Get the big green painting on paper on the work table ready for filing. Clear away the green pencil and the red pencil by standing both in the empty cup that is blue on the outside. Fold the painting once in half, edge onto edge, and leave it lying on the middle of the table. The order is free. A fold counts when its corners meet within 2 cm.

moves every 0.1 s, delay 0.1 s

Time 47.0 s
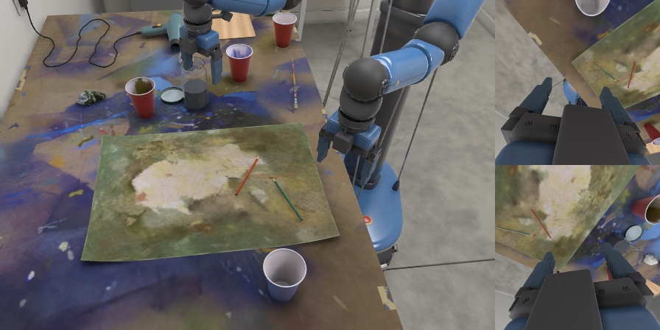C546 R473667495500600500422500563094e530632546 L555667409500600500422500563094e608625466

hold
R500501500 L500501500
R500505500e500506500 L500505500e500506500
R501511500e500512500 L500511500e500512500
R501517500e500518500 L500517500e500518500
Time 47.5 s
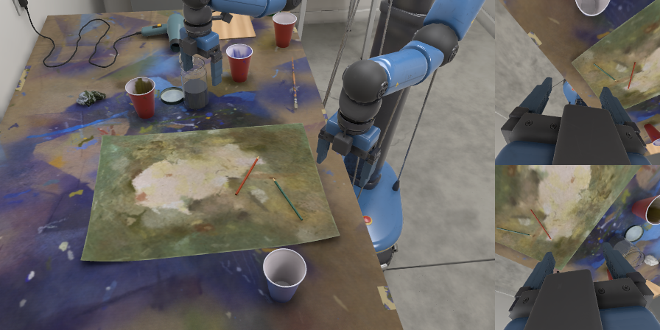C546 R473669495500600500422500563094e530635546 L555669409500600500422500563094e608628466

R500521500e500520500 L500521500e500521500
R500526500e501522501 L500526500e501522501
R500525500e501521501 L500525500e501521501
R500521500e500520500 L501521500e501521501
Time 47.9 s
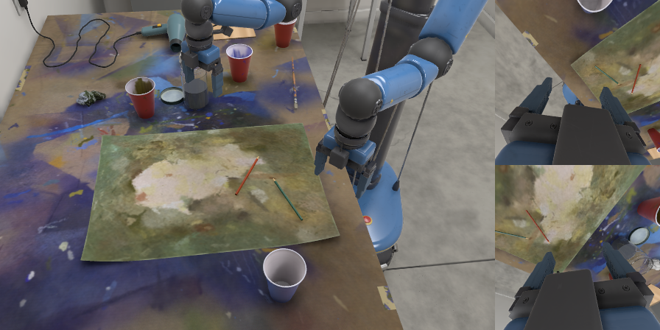C546 R473680495500600500422500563094e530644546 L555680409500600500422500563094e608637466

R500519500e500520500 L500519500e500520500
R500519500e500520500 L500520501e500520500
R500519500e500520500 L500518500e500520500
R500519500e500520500 L500519500e500520500
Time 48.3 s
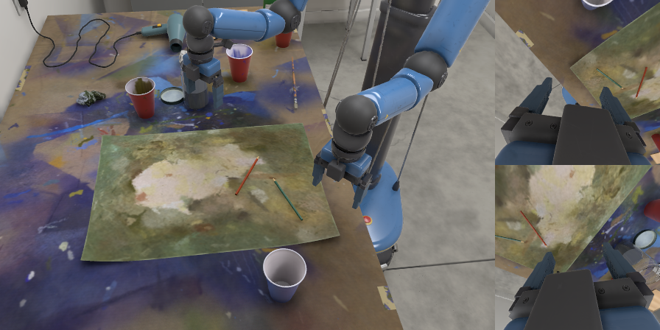C546 R473689495500600500422500563094e530653546 L555689409500600500422500563094e608646466

R500520500e500520500 L500520500e500520500
R500519501e500520500 L500519500e500520500
R500519501e500520500 L500519500e500520500
R500519500e500520500 L500519500e500520500
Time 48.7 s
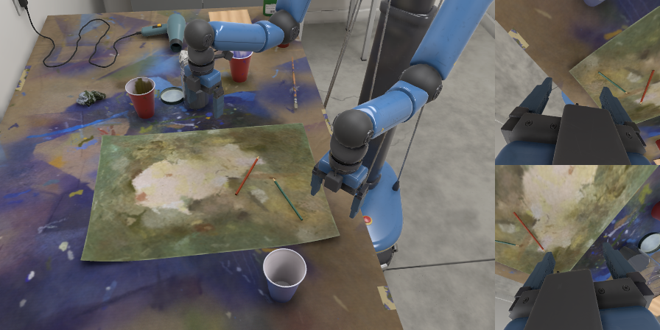C546 R473698495500600500422500563094e530662546 L555698409500600500422500563094e608655466

R500519500e500520500 L501519501e500520500
R500519500e500520500 L500519500e500520500
R500519500e500520500 L500519500e500520500
R501520500e500520500 L500520500e500520500
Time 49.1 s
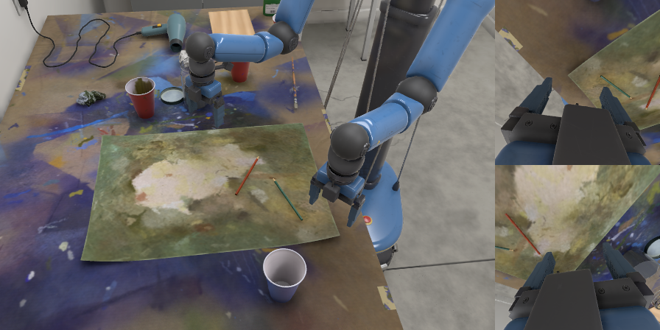C546 R473706495500600500422500563094e530671546 L555706409500600500422500563094e608664466

R501520500e500520500 L500520500e500520500
R500517500e500520500 L500517500e500520500
R500511500e498518499 L500511500e499518499
R500505500e499510499 L500505500e500511499
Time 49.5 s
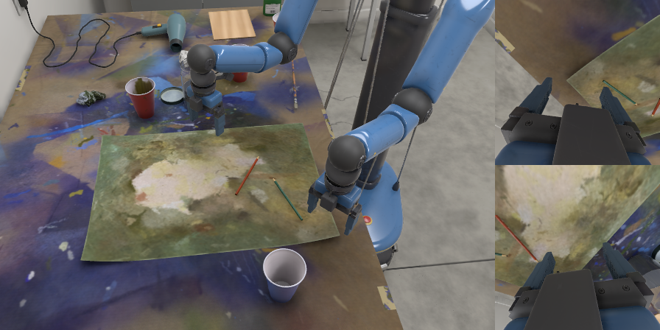C546 R473714495500600500422500563094e530679546 L555714409500600500422500563094e608672466

hold
hold
R501501501 L501501501
hold
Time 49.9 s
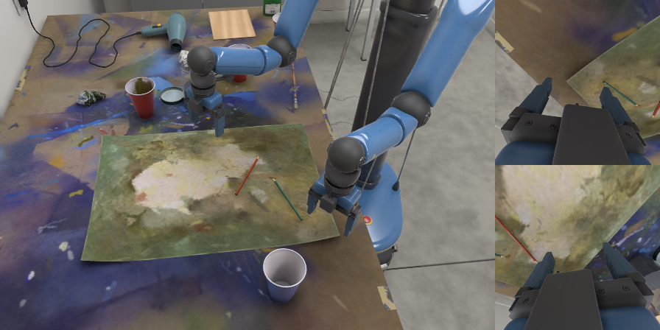C546 R473714495500600500422500563094e530680545 L555714409500600500422500563094e608673466

L500501500500500500460
L499501501500498500460
L497502504500495500460
L495503507500490500500
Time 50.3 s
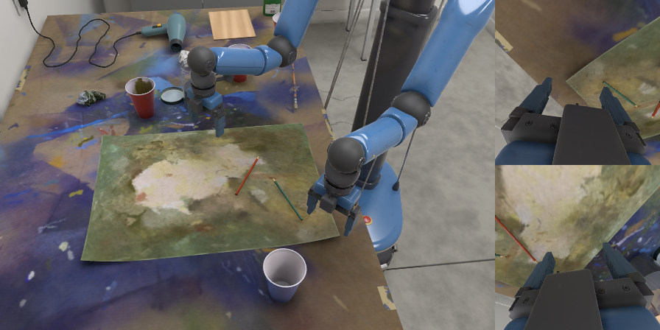C546 R473714495500600500422500563094e530680546 L554715410500600500420500560084e608673467

L493505509500485500460
L491506511500482500460
L490506512500481500500
L491506512500481500500
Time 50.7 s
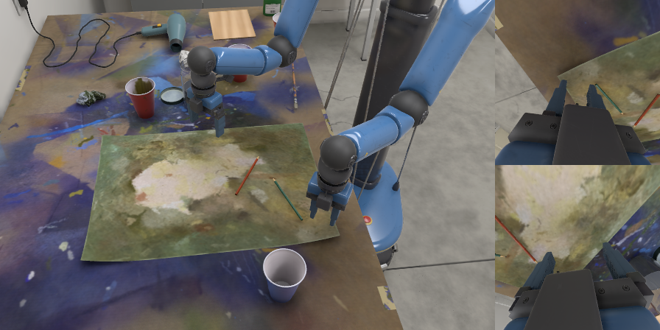C546 R473714495500600500422500563094e530680546 L551717414500600500407500538029e607673469

L491506512500481500500
L491506512500481500500
L491506512500481500500
L490507511500481500500
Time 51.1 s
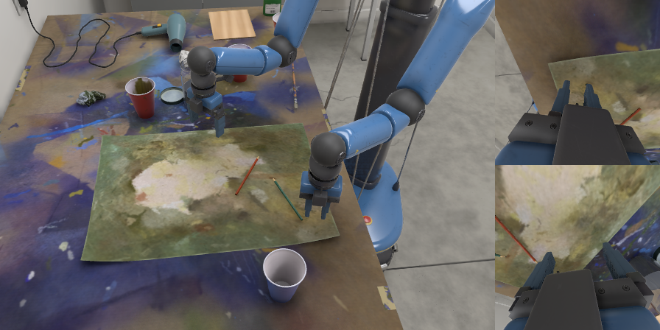C546 R473714495500600500422500563094e530680546 L547720419500600500400500509029e606674471

L490507511500481501500
L491506512500481501500
L491506512500481500500
L490505511500481500500
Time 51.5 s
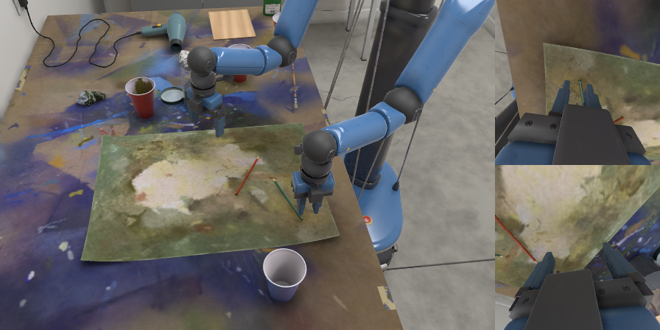C546 R473714495500600500422500563094e530680546 L543723424500600500402500480029e605674474

L490505511500481500500
L493505510500484500500
L495504507500489500500
L497502504500494500500
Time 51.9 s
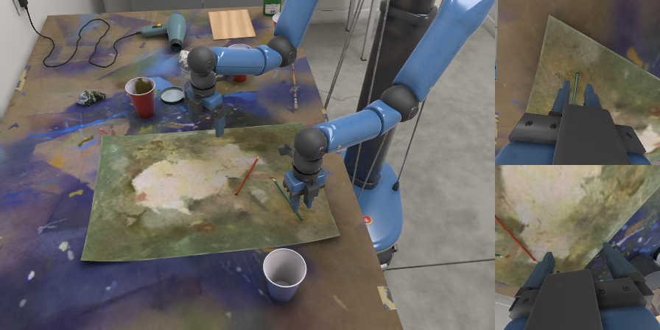C546 R473714495500600500422500563094e530680546 L539725428500600500409500458029e603674475

hold
L500500500500499501500
hold
L500500500500500500500
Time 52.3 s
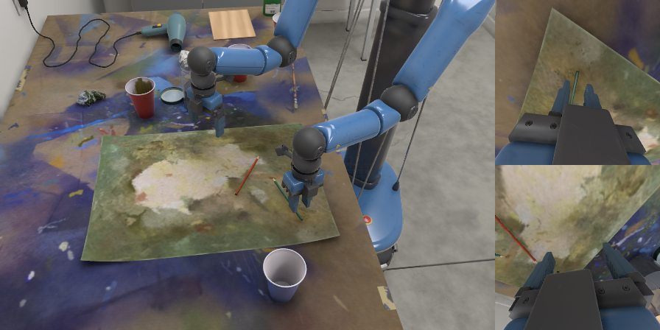C546 R473714495500600500422500563094e530680546 L539725429500600500411500455029e603675475

L500502500
L500508501
L501515501
L501521501500499500500
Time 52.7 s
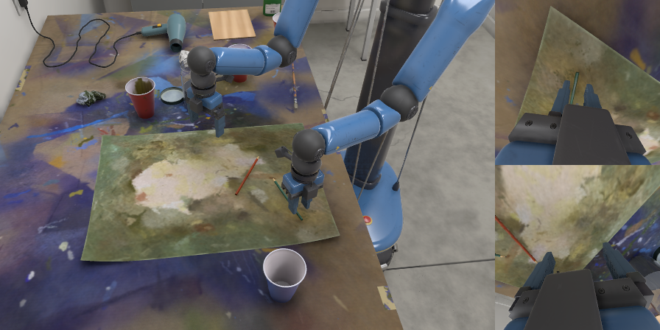C546 R473714495500600500422500563094e530680546 L539729429500600500410500455029e604675476

L501521501
L501517501
L500510501
hold
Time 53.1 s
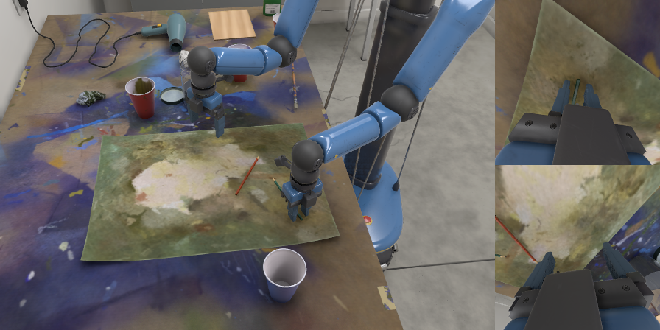C546 R473714495500600500422500563094e530680546 L539736429500600500411500455029e604675476

L500501501500500500490
L500501501500500500490
L500501500500500500490
hold
L500501500500500500490
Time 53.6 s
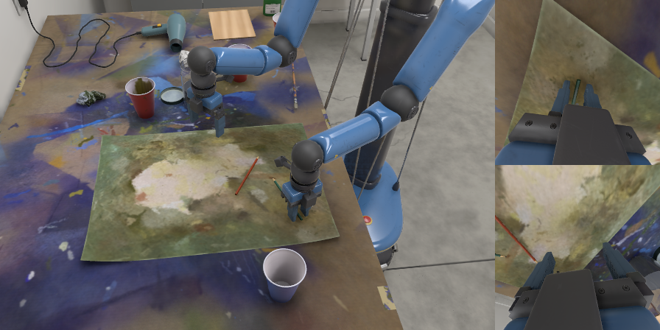C546 R473714495500600500422500563094e530680546 L539736429500600500411500455020e604675476

L500501501500500500490
L500501501500500500491
L501501500500500500495
hold
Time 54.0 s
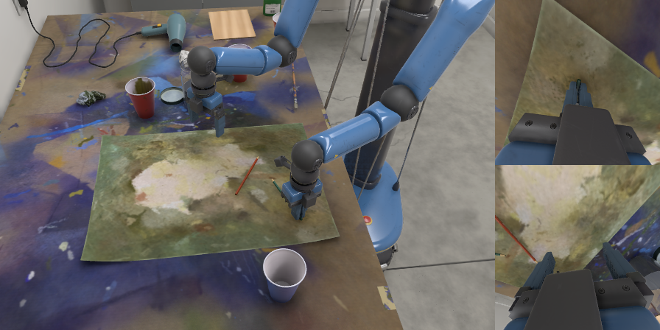C546 R473714495500600500422500563094e530680546 L539736429500600500411500454006e604675476

L500501500
L500500500
L500495499499500500500
L500487497498501499500
L499474493495502499500
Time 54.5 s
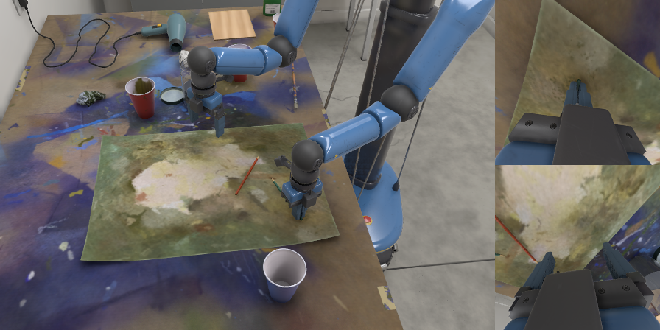C546 R473714495500600500422500563094e530680546 L539734429500600499411500455006e604675476

L498462489493502498500
L497455485490503497500
L496453480487504496500
L496457476485505496500
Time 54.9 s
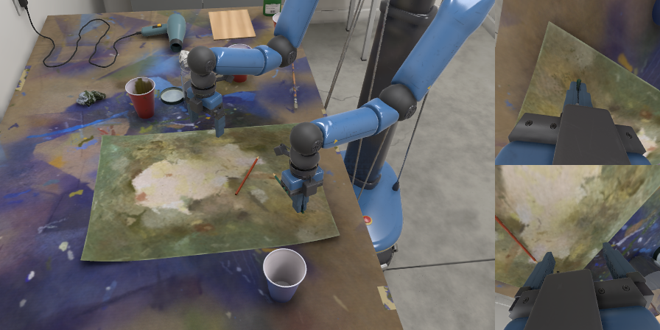C546 R473714495500600500422500563094e530680546 L538718423503599486409497459006e600673476

L496460474484505496500
L496462473483505496500
L495462473483505495500
L495463474483505495500
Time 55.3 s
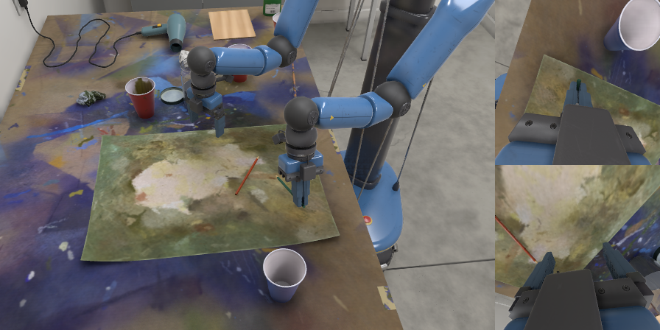C546 R473714495500600500422500563094e530680546 L536700412507592462406493467006e596670474

L495464474483505496500
L495466473483505496500
L494468471483506496500
L493471470484506496500
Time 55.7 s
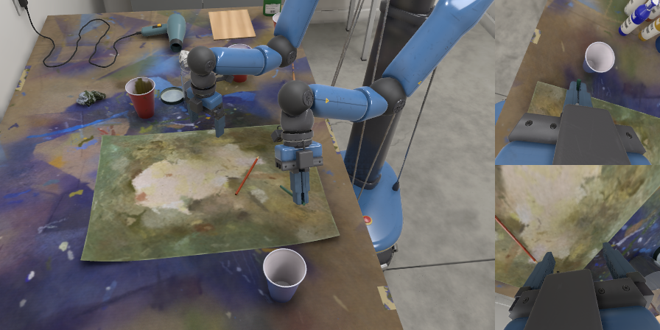C546 R473714495500600500422500563094e530680546 L533684400509579439403492476006e592667474

L493475469484505495500
L493477467483505495500
L493481466483505496500
L492484465483505496500
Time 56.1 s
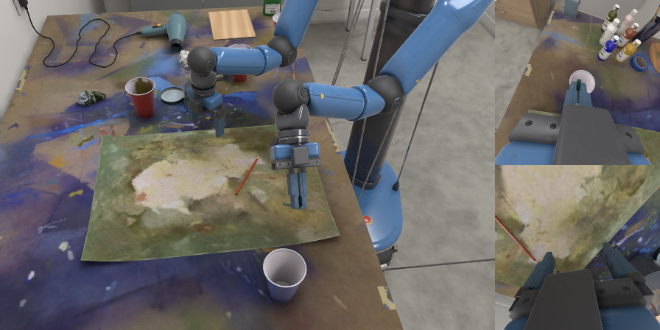C546 R473714495500600500422500563094e530680546 L530674386508561421401495486006e590664471

L491486464483506496500
L491490464484506497500
L492493466485505497500
L494496475489504498500
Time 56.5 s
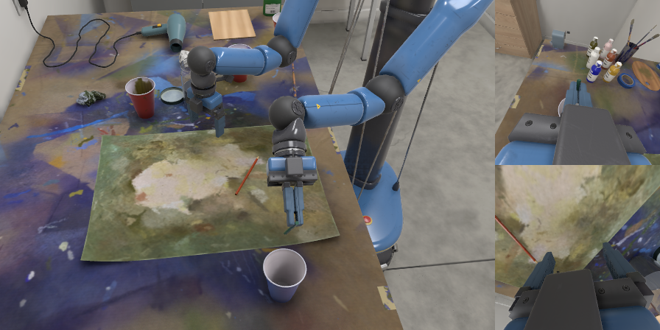C546 R473714495500600500422500563094e530680546 L526668370504540408400498495006e589661467

L496499484493502499500
L498500492496501499500
hold
hold
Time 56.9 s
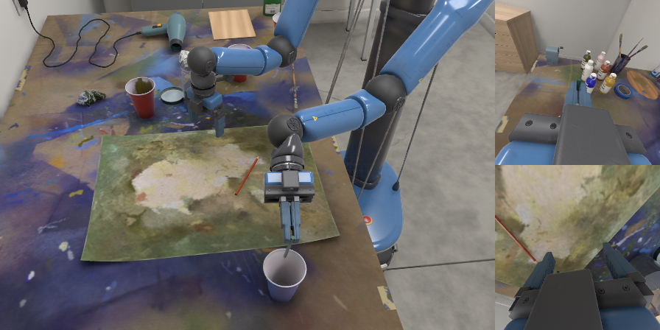C546 R473714495500600500422500563094e530680546 L525668364502531405400500498006e588659465

hold
L500506501
L500514500
L500526500
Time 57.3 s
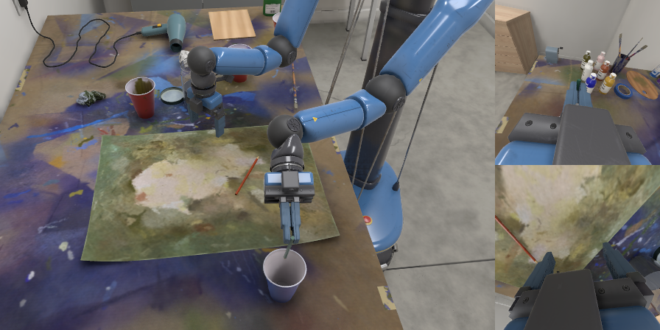C546 R473714495500600500422500563094e530680546 L525670364502531405400500498006e588660466

L500536500
L501541501
L500541501
L500538500
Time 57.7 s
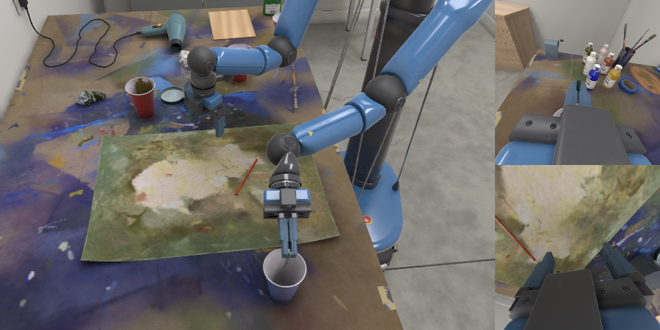C546 R473714495500600500422500563094e530680546 L525686364502531405400500498006e588660466

L500531500
L500523501
L500515501501501501524
hold
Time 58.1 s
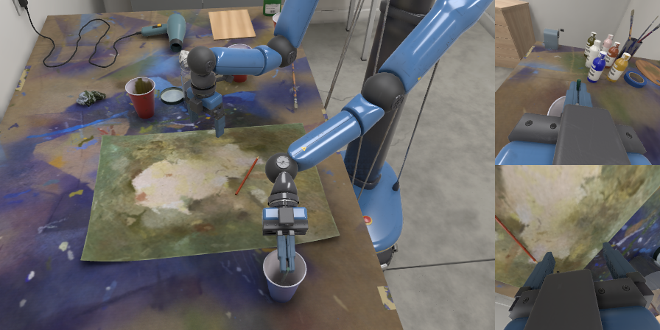C546 R473714495500600500422500563094e530680546 L525698364502531405400500498006e586657464

L501502500500500500500
hold
hold
hold
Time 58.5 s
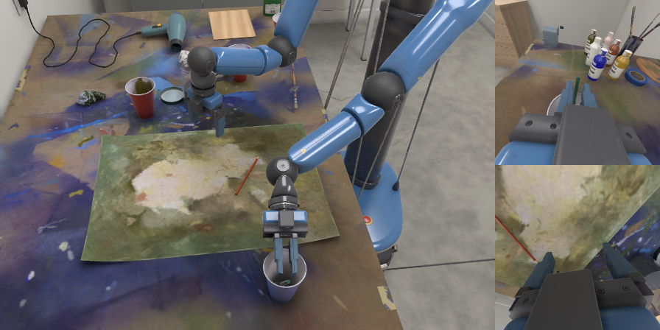C546 R473714495500600500422500563094e530680546 L525699364502531405400500498030e586656464

L500499501
L500496506
L499491513
L499484524
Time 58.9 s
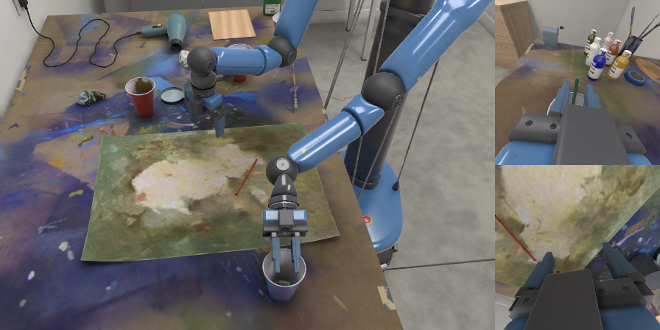C546 R473714495500600500422500563094e530680546 L525698366502531405400500498030e588660466

L498480535502500499500
L493484544507502498500
L489492548512505498500
L486501546515506497500
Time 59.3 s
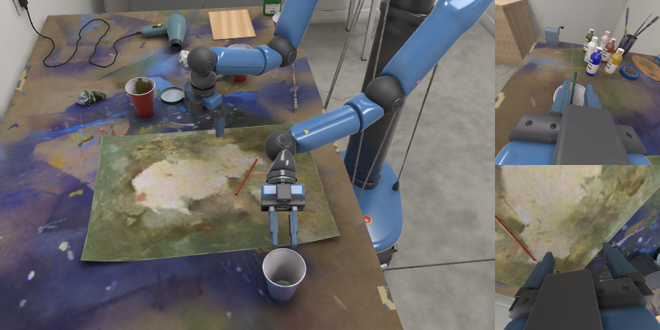C546 R473714495500600500422500563094e530680546 L522691382500538407400501501030e593669477

L484508541517506496500
L483511538518507496500
L483511538518507497500
L484510539518507497500
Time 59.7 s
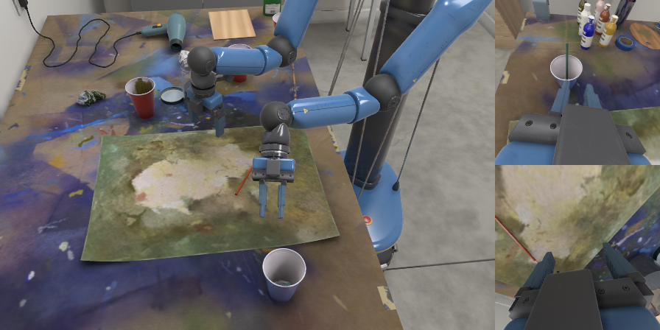C546 R473714495500600500422500563094e530680546 L516695400493560420401505512030e591669481

L484510540517507496500
L484510540517507496500
L484512541518507497500
L484516541518506497500
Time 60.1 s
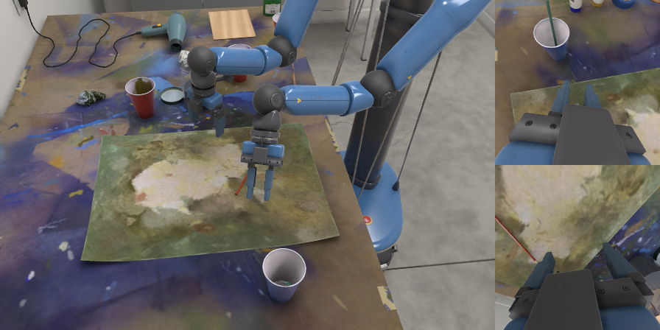C546 R473714495500600500422500563094e530680546 L509699418490579439403506524030e587667482

L484521541518506497500
L484527542517507497500
L485534541516507497500
L486536536513505497500
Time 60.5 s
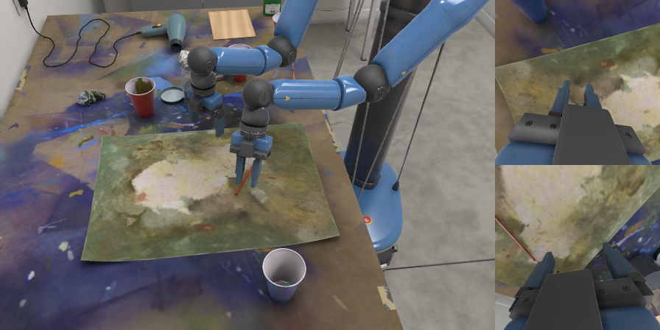C546 R473714495500600500422500563094e530680546 L502710436489592463406503535030e583663484

L489535530510504498500
L492526522507503499500
L496516513505502500500
L498506506
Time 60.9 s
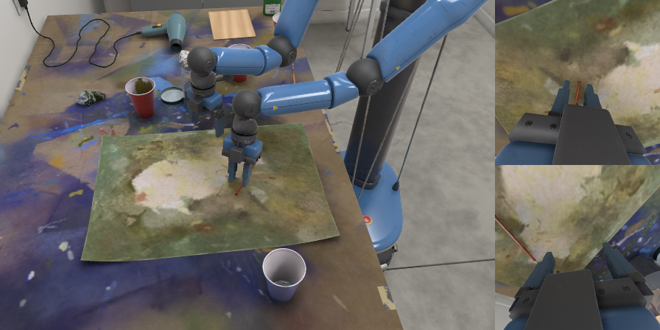C546 R473714495500600500422500563094e530680546 L497723448491597476408501540030e579660485

hold
hold
hold
L500505500
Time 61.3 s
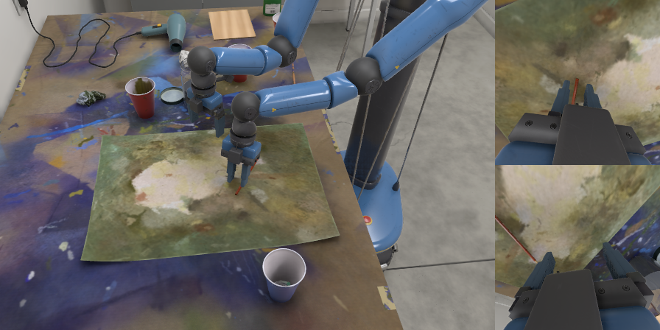C546 R473714495500600500422500563094e530680546 L497724449490597478409500541030e579660485

L500511501
L500518502
L500522502500499500500
L500520502
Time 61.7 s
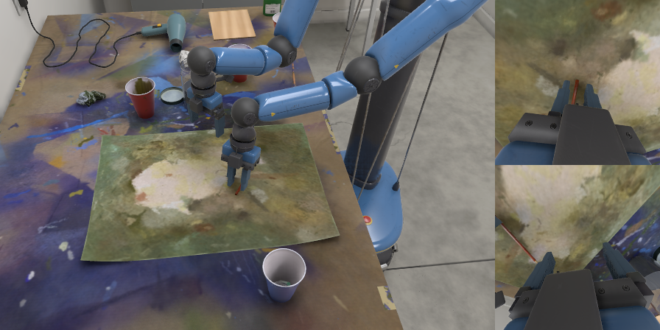C546 R473714495500600500422500563094e530680546 L497732449490597478408500540030e578658485

L500513501
L500506501
hold
L501501500
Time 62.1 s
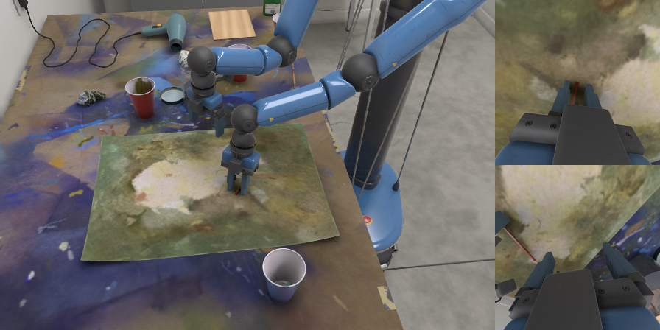C546 R473714495500600500422500563094e530680546 L497735450490597478408500540030e577657485

L501501500500500500490
L501501500500500500490
L501501500500500500490
L500501500500500500490
L500501500500500500490
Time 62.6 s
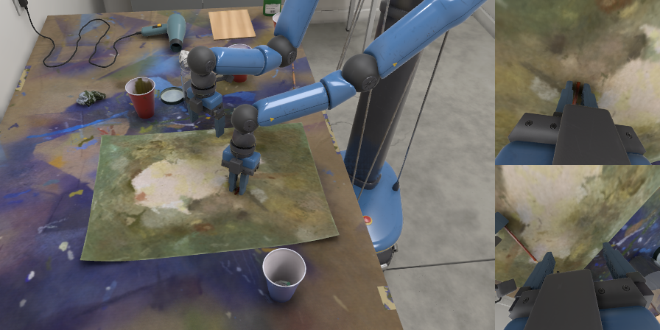C546 R473714495500600500422500563094e530680546 L497735450490597478408500540013e577657485

L500501500500500500494
L500501500500500500495
hold
L501501500
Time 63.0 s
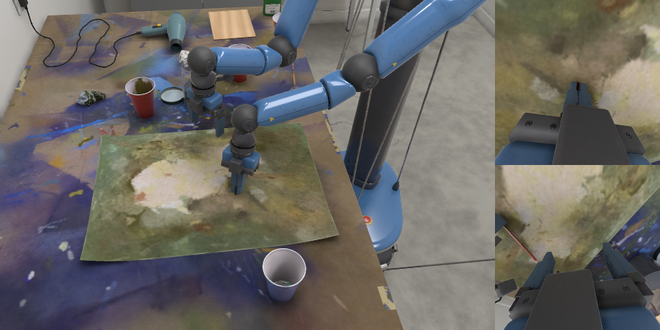C546 R473714495500600500422500563094e530680546 L497735450490597478408500540006e577657485

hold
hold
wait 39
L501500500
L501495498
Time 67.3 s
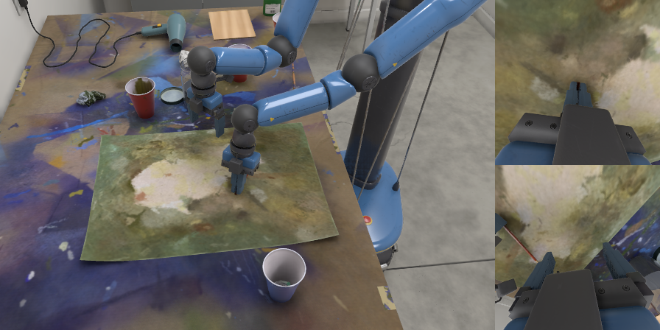C546 R473714495500600500422500563094e530680546 L497735450490597478408500540006e577657485

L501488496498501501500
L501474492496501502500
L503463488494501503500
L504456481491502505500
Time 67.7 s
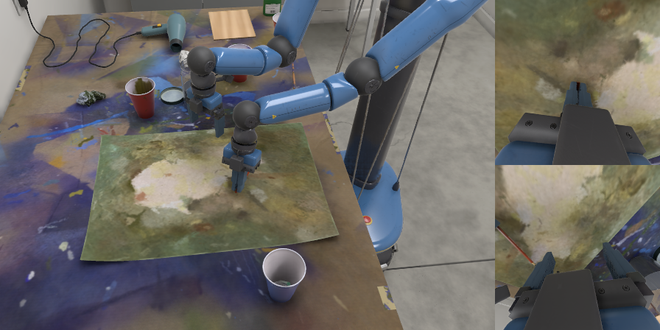C546 R473714495500600500422500563094e530680546 L497727447488596474409499541006e582662485

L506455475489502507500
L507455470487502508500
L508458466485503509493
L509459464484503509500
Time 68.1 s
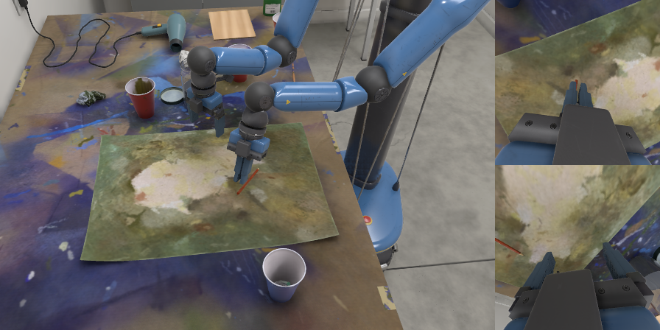C546 R473714495500600500422500563094e530680546 L500708436476588459410497544001e590669485

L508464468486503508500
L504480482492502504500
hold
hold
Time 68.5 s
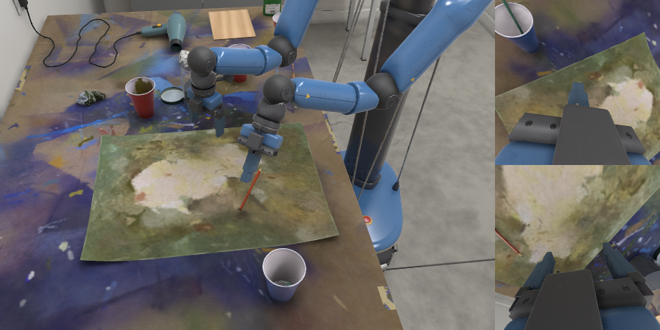C546 R473714495500600500422500563094e530680546 L503696425467578447412496548000e594672485

hold
L500504502502500499530
L501509505505499497500
L500517508509498495500
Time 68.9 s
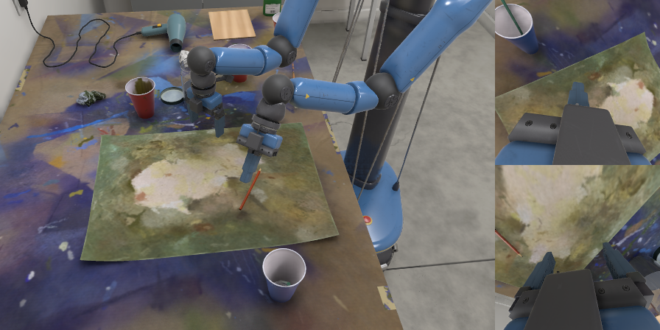C546 R473714495500600500422500563094e530680546 L502698426468579448412496548000e593671484

L498524511512497494500
L499527513513496493500
L499527514513496493500
L500527514514497492500
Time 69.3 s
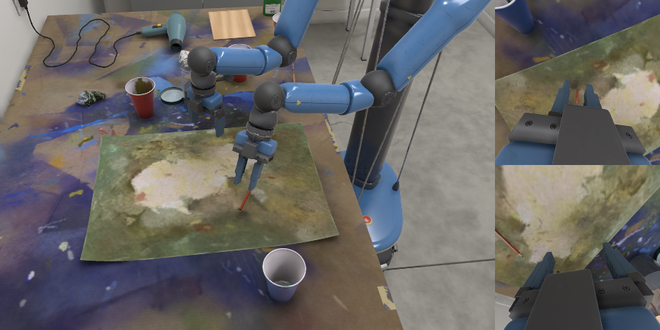C546 R473714495500600500422500563094e530680546 L502708431479590462410497543030e587666482

L500527514514497492500
L499526513514497493500
L499524512513497494500
L500518510510497495500
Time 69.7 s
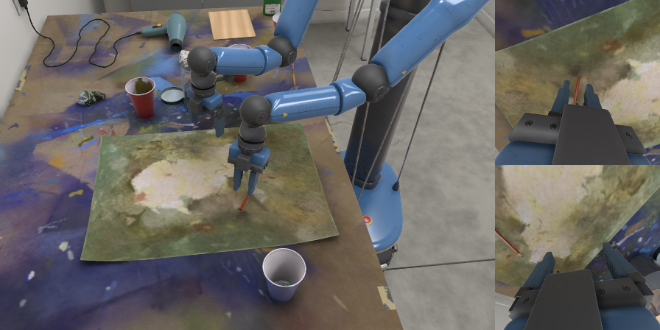C546 R473714495500600500422500563094e530680546 L502720437491598481407499538030e580658478

L500511507506498496500
L500505503
L500501501501500500500
hold
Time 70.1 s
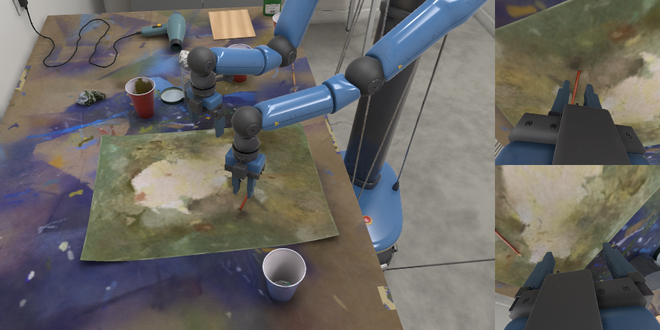C546 R473714495500600500422500563094e530680546 L501725439496599488407501536030e577654476

hold
hold
L500505501
L500511501
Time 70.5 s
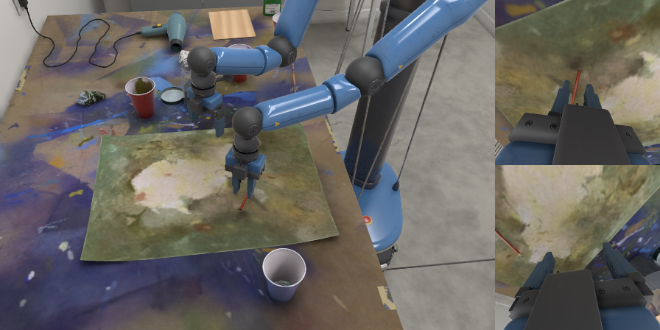C546 R473714495500600500422500563094e530680546 L501725439496599489407500536030e577654476

L500518501
L500522501
L500520501
L500514501
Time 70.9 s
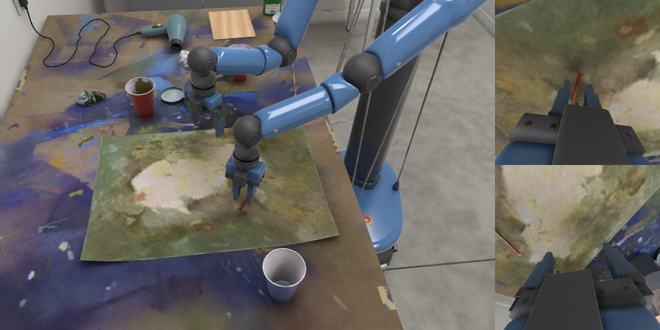C546 R473714495500600500422500563094e530680546 L501734440496599489407500536030e574650475

hold
L500501500
hold
L500500500500500500490
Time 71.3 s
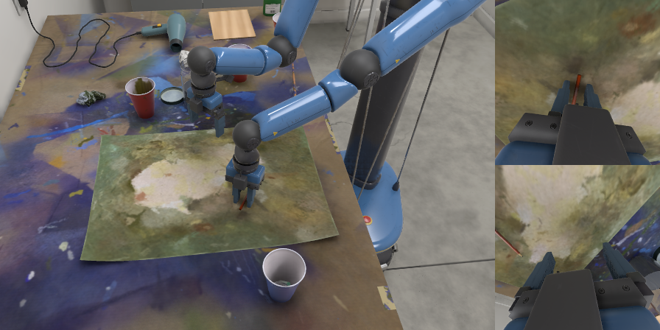C546 R473714495500600500422500563094e530680546 L501735440496599488407500536030e573648475

L500500500500500500490
L501500500500500500490
hold
hold
L500500500500500500490
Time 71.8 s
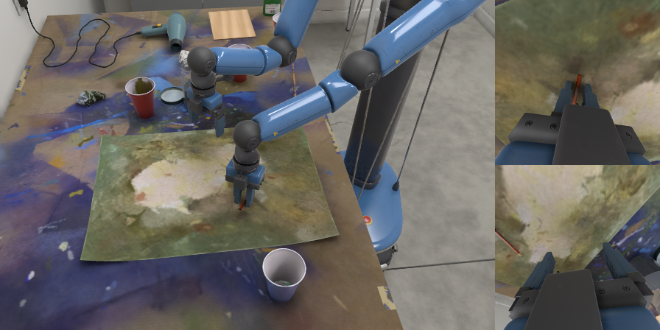C546 R473714495500600500422500563094e530680546 L502735440496599489407500536020e573649475

L500500500500500500490
L500500500500500500495
L500500500500500500495
hold
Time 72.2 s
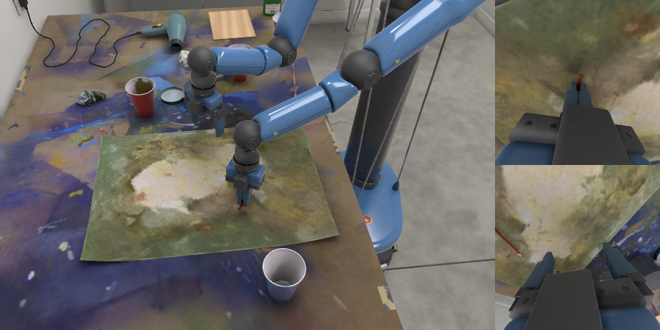C546 R473714495500600500422500563094e530680546 L501735440496599489407500536006e573648475

L500497499
L500492498499500501500
L501481495497500502490
L502469491495501503500
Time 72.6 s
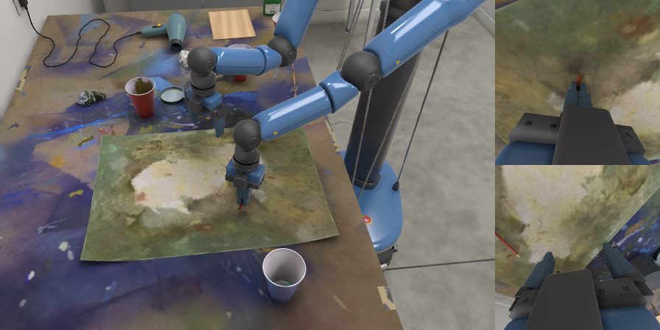C546 R473714495500600500422500563094e530680546 L501733439495599488407500536005e577654476

L503460486492502504500
L505455480489503506500
L506455475487504507500
L506458472486504508500
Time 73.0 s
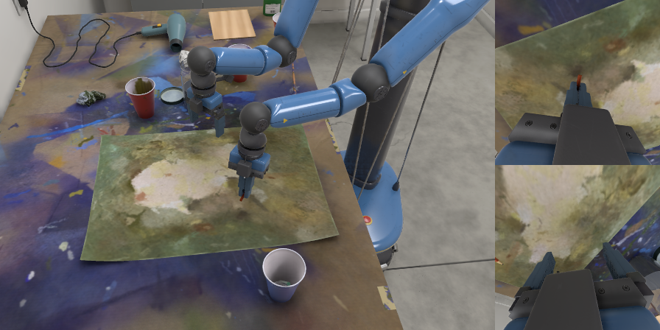C546 R473714495500600500422500563094e530680546 L503715432486596475408497539005e585664479

L506461469485504509500
L506463469485505509500
L506463469484505509500
L507463469484504509500
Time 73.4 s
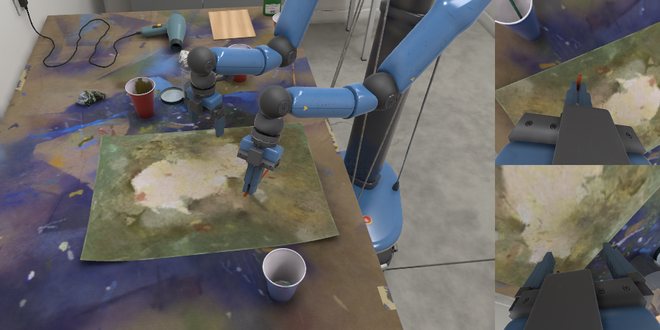C546 R473714495500600500422500563094e530680546 L506698419472586457412494547005e592669479

L507464469485504509500
L508466468485504509500
L508470467485504509500
L508473465485504509500
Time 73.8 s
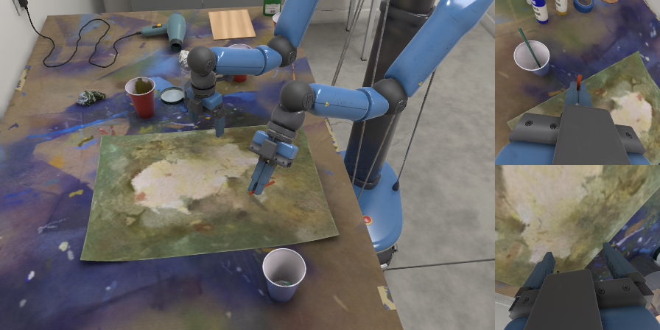C546 R473714495500600500422500563094e530680546 L509683405458569441416494553005e598672477

L509476464485504509500
L510479463484504509500
L511483461484504509500
L512487459485505509500
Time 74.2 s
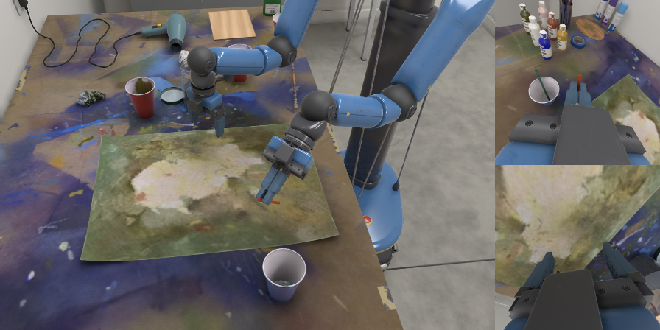C546 R473714495500600500422500563094e530680546 L513673389446547431420496560005e605675474

L512490459486505509500
L512493461487504508500
L510495468489503507500
L507496478492502505500
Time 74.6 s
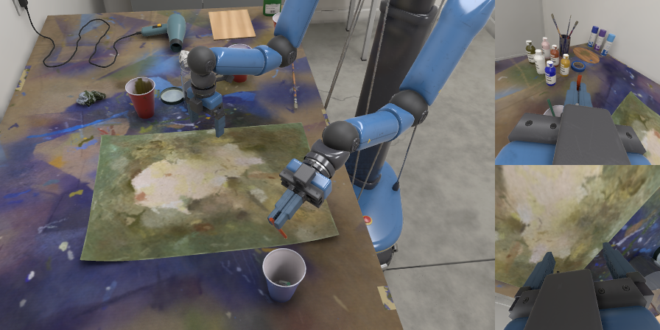C546 R473714495500600500422500563094e530680546 L518670371436526427425499566005e609675469

L504498488
L502499496498500501500
hold
hold
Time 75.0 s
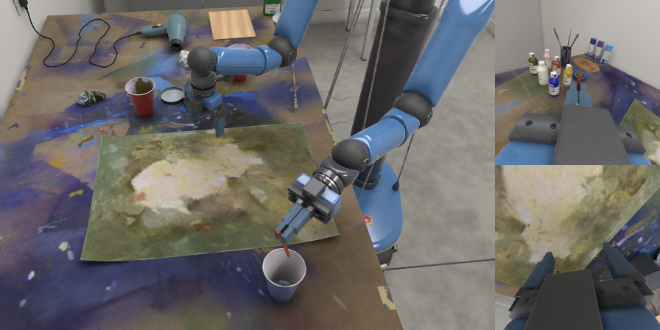C546 R473714495500600500422500563094e530680546 L519669367435519427425500567005e610675468

hold
L500506500
L500514500
L500526500
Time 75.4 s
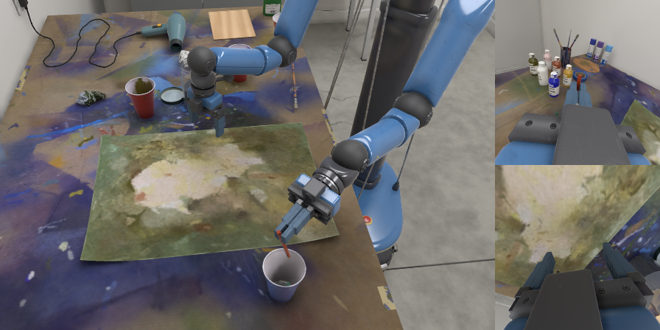C546 R473714495500600500422500563094e530680546 L519671367435519427425500567005e610675468

L500535501
L500541501
L500543501
L500539500
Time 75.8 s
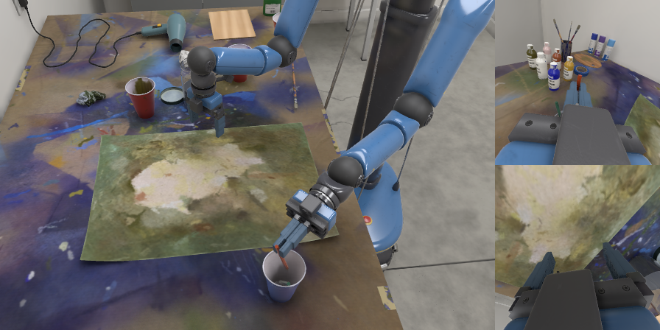C546 R473714495500600500422500563094e530680546 L519687367435519427425500566005e611676469

L500531500
L500522500
L500515501501500500525
L500507501
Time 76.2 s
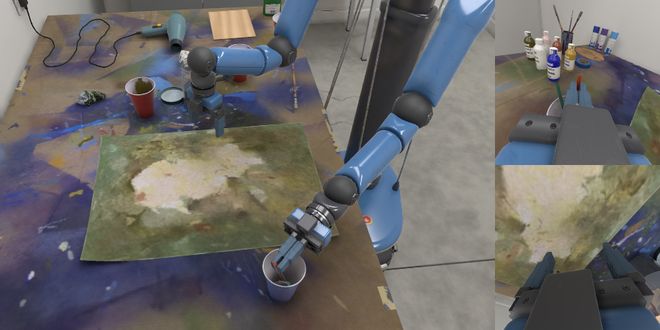C546 R473714495500600500422500563094e530680546 L519699367435519427425500567005e610675468

hold
hold
hold
hold
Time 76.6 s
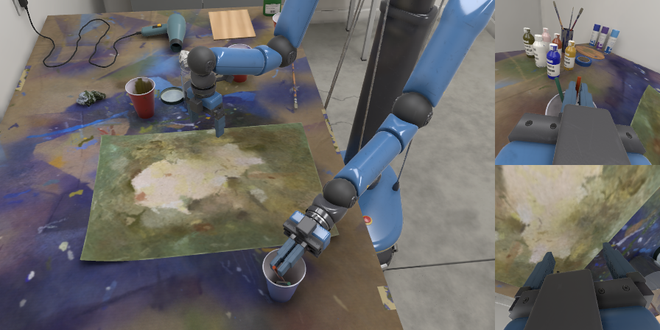C546 R473714495500600500422500563094e530680546 L519700367435519427425500567024e610675468

hold
hold
R499499500500500500496 L501499501
R495498500498500502500 L504496504
R489496500495500504500 L509493509
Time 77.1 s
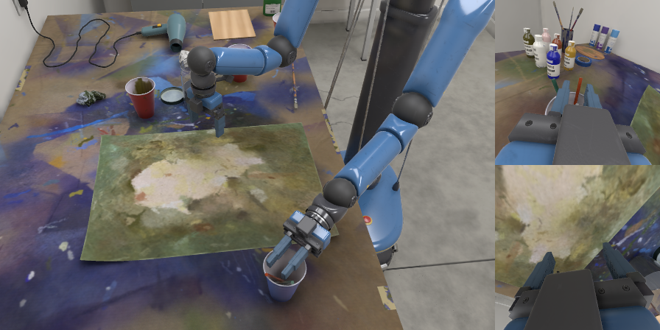C546 R473714494500600500422500563094e530680546 L519700367435519427425500567030e611676469

R481493499491500506500 L517488518
R473490499488500509500 L524483526502500501504
R470489499487499511500 L528485529508499504500
R469488498487499511500 L529490527513498506500
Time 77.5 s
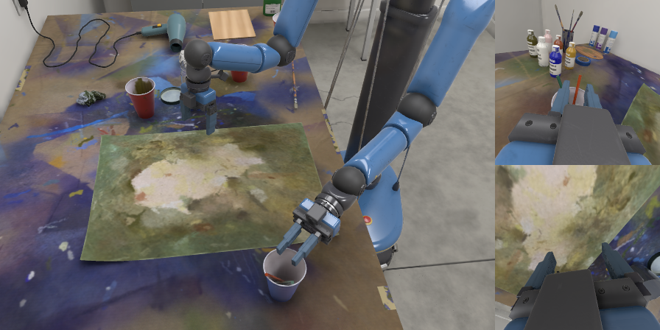C546 R463711494489598485422501562090e529681549 L528695376435521427425497566030e621683480

R469488498487500511500 L526497521515498508500
R468488498486500511500 L522501516516497508500
R469488498486499510500 L520503514517497508500
R471488498488500510500 L519503514517498508500
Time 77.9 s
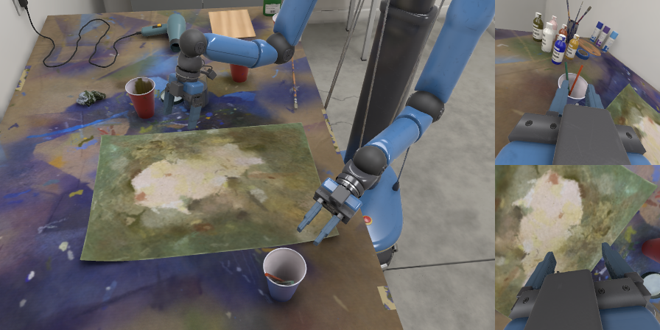C546 R450706493474590466421501562090e528681553 L539693385435530431424474560034e629686487

R478491499491500508500 L518503514517498508500
R486494499493500505500 L518503513517497508500
R493497499496500503500 L519503513517497509500
R498499500 L519503513517498508500
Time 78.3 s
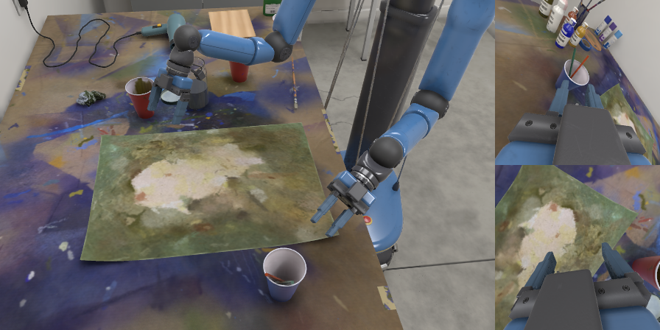C546 R441702493465582455421501561090e528681555 L547695391433539437427450547034e634687491

L518502513516498508500
L518502514516498508500
L518503514517498508500
L518503514517498508500
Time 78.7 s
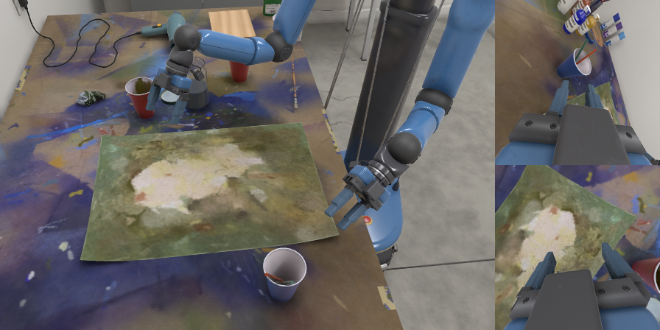C546 R441702493465582454421500561090e528682555 L555696397429546446433432530034e638688495

L518502514516498508500
L518502514516498508500
L518502514517497508500
L518502514517497508500
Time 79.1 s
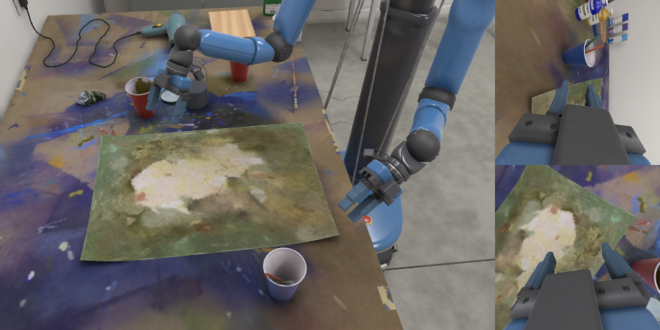C546 R441702493465582454421500561090e528682555 L563697403425549455442419508034e641688500

L518501514516498507500
L517502513515498507500
L513501510512499506500
L508501507509499504500
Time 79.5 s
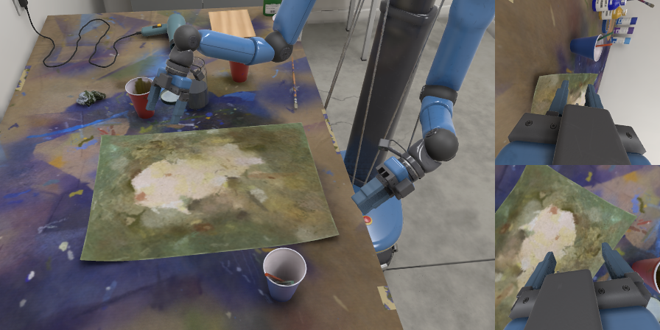C546 R441702493465582454421500561090e528682555 L571698409421550464451414486034e642689503

L504500503
hold
L500500500
hold
hold
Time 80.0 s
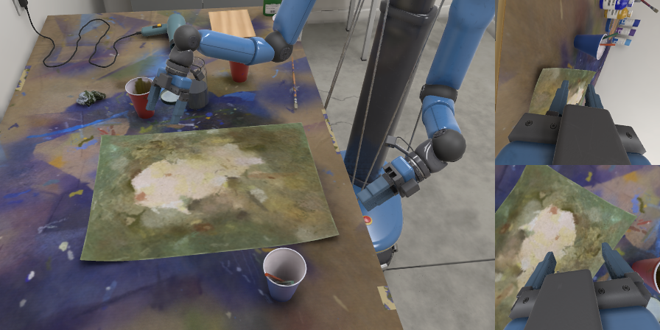C546 R441702493465582454421500561090e528682555 L572698410420550467454413481034e643689503

R500504500e500504500 L500504500e500504500
R500511500e500512500 L500512500e500512500
R500519500e500519500 L500519500e500519500
R500524500e501522500 L500524500e500521500
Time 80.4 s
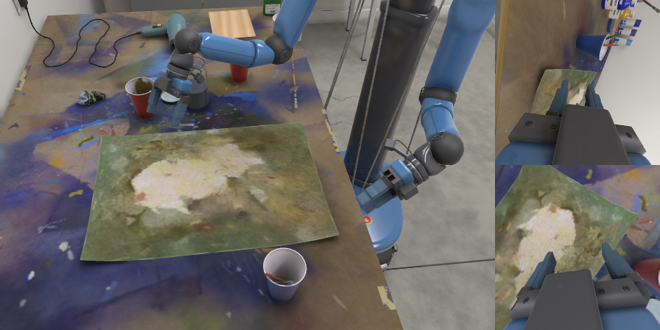C546 R441707493465582454421500561090e528686555 L572703410420550467453414481034e643693504

R500525500e501522501 L500525500e500521501
R500522500e500521500 L500523500e500521500
R500521501e500521500 L500521500e500521500
R500520501e500521500 L500520500e500521500
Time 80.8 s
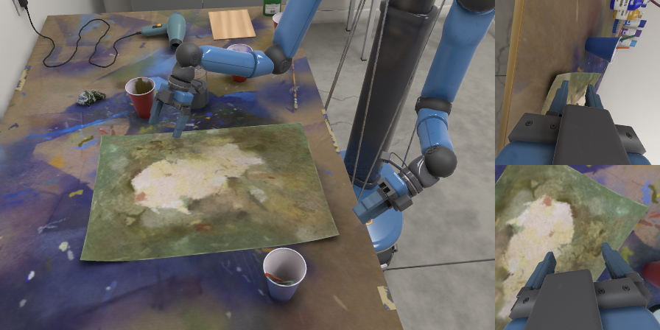C546 R441718493465582454421500561090e528696555 L572714410420550467453414481034e643703504

R500520500e500520500 L500519500e500521500
R500516500e499520499 L500516500e500520499
R500509500e498515499 L501509500e499516498
hold
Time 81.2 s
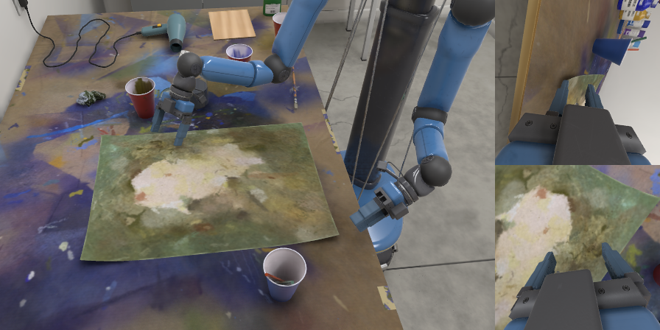C546 R441725493465582454421500561090e528704555 L572720410420550467453414481034e643711503

hold
hold
hold
L499501500
R500505500 L497505500
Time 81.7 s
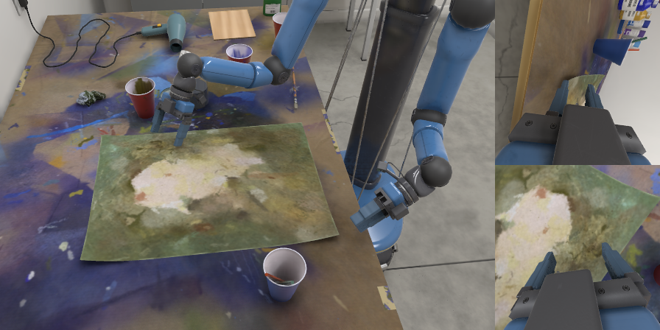C546 R441725493465582454421500561090e528704555 L572720410420550467453413481034e643711503

R501510500 L495509501
R501517500 L491516502
R500521500 L487520501
R500520500 L485518500501501500500
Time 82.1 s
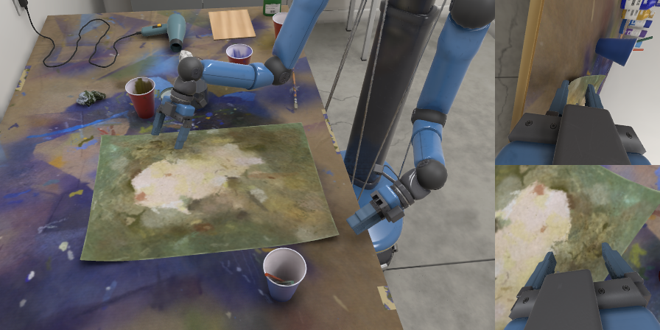C546 R441730493465582455421500561090e529705556 L569726411420550467453414481034e643711504

R500513500501500500500 L484512499
R501506500 L483506498
L483502498
L484497501
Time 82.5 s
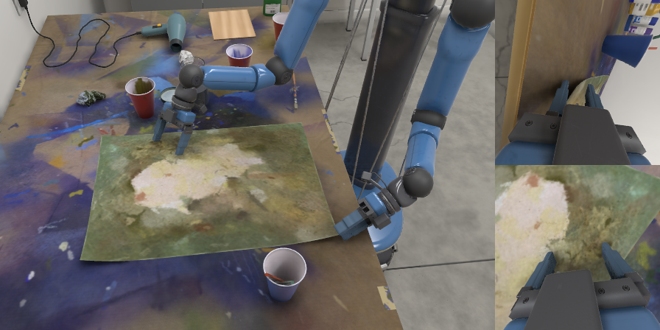C546 R441734493465582455421500561090e530705556 L562730410420550468453414481034e641711501

L485495504
L486495507
L487497508
L489498507
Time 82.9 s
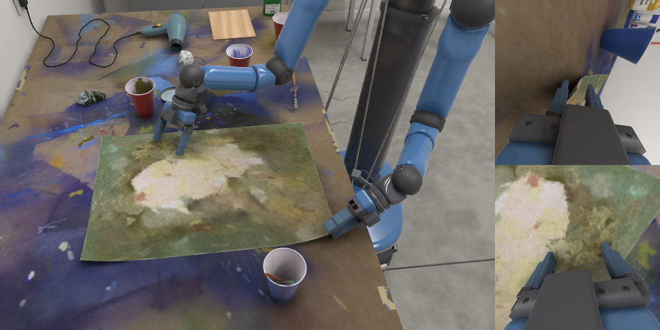C546 R441734493465582455421500561090e530705556 L556728412420550468453414481034e641711500

L491498506
L495499504
L498500501
hold
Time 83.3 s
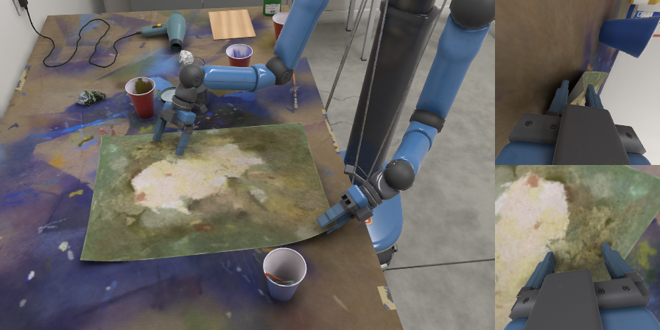C546 R441734493465582454421500561090e530705556 L553728414420550468453414481034e641711501

L499500500500500501466
hold
hold
hold
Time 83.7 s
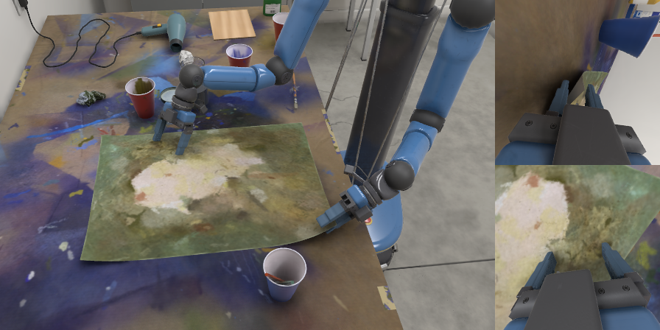C546 R441734493465582454421500561090e530705556 L552728414419550468454413481026e641711501

hold
hold
hold
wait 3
R500505500 L500498499497500501500
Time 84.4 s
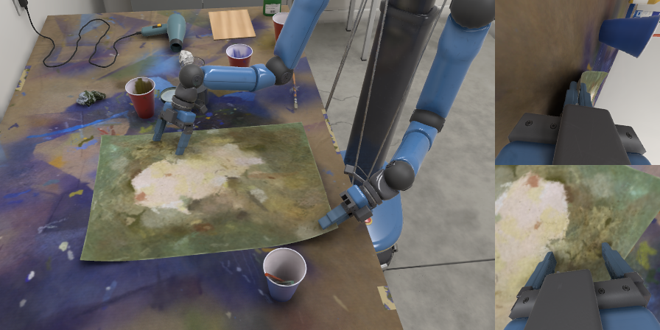C546 R441734493465582454421500561090e530705556 L552728414419550468454413481006e641711501

L500494499493500503500
L500490500489501506500
L500486500486502509500
L501484500484502510500
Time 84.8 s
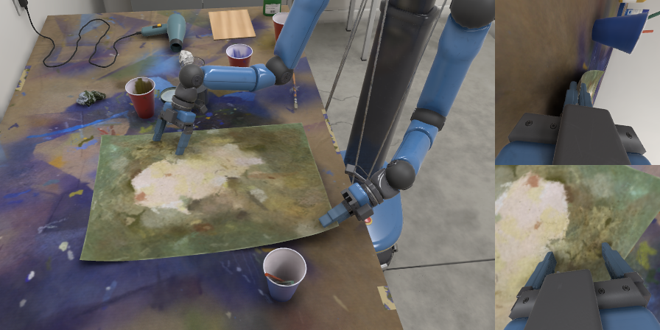C546 R441734493465582455421500561090e530705556 L553724415416540464460409492006e643711504

L501484500483502510500
L501484500483502509500
L502483500483502509500
L501482502482502508500
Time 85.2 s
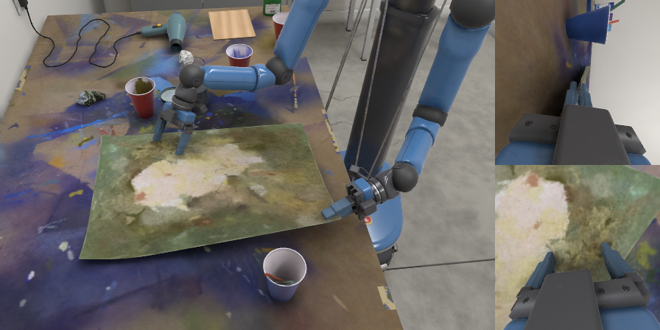C546 R441734493465582455421500561090e530705556 L553717415410518461473405517006e645711508

L501481504482502508500
L501480506482502507500
R500505500 L501479507481502506500
L500478508481502504500
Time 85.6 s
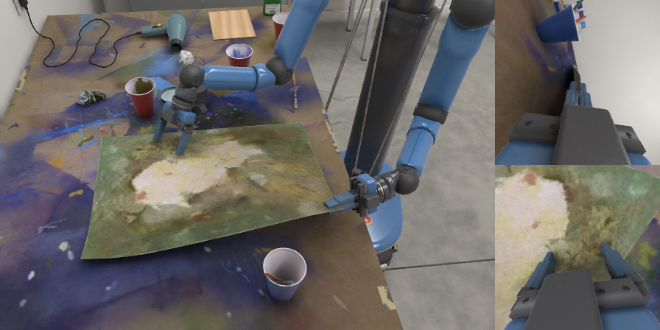C546 R441734492465582454421500561090e530705556 L554709418407498463484411543006e646711510

R501505500 L499477510481501503500
R501505499 L499476512480501502500
L499477513480502501500
R501505498 L499478513480502500500
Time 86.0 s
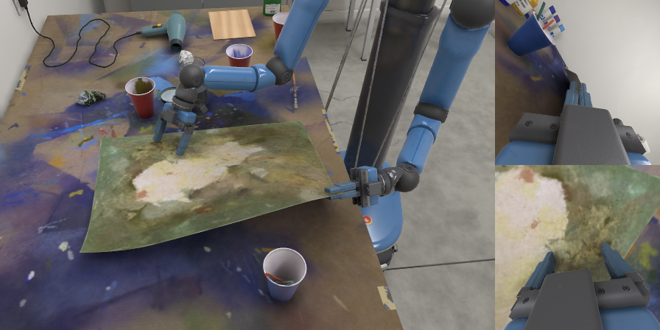C546 R441734492465582454421500561090e530705556 L553699422407485468489427567006e647711511

R502505497 L499479512480502499500
R503505496 L500481511481501499500
R505505495501501500500 L500483510481501499500
R506505494501502500500 L501484509481501498500
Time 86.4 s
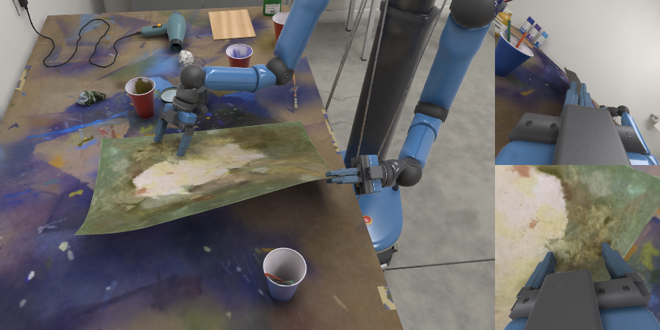C546 R442734491465582454421500561090e531705556 L553691427406478475490449585006e647711512

R506505493 L501485508481501498500
R505505493 L501487507480500499500
R505505494 L501489507480500499500
R506505493 L502490508481501498500
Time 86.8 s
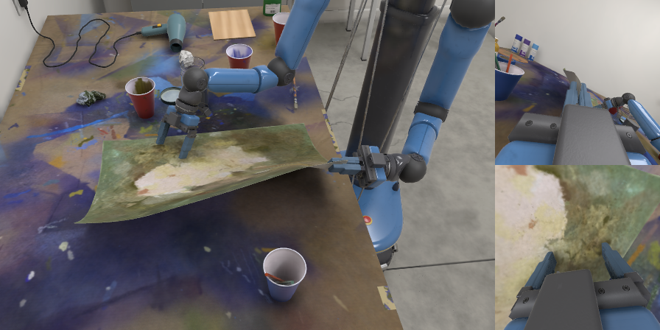C546 R444734488464582455422500562090e532705555 L554685431405475483489477597006e646711511

R507505493501501500500 L502492508481501498500
R507505493 L502494507481500498500
R507505493 L502494508481500499500
R507505493501501499500 L502495508481501499500
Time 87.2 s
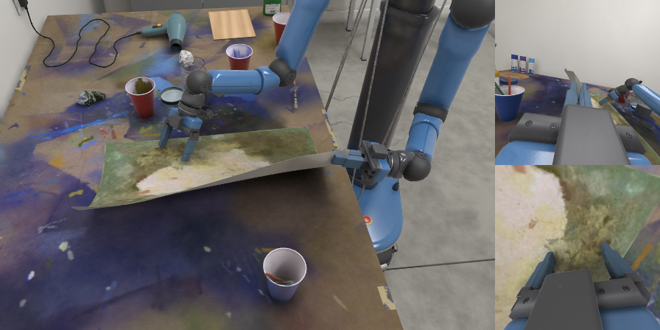C546 R447734485464582455422500563090e533706554 L555681435404474491490505599006e646711510

R506505493 L502497509481501499500
R506505493 L502498510481501499500
R507505493 L502499510481501499500
R507505493500501500500 L501500511480501498500
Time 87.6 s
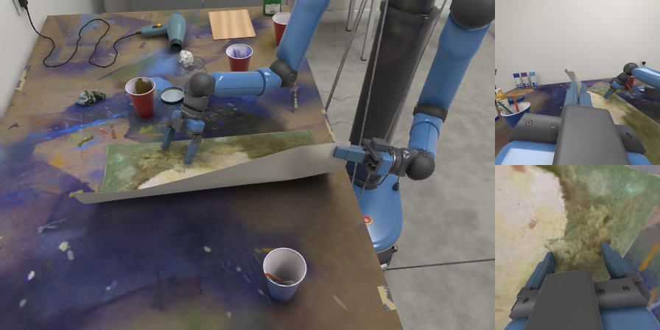C546 R449734483463582456423500564090e534706553 L557680439403475500491534594006e646711510

R507505493 L501501512480501498500
R507505493 L501502513481501499500
R506505493501500499500 L501503514481501499500
R505505494 L501504515481501499500
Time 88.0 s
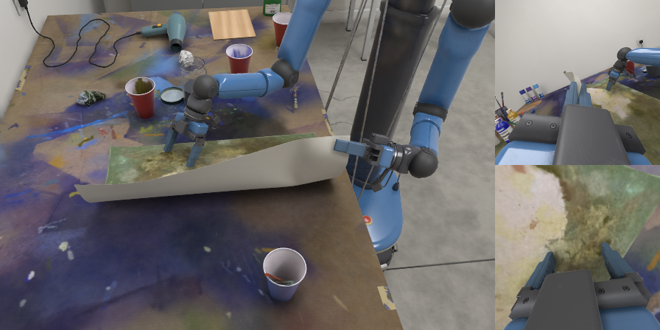C546 R451734480462581456424500565090e535706553 L557681444403479507493560580006e646711512

R505505495 L501504516481501499500
R505505495 L500505519481501498500
R505505495 L500507520481500498500
R504505495501501499500 L500508523481501498500
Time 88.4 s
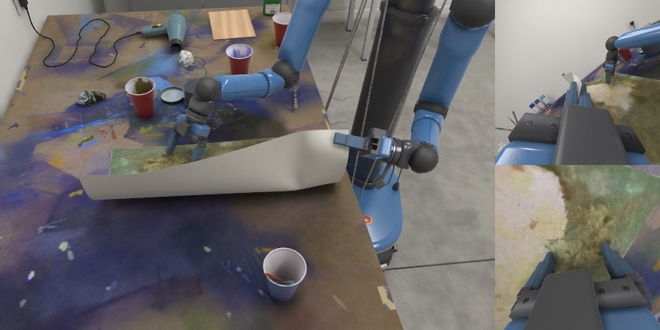C546 R453734478463582456424500565090e535706552 L558683452402484513495580559006e648710516

R503505496 L499510526481501497500
R502505498 L498512530481501496500
L497514533482502496500
L496517537482502495500
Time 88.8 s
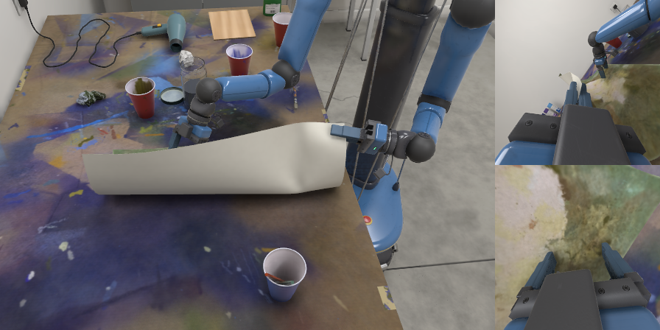C546 R454734477462582456424500565090e535706552 L558687464402493517500594534006e654708523

L496522540482501494500
L496527543483501493500
L496531543485502493500
L497533540488502494500
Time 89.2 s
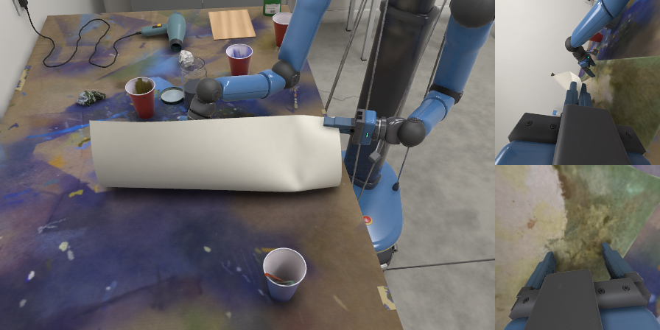C546 R454734477462582456424500565090e535706552 L556698483402507519509599508006e669703531

L497532534492501494500
L498524524496500495500
L498515514498501497500
L499508506
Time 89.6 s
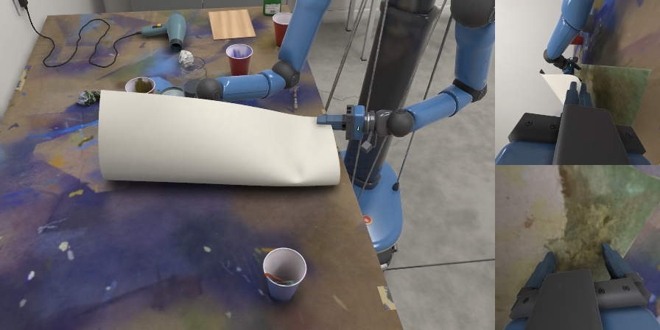C546 R454734477462582457425500566090e535706552 L556709496403516518516599498006e681700527

hold
hold
hold
hold
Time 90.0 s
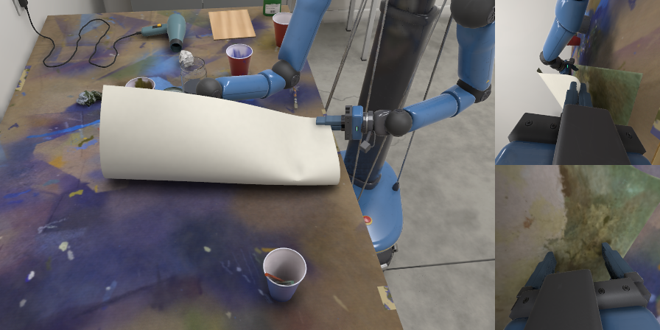C546 R454734477462582457425500566090e535706552 L556710497403517518517599497006e681699527

hold
L497500500
hold
hold
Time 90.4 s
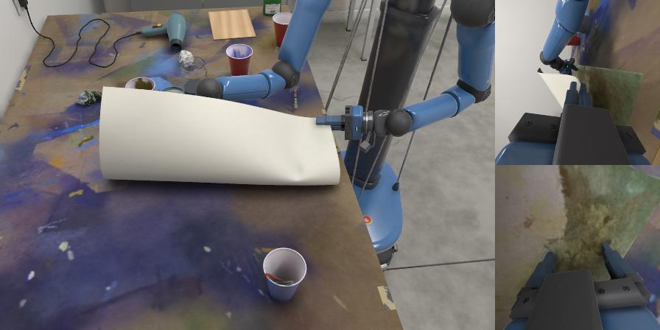C546 R454734477462582457425500566090e535706552 L555710497403517518517599497006e681700526

hold
hold
R503505497
R504505494501501500500
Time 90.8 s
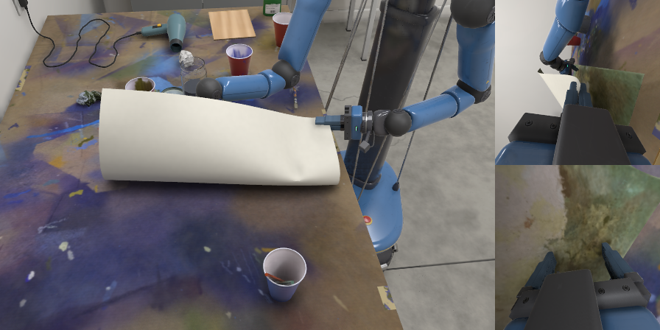C546 R454734477462582457425500566090e535706552 L555710497403517518517599497006e681700526

R504505493501502500500
R504505494
R502505496501501499500
R501504499
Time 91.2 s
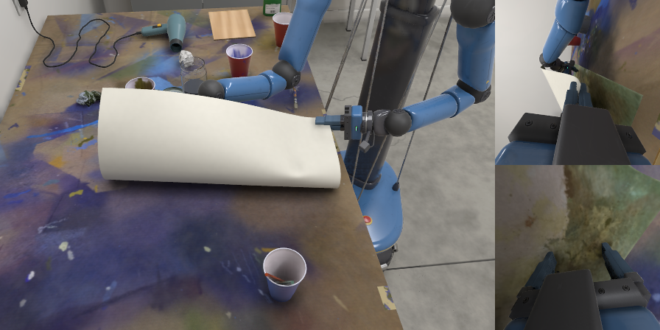C546 R455734475461582457426500567090e536706551 L555710497403517518517599497006e681700526

R500500503500499500500
R498493509
R496482519499501502500
R494472530498505503500
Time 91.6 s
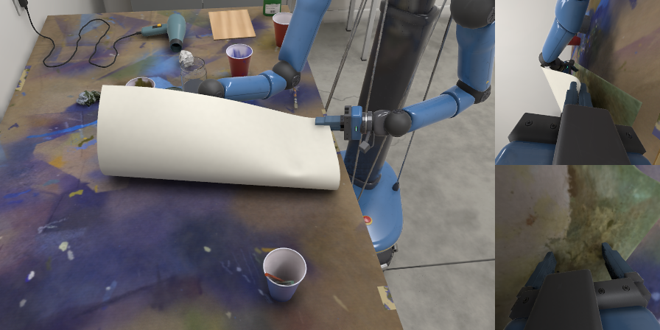C546 R454732477461582457426500567090e536706553 L555711496403517519517599497006e680700526

R493468539497511504500
R492467544497516505500
R493468546496518506500
R493467547496517506500
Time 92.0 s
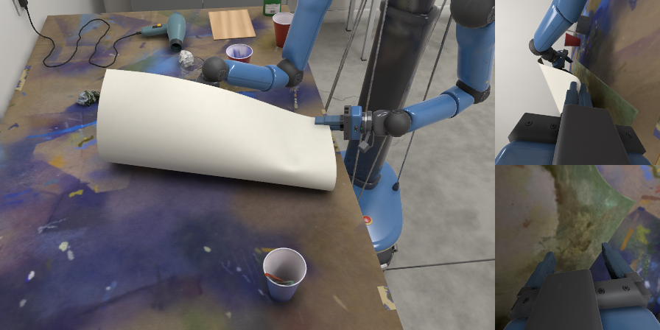C546 R451718495448577462439499579090e541709559 L555710497403517519517599497006e680700526

R494465546496515506500
R497464543495512506500
R502462533494502507500
R508462523493493508500
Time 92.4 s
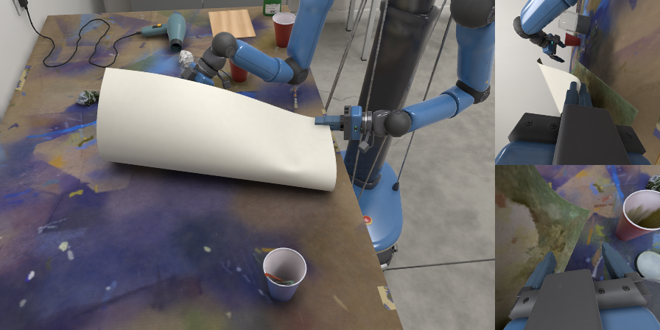C546 R450703514435569467455501589090e545710564 L555710497403517519517599497006e680700526

R511465513493487508500
R512470506494484507500
R512474502495483506500
R512476501495482505500
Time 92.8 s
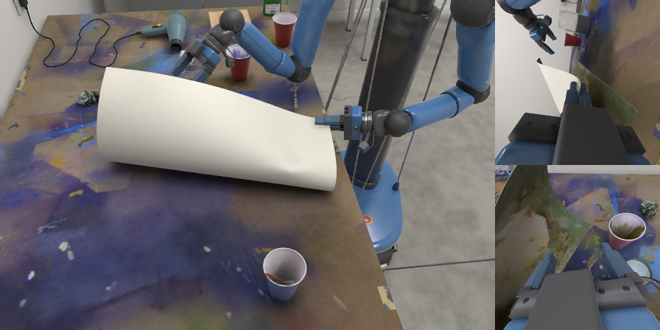C546 R455688519437557448438503578090e546710568 L555710497403517519517599497006e680700526

R512476500495482506500
R513476500495483506500
R514476501495483505500
R513478501495483505500
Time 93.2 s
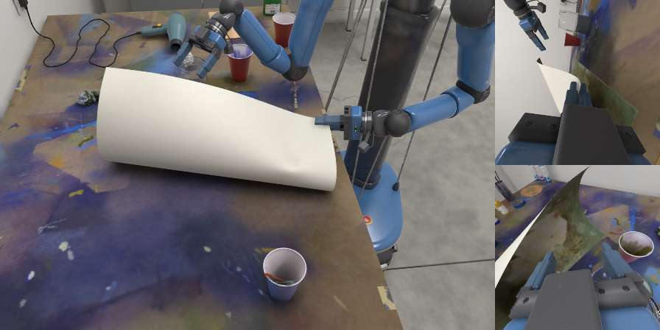C546 R461677519449548428419502559090e542709569 L555710497403517519517599497006e680700526

R510483501496487504500
R507488501497491502500
R504493500
hold
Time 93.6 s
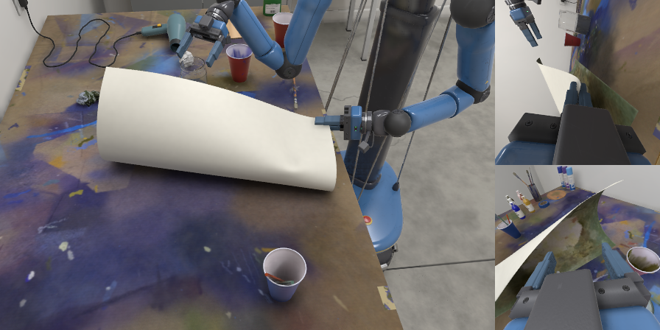C546 R465671520460541418410500544090e538709570 L555710497403517519517599497006e680700526

R500500499500500500500
hold
hold
hold
R501498495
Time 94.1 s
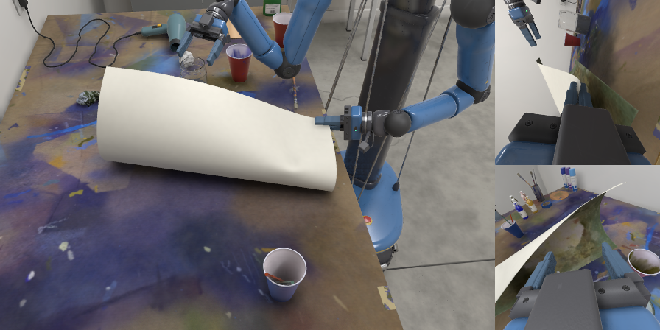C546 R465671519460541418410500544090e538709570 L555710497403517519517599497006e680700526

R503494487499500501500
R505488475498500501500
R506483465497500502500
R507481458496500502500
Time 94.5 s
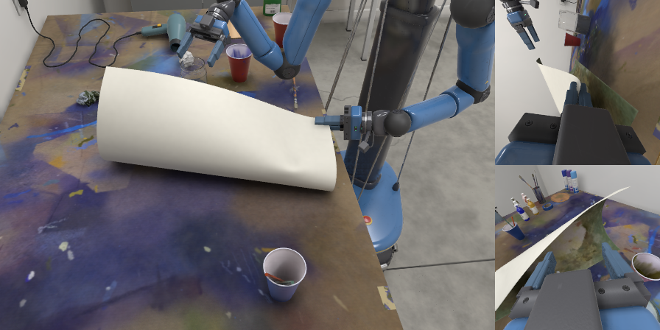C546 R466667512460539417410500544090e536708567 L555710497403517519517599497006e680700526

R507480454496501501500
R506484452498506500500
R505490453501511499500
R503496458502514498500
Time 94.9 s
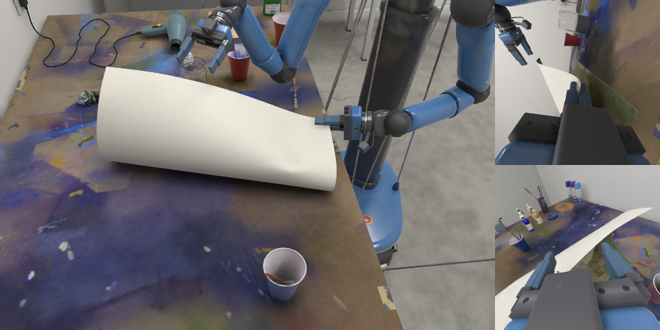C546 R468660491454536419413501549090e533706557 L555710497403517519517599497006e680700526

R500501464503516497500
R499504467504518497500
R500504468504518497500
R500505469504517497500
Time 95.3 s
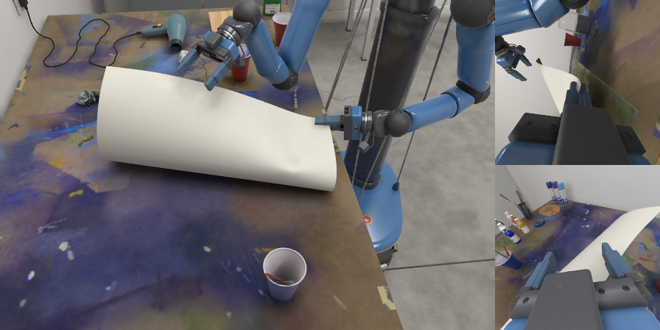C546 R469660475438542434428501569090e534703543 L555710497403517519517599497006e680700526

R500509470504517496500
R501521474504516496500
R500534480505513495500
R497543489504508495500 L500501500
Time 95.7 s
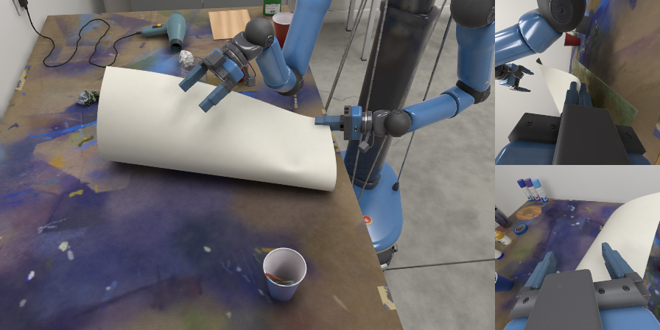C546 R469668462427550454447500585090e538700534 L555711496403517519517599497006e680700526

R493547495503504495500 L500502499498500499500
R487545499503502495500 L500507496495501496500
R481541501503501495500 L500511494493502494500
R479538502502500495500 L500513493492502493500
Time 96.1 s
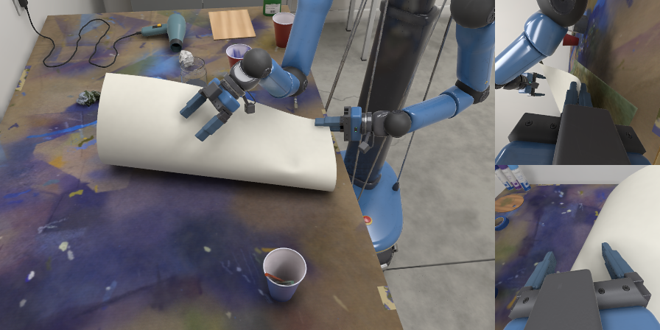C546 R465687460428557461453500588090e539702538 L555713495404521519520598492006e678701527

R479537501502500495500 L500513492492502493500
R480535501502500496500 L500513493492503493500
R481535501502500496500 L500513494492503493500
R483535502502499496500 L500512494493502493500
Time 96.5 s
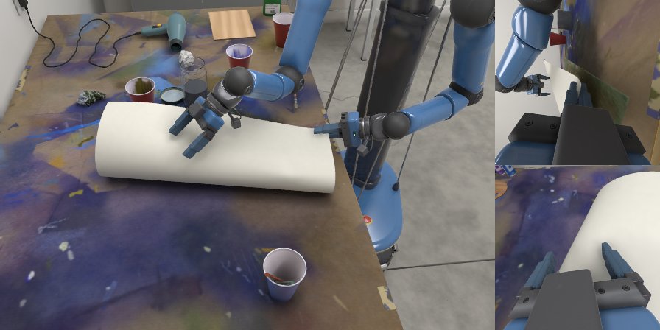C546 R455703461432563464453500588090e536703540 L555718492408533520529594480006e674703526

R485533501502499496500 L500511493493502493500
R485533501503500496500 L500512493493503493500
R486531501502500496500 L499511494493503494500
R489525502502500497500 L499509496495502495500
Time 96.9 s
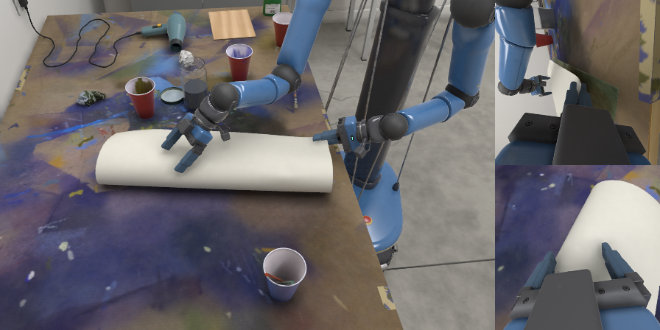C546 R449718461436569465452500588090e534702541 L555723489412544518537588469006e671704524

R492517501 L500506498497501497500
R496509500501500499500
L501501499499500499500
hold
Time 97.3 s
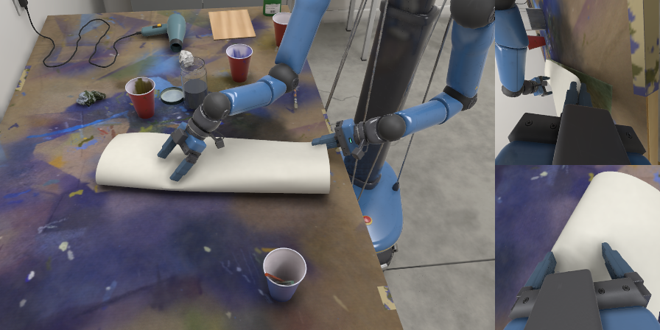C546 R446724461438571466452500588090e532701540 L555726488414547517540585465006e671704523

L500500500
hold
hold
L500501500499500499500
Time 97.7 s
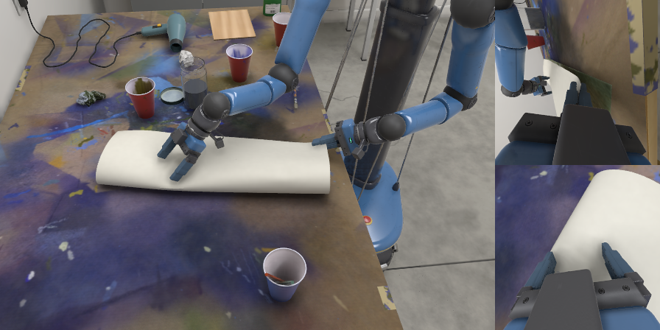C546 R446724461438571466452500588090e532701540 L555726488414548517540585465006e671704523

L500503498497500497500
L501506496494500495500
L501508494491500492500
L501508495491500492500
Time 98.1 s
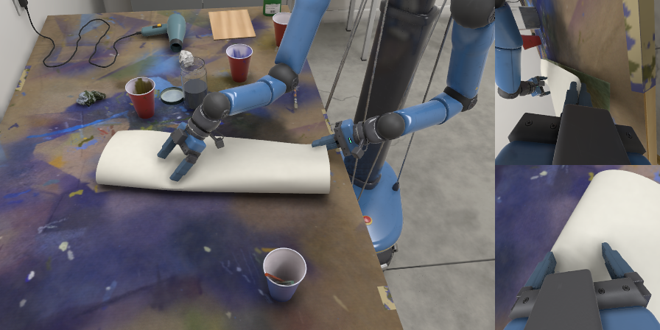C546 R446724461438571466452500588090e532701540 L555728487416553513544580460006e671705521

L500507496494500494500
L500504497496500496500
hold
L500500500
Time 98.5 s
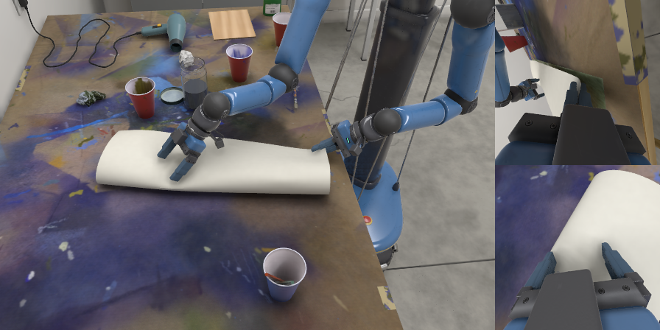C546 R446724461438571466452500588090e532701540 L555730485420560508550573453006e670705520

hold
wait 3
L501501501
hold
hold
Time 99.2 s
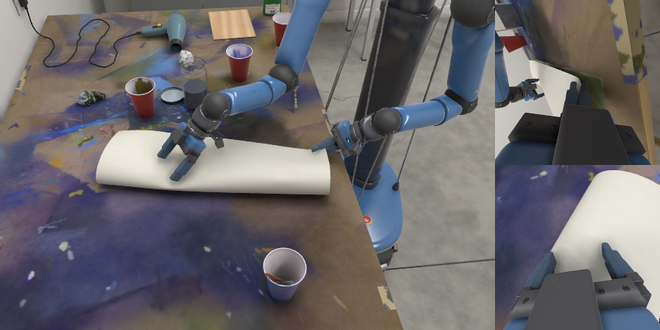C546 R446724461438571466452500588090e532701540 L555730485420560508550573453006e671705520

hold
L500503500
L500506500
L500508500
R499501501 L501507501
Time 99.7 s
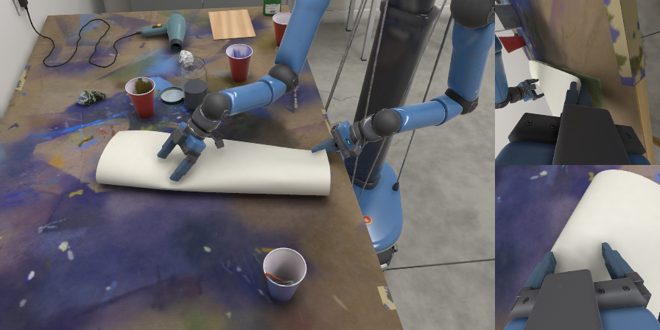C546 R446724461438571466452500588090e532701540 L555732485420560508550573453006e671705520

R499505501 L501505501
R500511500
R500519500
R500523500
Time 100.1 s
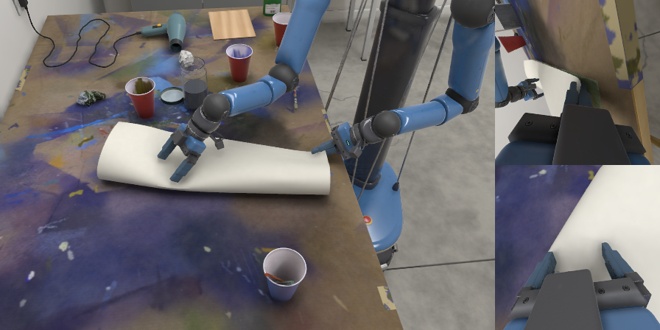C546 R446727462438571466452500588090e533702541 L555732485420559508550573453006e671705520

R500521500
R500516501 L500503500500500499518
R501511501 L500497500
R501508502 L500492500
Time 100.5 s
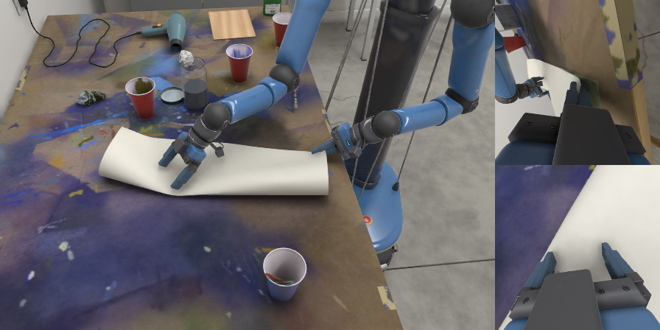C546 R446733461437570466452500588090e534702542 L555732485420559508550573453006e671705520

L500492500
hold
L504495499
L510491496500500499490
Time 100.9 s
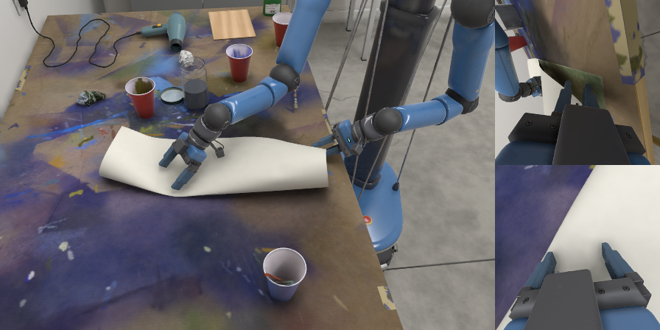C546 R446733461437570466452500588090e534702542 L556730485420560508550573453024e671705521

L519484492501500499490
L523478486502500500476
L516477472504500501500
L506480459507501502500
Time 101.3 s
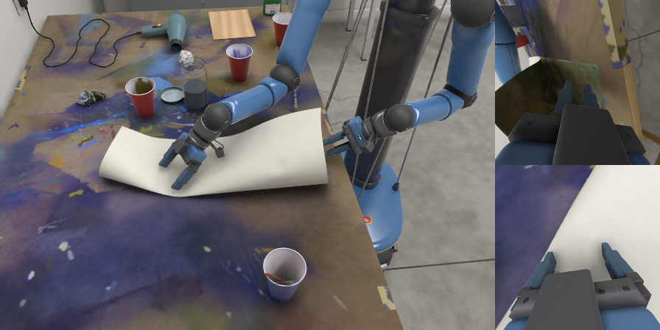C546 R446733461437570466452500588090e533702542 L564722481421560509550574455018e666705527

L499481450509501502500
L496482448509501502500
L495482448509501502500
L495483448510501502500
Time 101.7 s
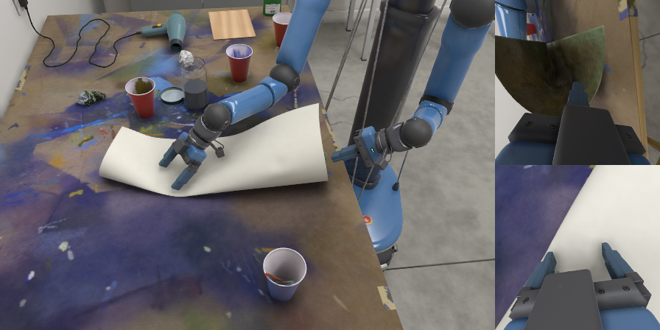C546 R446733461438570466452500588090e534702542 L564714460419555518547581464000e646711511

L495483449510501502500
L494483449509501502500
L489483450509501502500
L482484454508500501500
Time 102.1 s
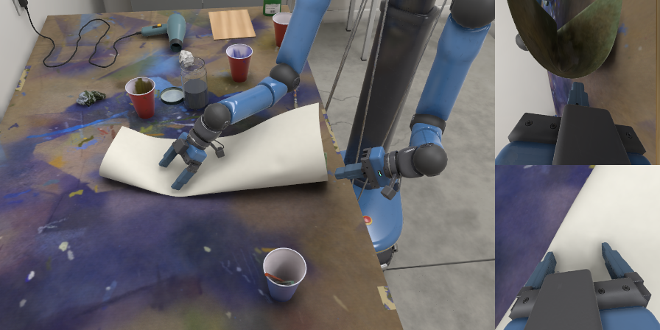C546 R446733461438570466452500588090e534702542 L562706437417549527543587476000e636709486

L468488466506500500500
L455494481504500498500
L447499496501500496500
L445502506499499496500
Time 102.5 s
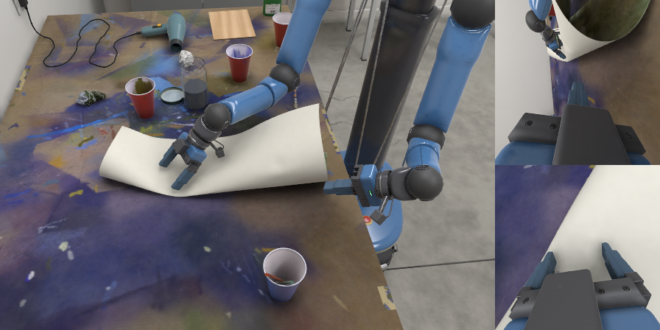C546 R446733461437570466452500588090e534702542 L547702424418547532544588483000e626703471

L445504510498499496500
L445505511497499496500
L445505511498500496500
L445505511498500496500
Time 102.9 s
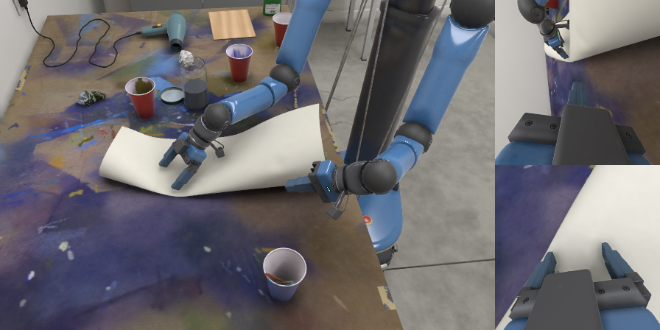C546 R446733461438570466452500588090e534702542 L524703429421553531549585481000e614699469

L445505511498499495500
L446506512498499495500
L448511514497500496500
L450517516497500496500
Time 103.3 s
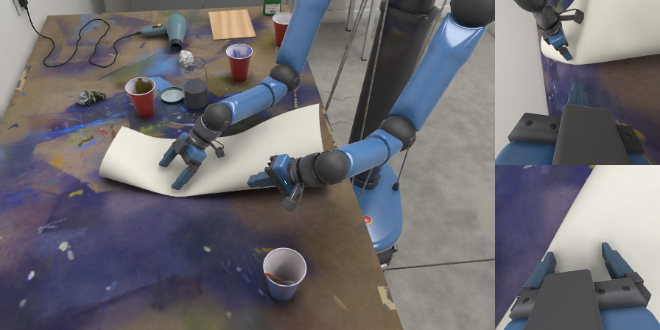C546 R446733461438570466452500588090e534702542 L500705433425559530555581479000e600691467

L455525520498499495500
L462533523498499495500
L470538523497500496500
L476539520498500497500
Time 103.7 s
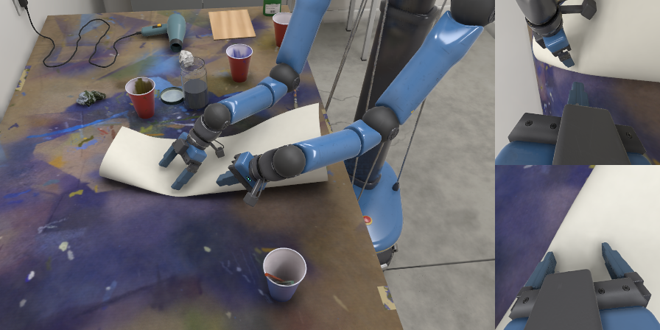C546 R446733461438570466452500588090e534702542 L482716442429565528560576477000e589685469

R500509501 L486539512
R500512501 L494535505
L499529501
L499522500499500499500
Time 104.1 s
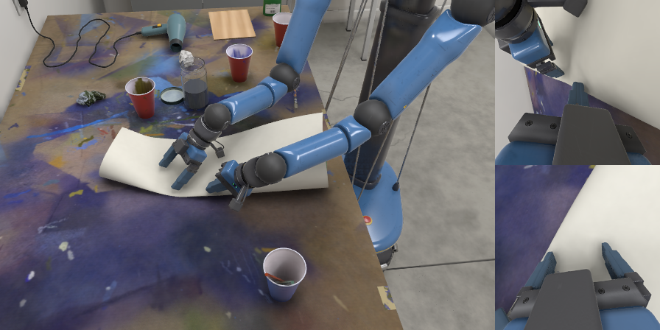C546 R446733461437570466452500588090e534702542 L477730446430566528562575477000e586683470

L498514500
hold
hold
hold
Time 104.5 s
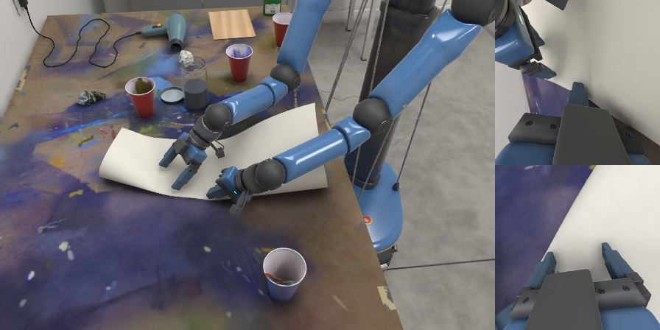C546 R446733461437569466452500588090e534702542 L477734446431567527562574476000e585682470

L500504500
L505504500
L513504499
R500512502 L524505498
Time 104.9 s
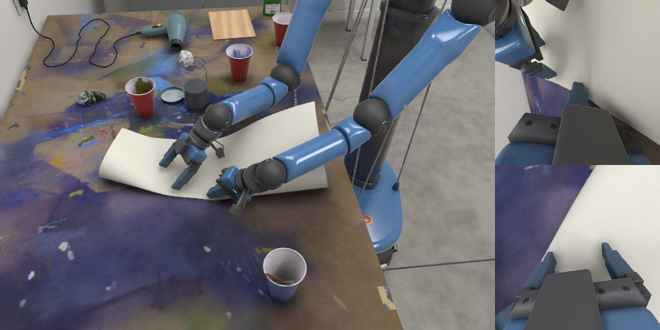C546 R446733461437570465452500588090e534702542 L479733446431567527562575476000e588685471

L532505497
L536505497
L537505497
L537505497
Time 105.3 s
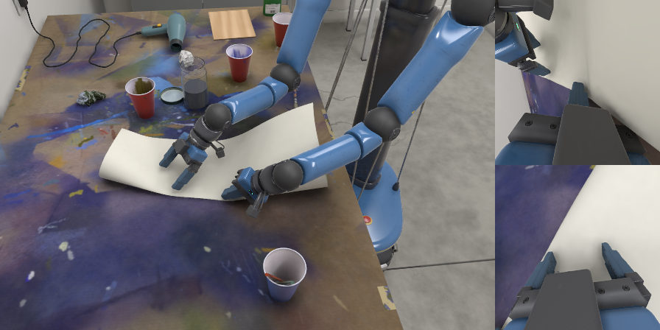C546 R446733461437569465451500587090e534703542 L492733444430566527562575476000e600695474

L537505497
L537505497
L537505498
L537505498
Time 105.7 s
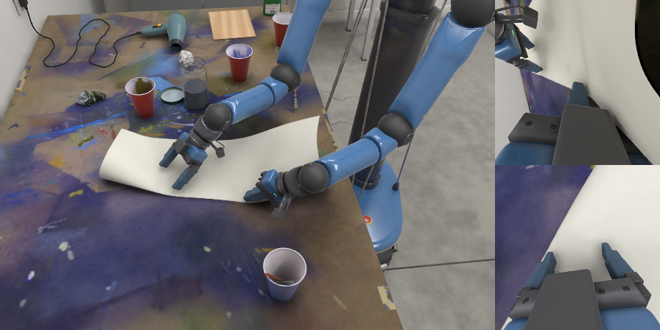C546 R446733461437569465451500587090e534703542 L507733443430566527562575476000e611701478

L537505497
L537504497
L537504497
L537504497
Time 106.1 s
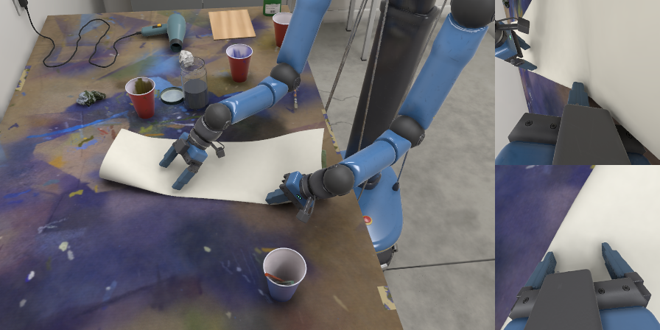C546 R446733461437570465451500587090e534703542 L523734441430566527562575476000e621706482

L537504497
L537504497
L536504497
L536503497
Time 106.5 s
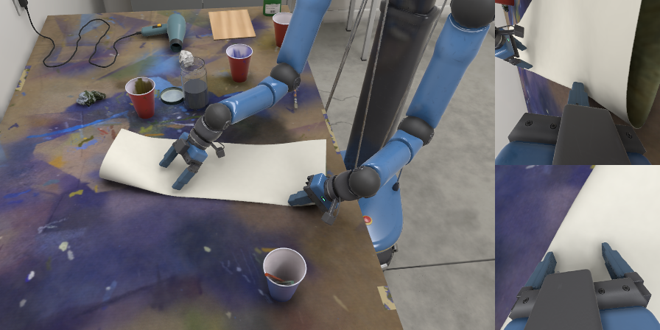C546 R446733461437569465451500587090e534703542 L538734440430566527562575476000e629708486

L532502497
L509496500
L484490503
R499512501 L473497504
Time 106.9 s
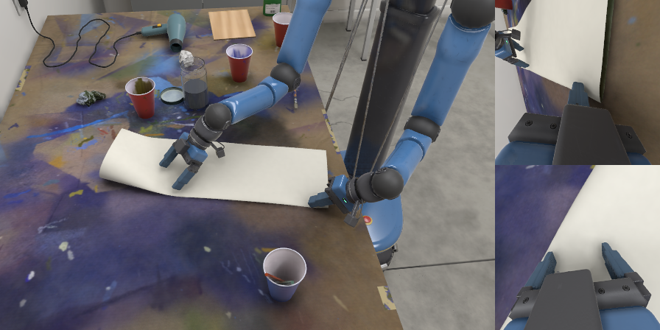C546 R446733461437569465451500587090e534703542 L547732439430566527562575476000e631709487

L475508503
L484513501500500500500
L494513500
L499510500
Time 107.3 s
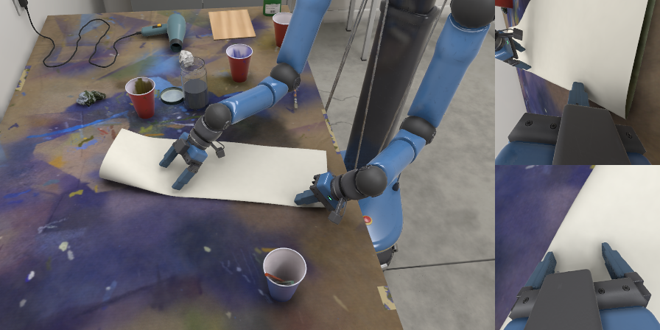C546 R446733461437570465451500587090e534702542 L538734441430566527562575476000e628708486

R499512501
hold
hold
hold
R499506501
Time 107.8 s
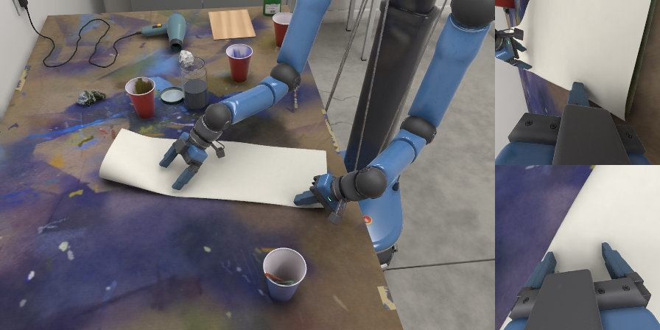C546 R446733461437569465451500587090e534702542 L539734441429565527561576476000e628708486

R497500501503501499500
R488496500504502500500 L499510500
R477494500504502501500
R465495500504502502500
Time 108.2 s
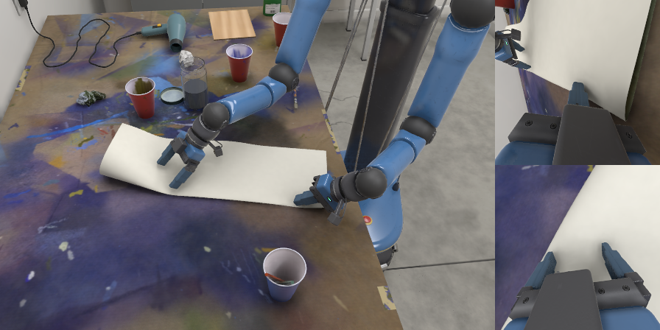C546 R442731462436571470453496588090e531701539 L538734441430565528561576476000e629708486

R456498500503502502500
R453500501
R453501502501501501500
R453502503
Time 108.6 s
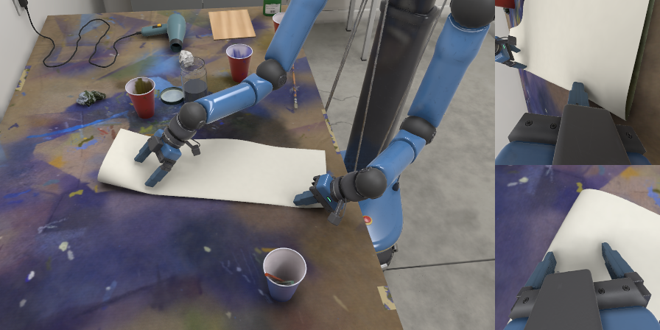C546 R423730463434570473455492589090e519692533 L538734441430565528561576476000e629708486

R456501503500500501500
R463495502499500501500
R475488501
R502479498
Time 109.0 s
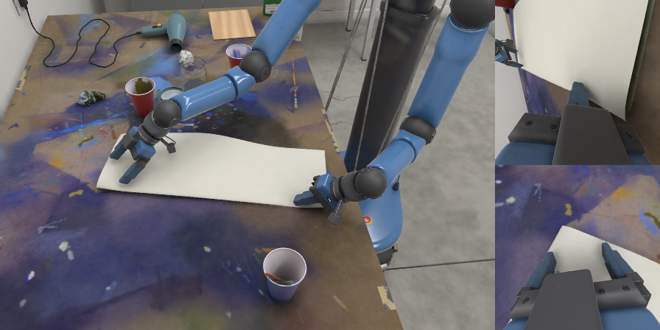C546 R407727464433569472455493589090e508684530 L538734441430565528561576476000e628708486

R528475496501500500500
R545484493
R553495492
R555502491
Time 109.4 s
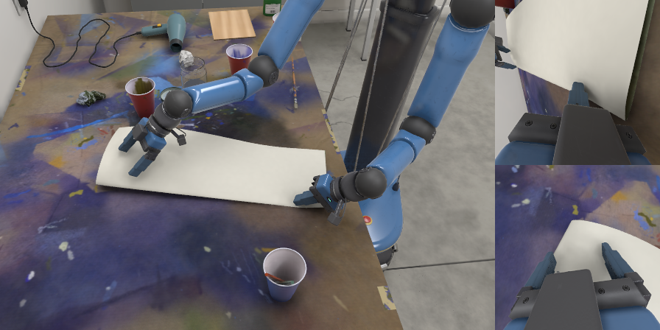C546 R424720462433569473455492589090e519693533 L538734441430565528561576476000e628708486

R555503491500500499500 L499510500
R555503491
R555503492
R555503492
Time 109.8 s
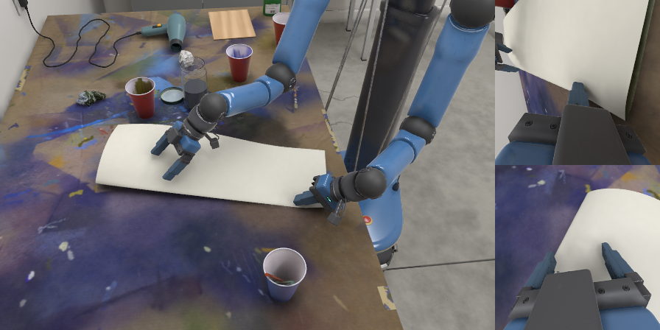C546 R448720459434570472455492589090e533700537 L538734441430565528561576476000e628708486

R555503492501500499500
R555504491
R555504491
R555503492
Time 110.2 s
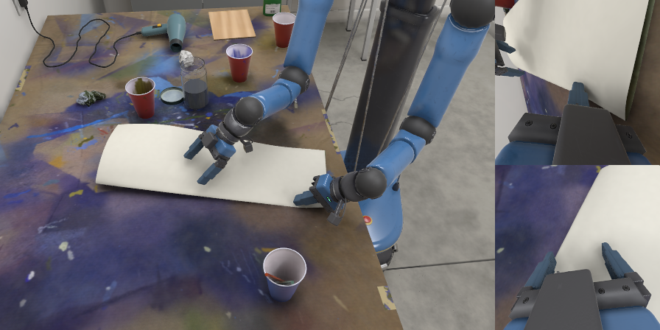C546 R472721456434570473455492589090e544704540 L538734441430566528561576476000e628708486

R555503492
R554505492
R551508492
R542518494
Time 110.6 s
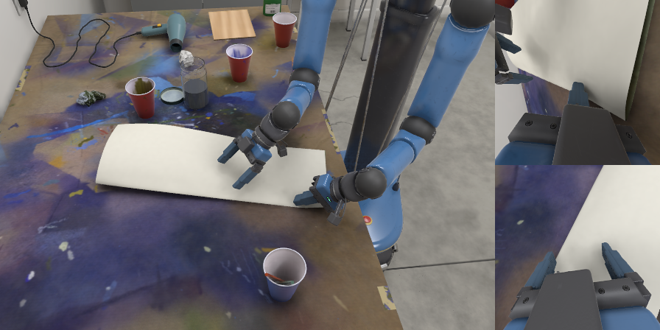C546 R496722453434570473455492589090e552706542 L538734441430566528561576476000e628708486

R530525496
R512527498
R494523499
R477514500
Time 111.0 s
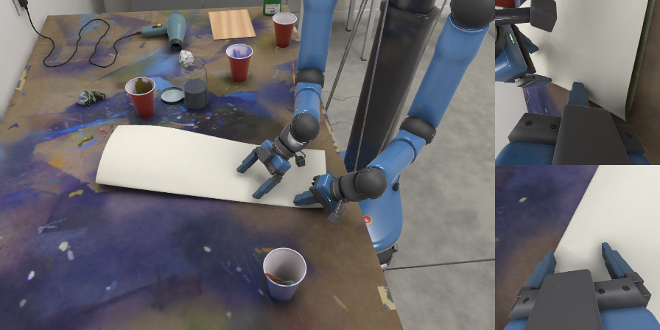C546 R503732452434570473455492589090e554707545 L538734441430565528561576476000e628708486

R467506502
R461505504
R460505503
R459505503
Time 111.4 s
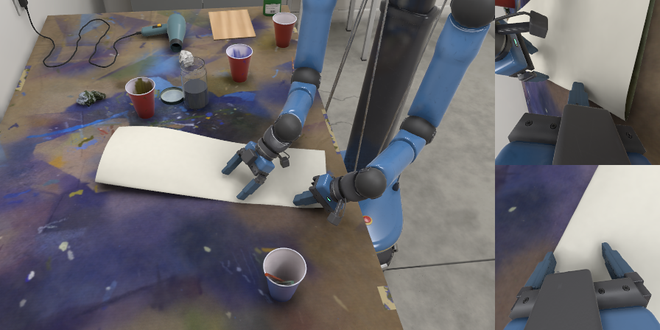C546 R489733453435570471454494589090e550706544 L538734441429565527561576476000e628708486

R459505504 L501510500
R459505504
R459504504
R459505504
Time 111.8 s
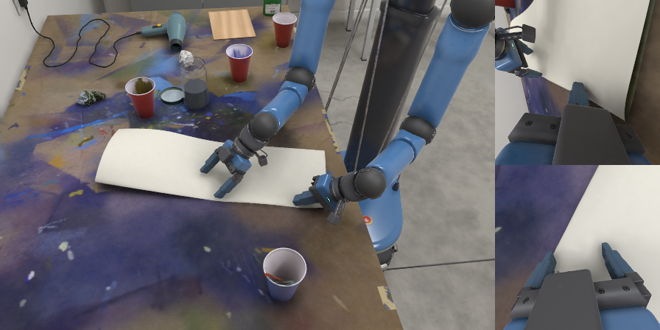C546 R473733454435570471454494589090e545705542 L538734441429565527561576476000e628708486

R459505504
R460505504
R460505504
R459505504502501502500
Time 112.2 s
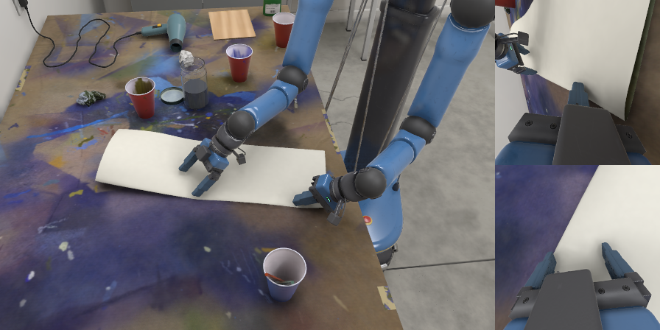C546 R458733456435570471454494589090e538703539 L538734441429565527560576476000e628708486

R459505504
R460505504
R459505504
R459505504
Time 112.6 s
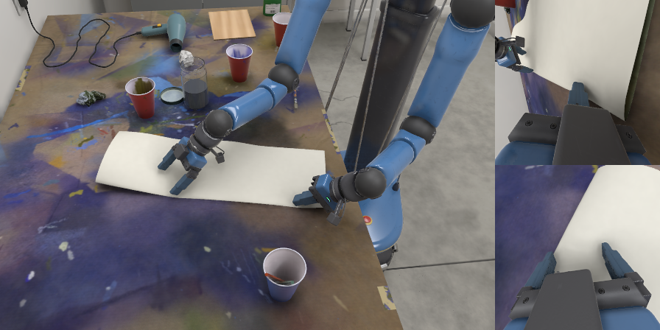C546 R442733457434570471454494589090e530699536 L538734441429565527560576476000e628708486

R459505505
R460505505
R460505505501501502500
R460505504
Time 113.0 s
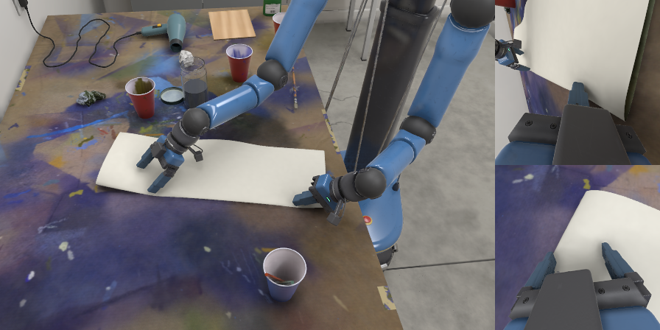C546 R426733459434569471454494589090e520693533 L538734441429565527560576476000e628708486

R460505504501501502500
R459505504501501503500
R460505504501501503500
R460505504501501503500
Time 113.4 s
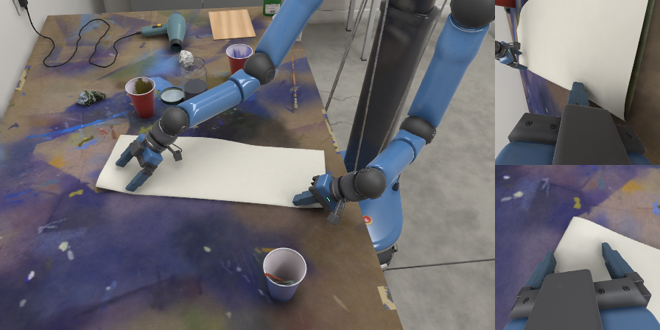C546 R410732460432567470454493589090e510684529 L538734441429565527560576476000e628708486

R461505505
R469506504501501502500
R478505503
R489505503
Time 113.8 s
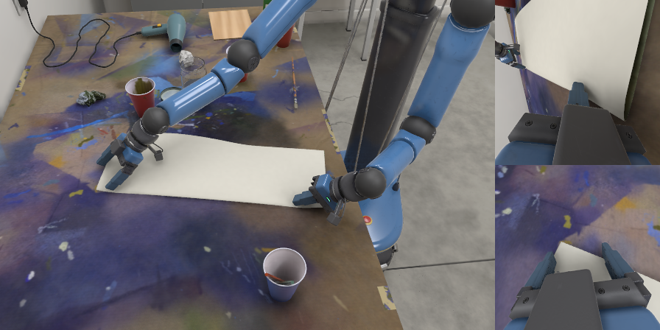C546 R398732461430565469454494589090e498670525 L538734441429565527560576476000e628708486

hold
hold
hold
R497499502
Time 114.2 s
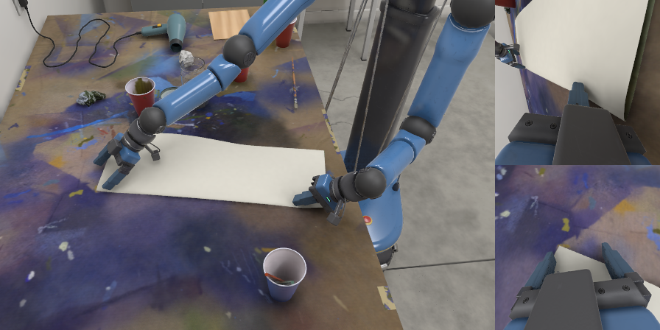C546 R397732461430565469454494589090e497668525 L538734441429565527560576476000e628708486

R497492502
R499477502
R503465502501501500500 L502509500
R514465504500502499500 L502505500
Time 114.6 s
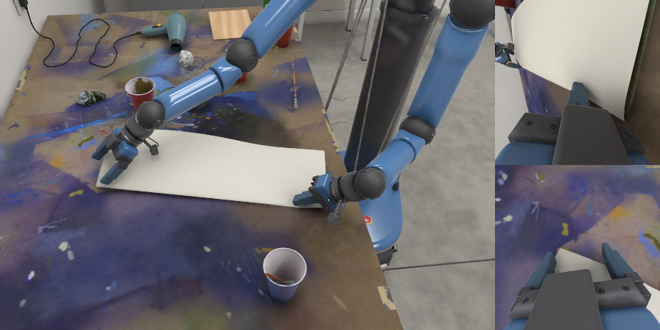C546 R397723463430565471455493589090e501675528 L538734441429565527561576476000e628708486

R523471508500503498500 L501500500
R531475513500504498500 L503489500500500498540
R538475516499506497500 L506473500500500500540
R543477519499506496500 L517469499500501502540
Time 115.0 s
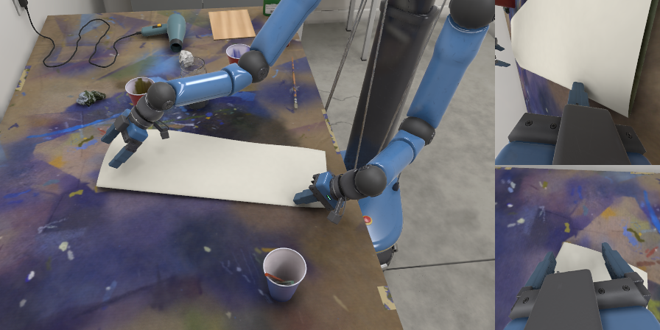C546 R410712468431568474461495592090e511687533 L539728440430566528562575477000e628708485

R544477520499506496500 L535478497501503503540
R541479518499506497500 L547487495502505504540
R538481516499506497500 L551490495502505505540
R530485513499504497500 L549492495502505505529
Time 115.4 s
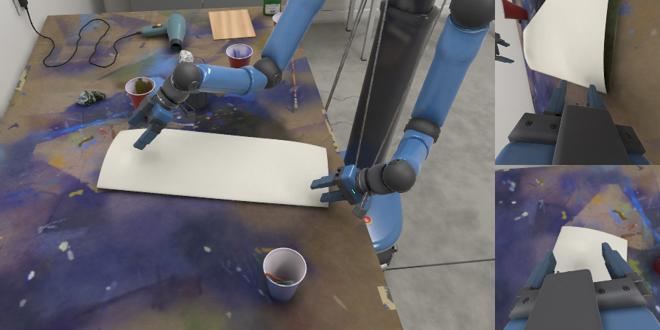C546 R428702476432571479469499595090e521695537 L557721438428561533556579475055e634709487

R520490509500503498500 L544493496502504505500
R510495505500502498500 L534494497502503504500
L523496498502503502500
R500500500500500500500 L513498499501502501500
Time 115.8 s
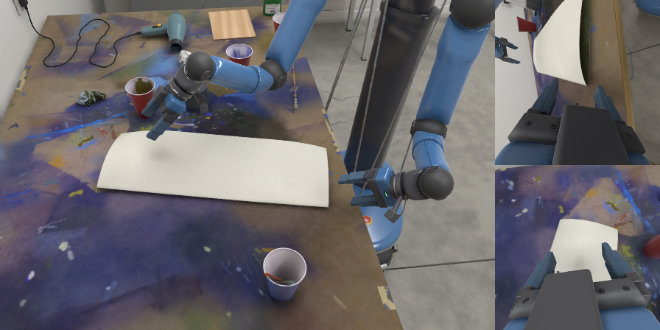C546 R434699479434572480471500596090e523697538 L572718437426556538550583475070e638709488

hold
hold
L500500500
hold
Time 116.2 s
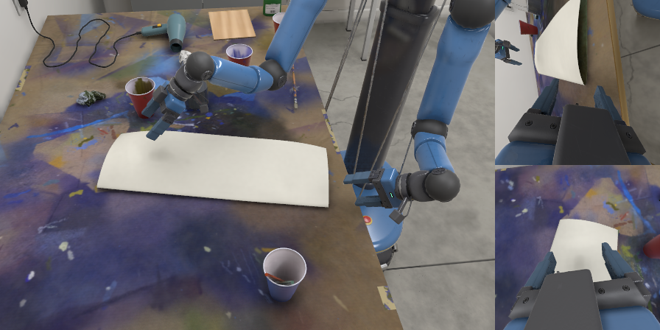C546 R434699478434572480471500596090e523697538 L574718437426556538550583475070e638709488

hold
hold
hold
hold
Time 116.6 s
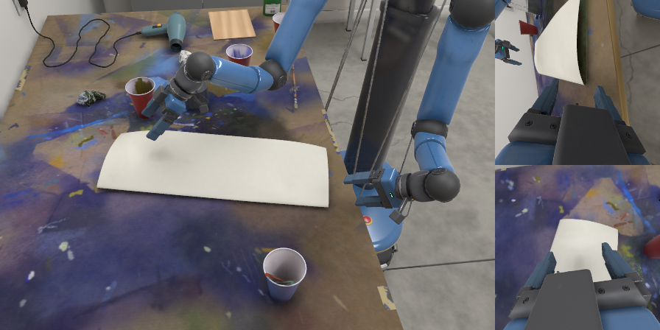C546 R434699478434572480471500596090e523697538 L574718437426556538550583475070e638709487

hold
hold
hold
hold
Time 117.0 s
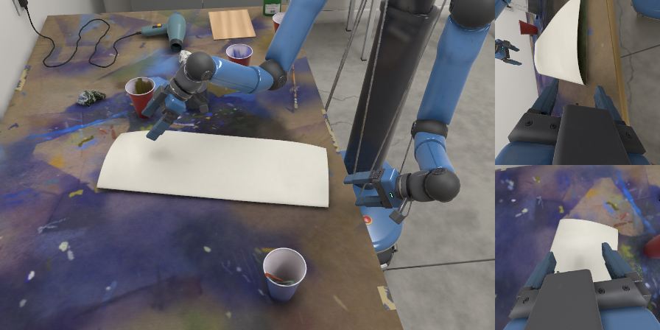C546 R434699478434572480471500596090e523697538 L574718437426556538550583475070e638709487

hold
hold
hold
hold
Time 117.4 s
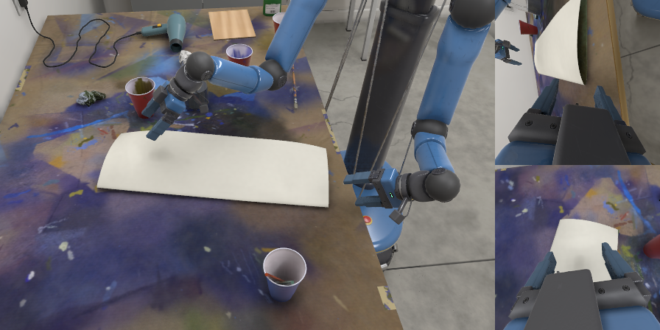C546 R434699478434572480471500596090e523697538 L574718437426556538550583475070e638709487

hold
hold
hold
hold
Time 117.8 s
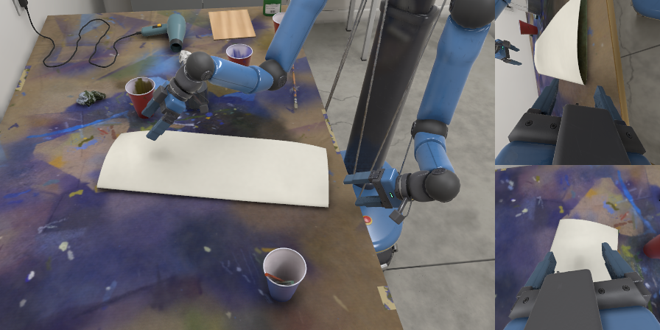C546 R434699478434572480471500596090e523697538 L574718437426556538550583475070e638709488

done
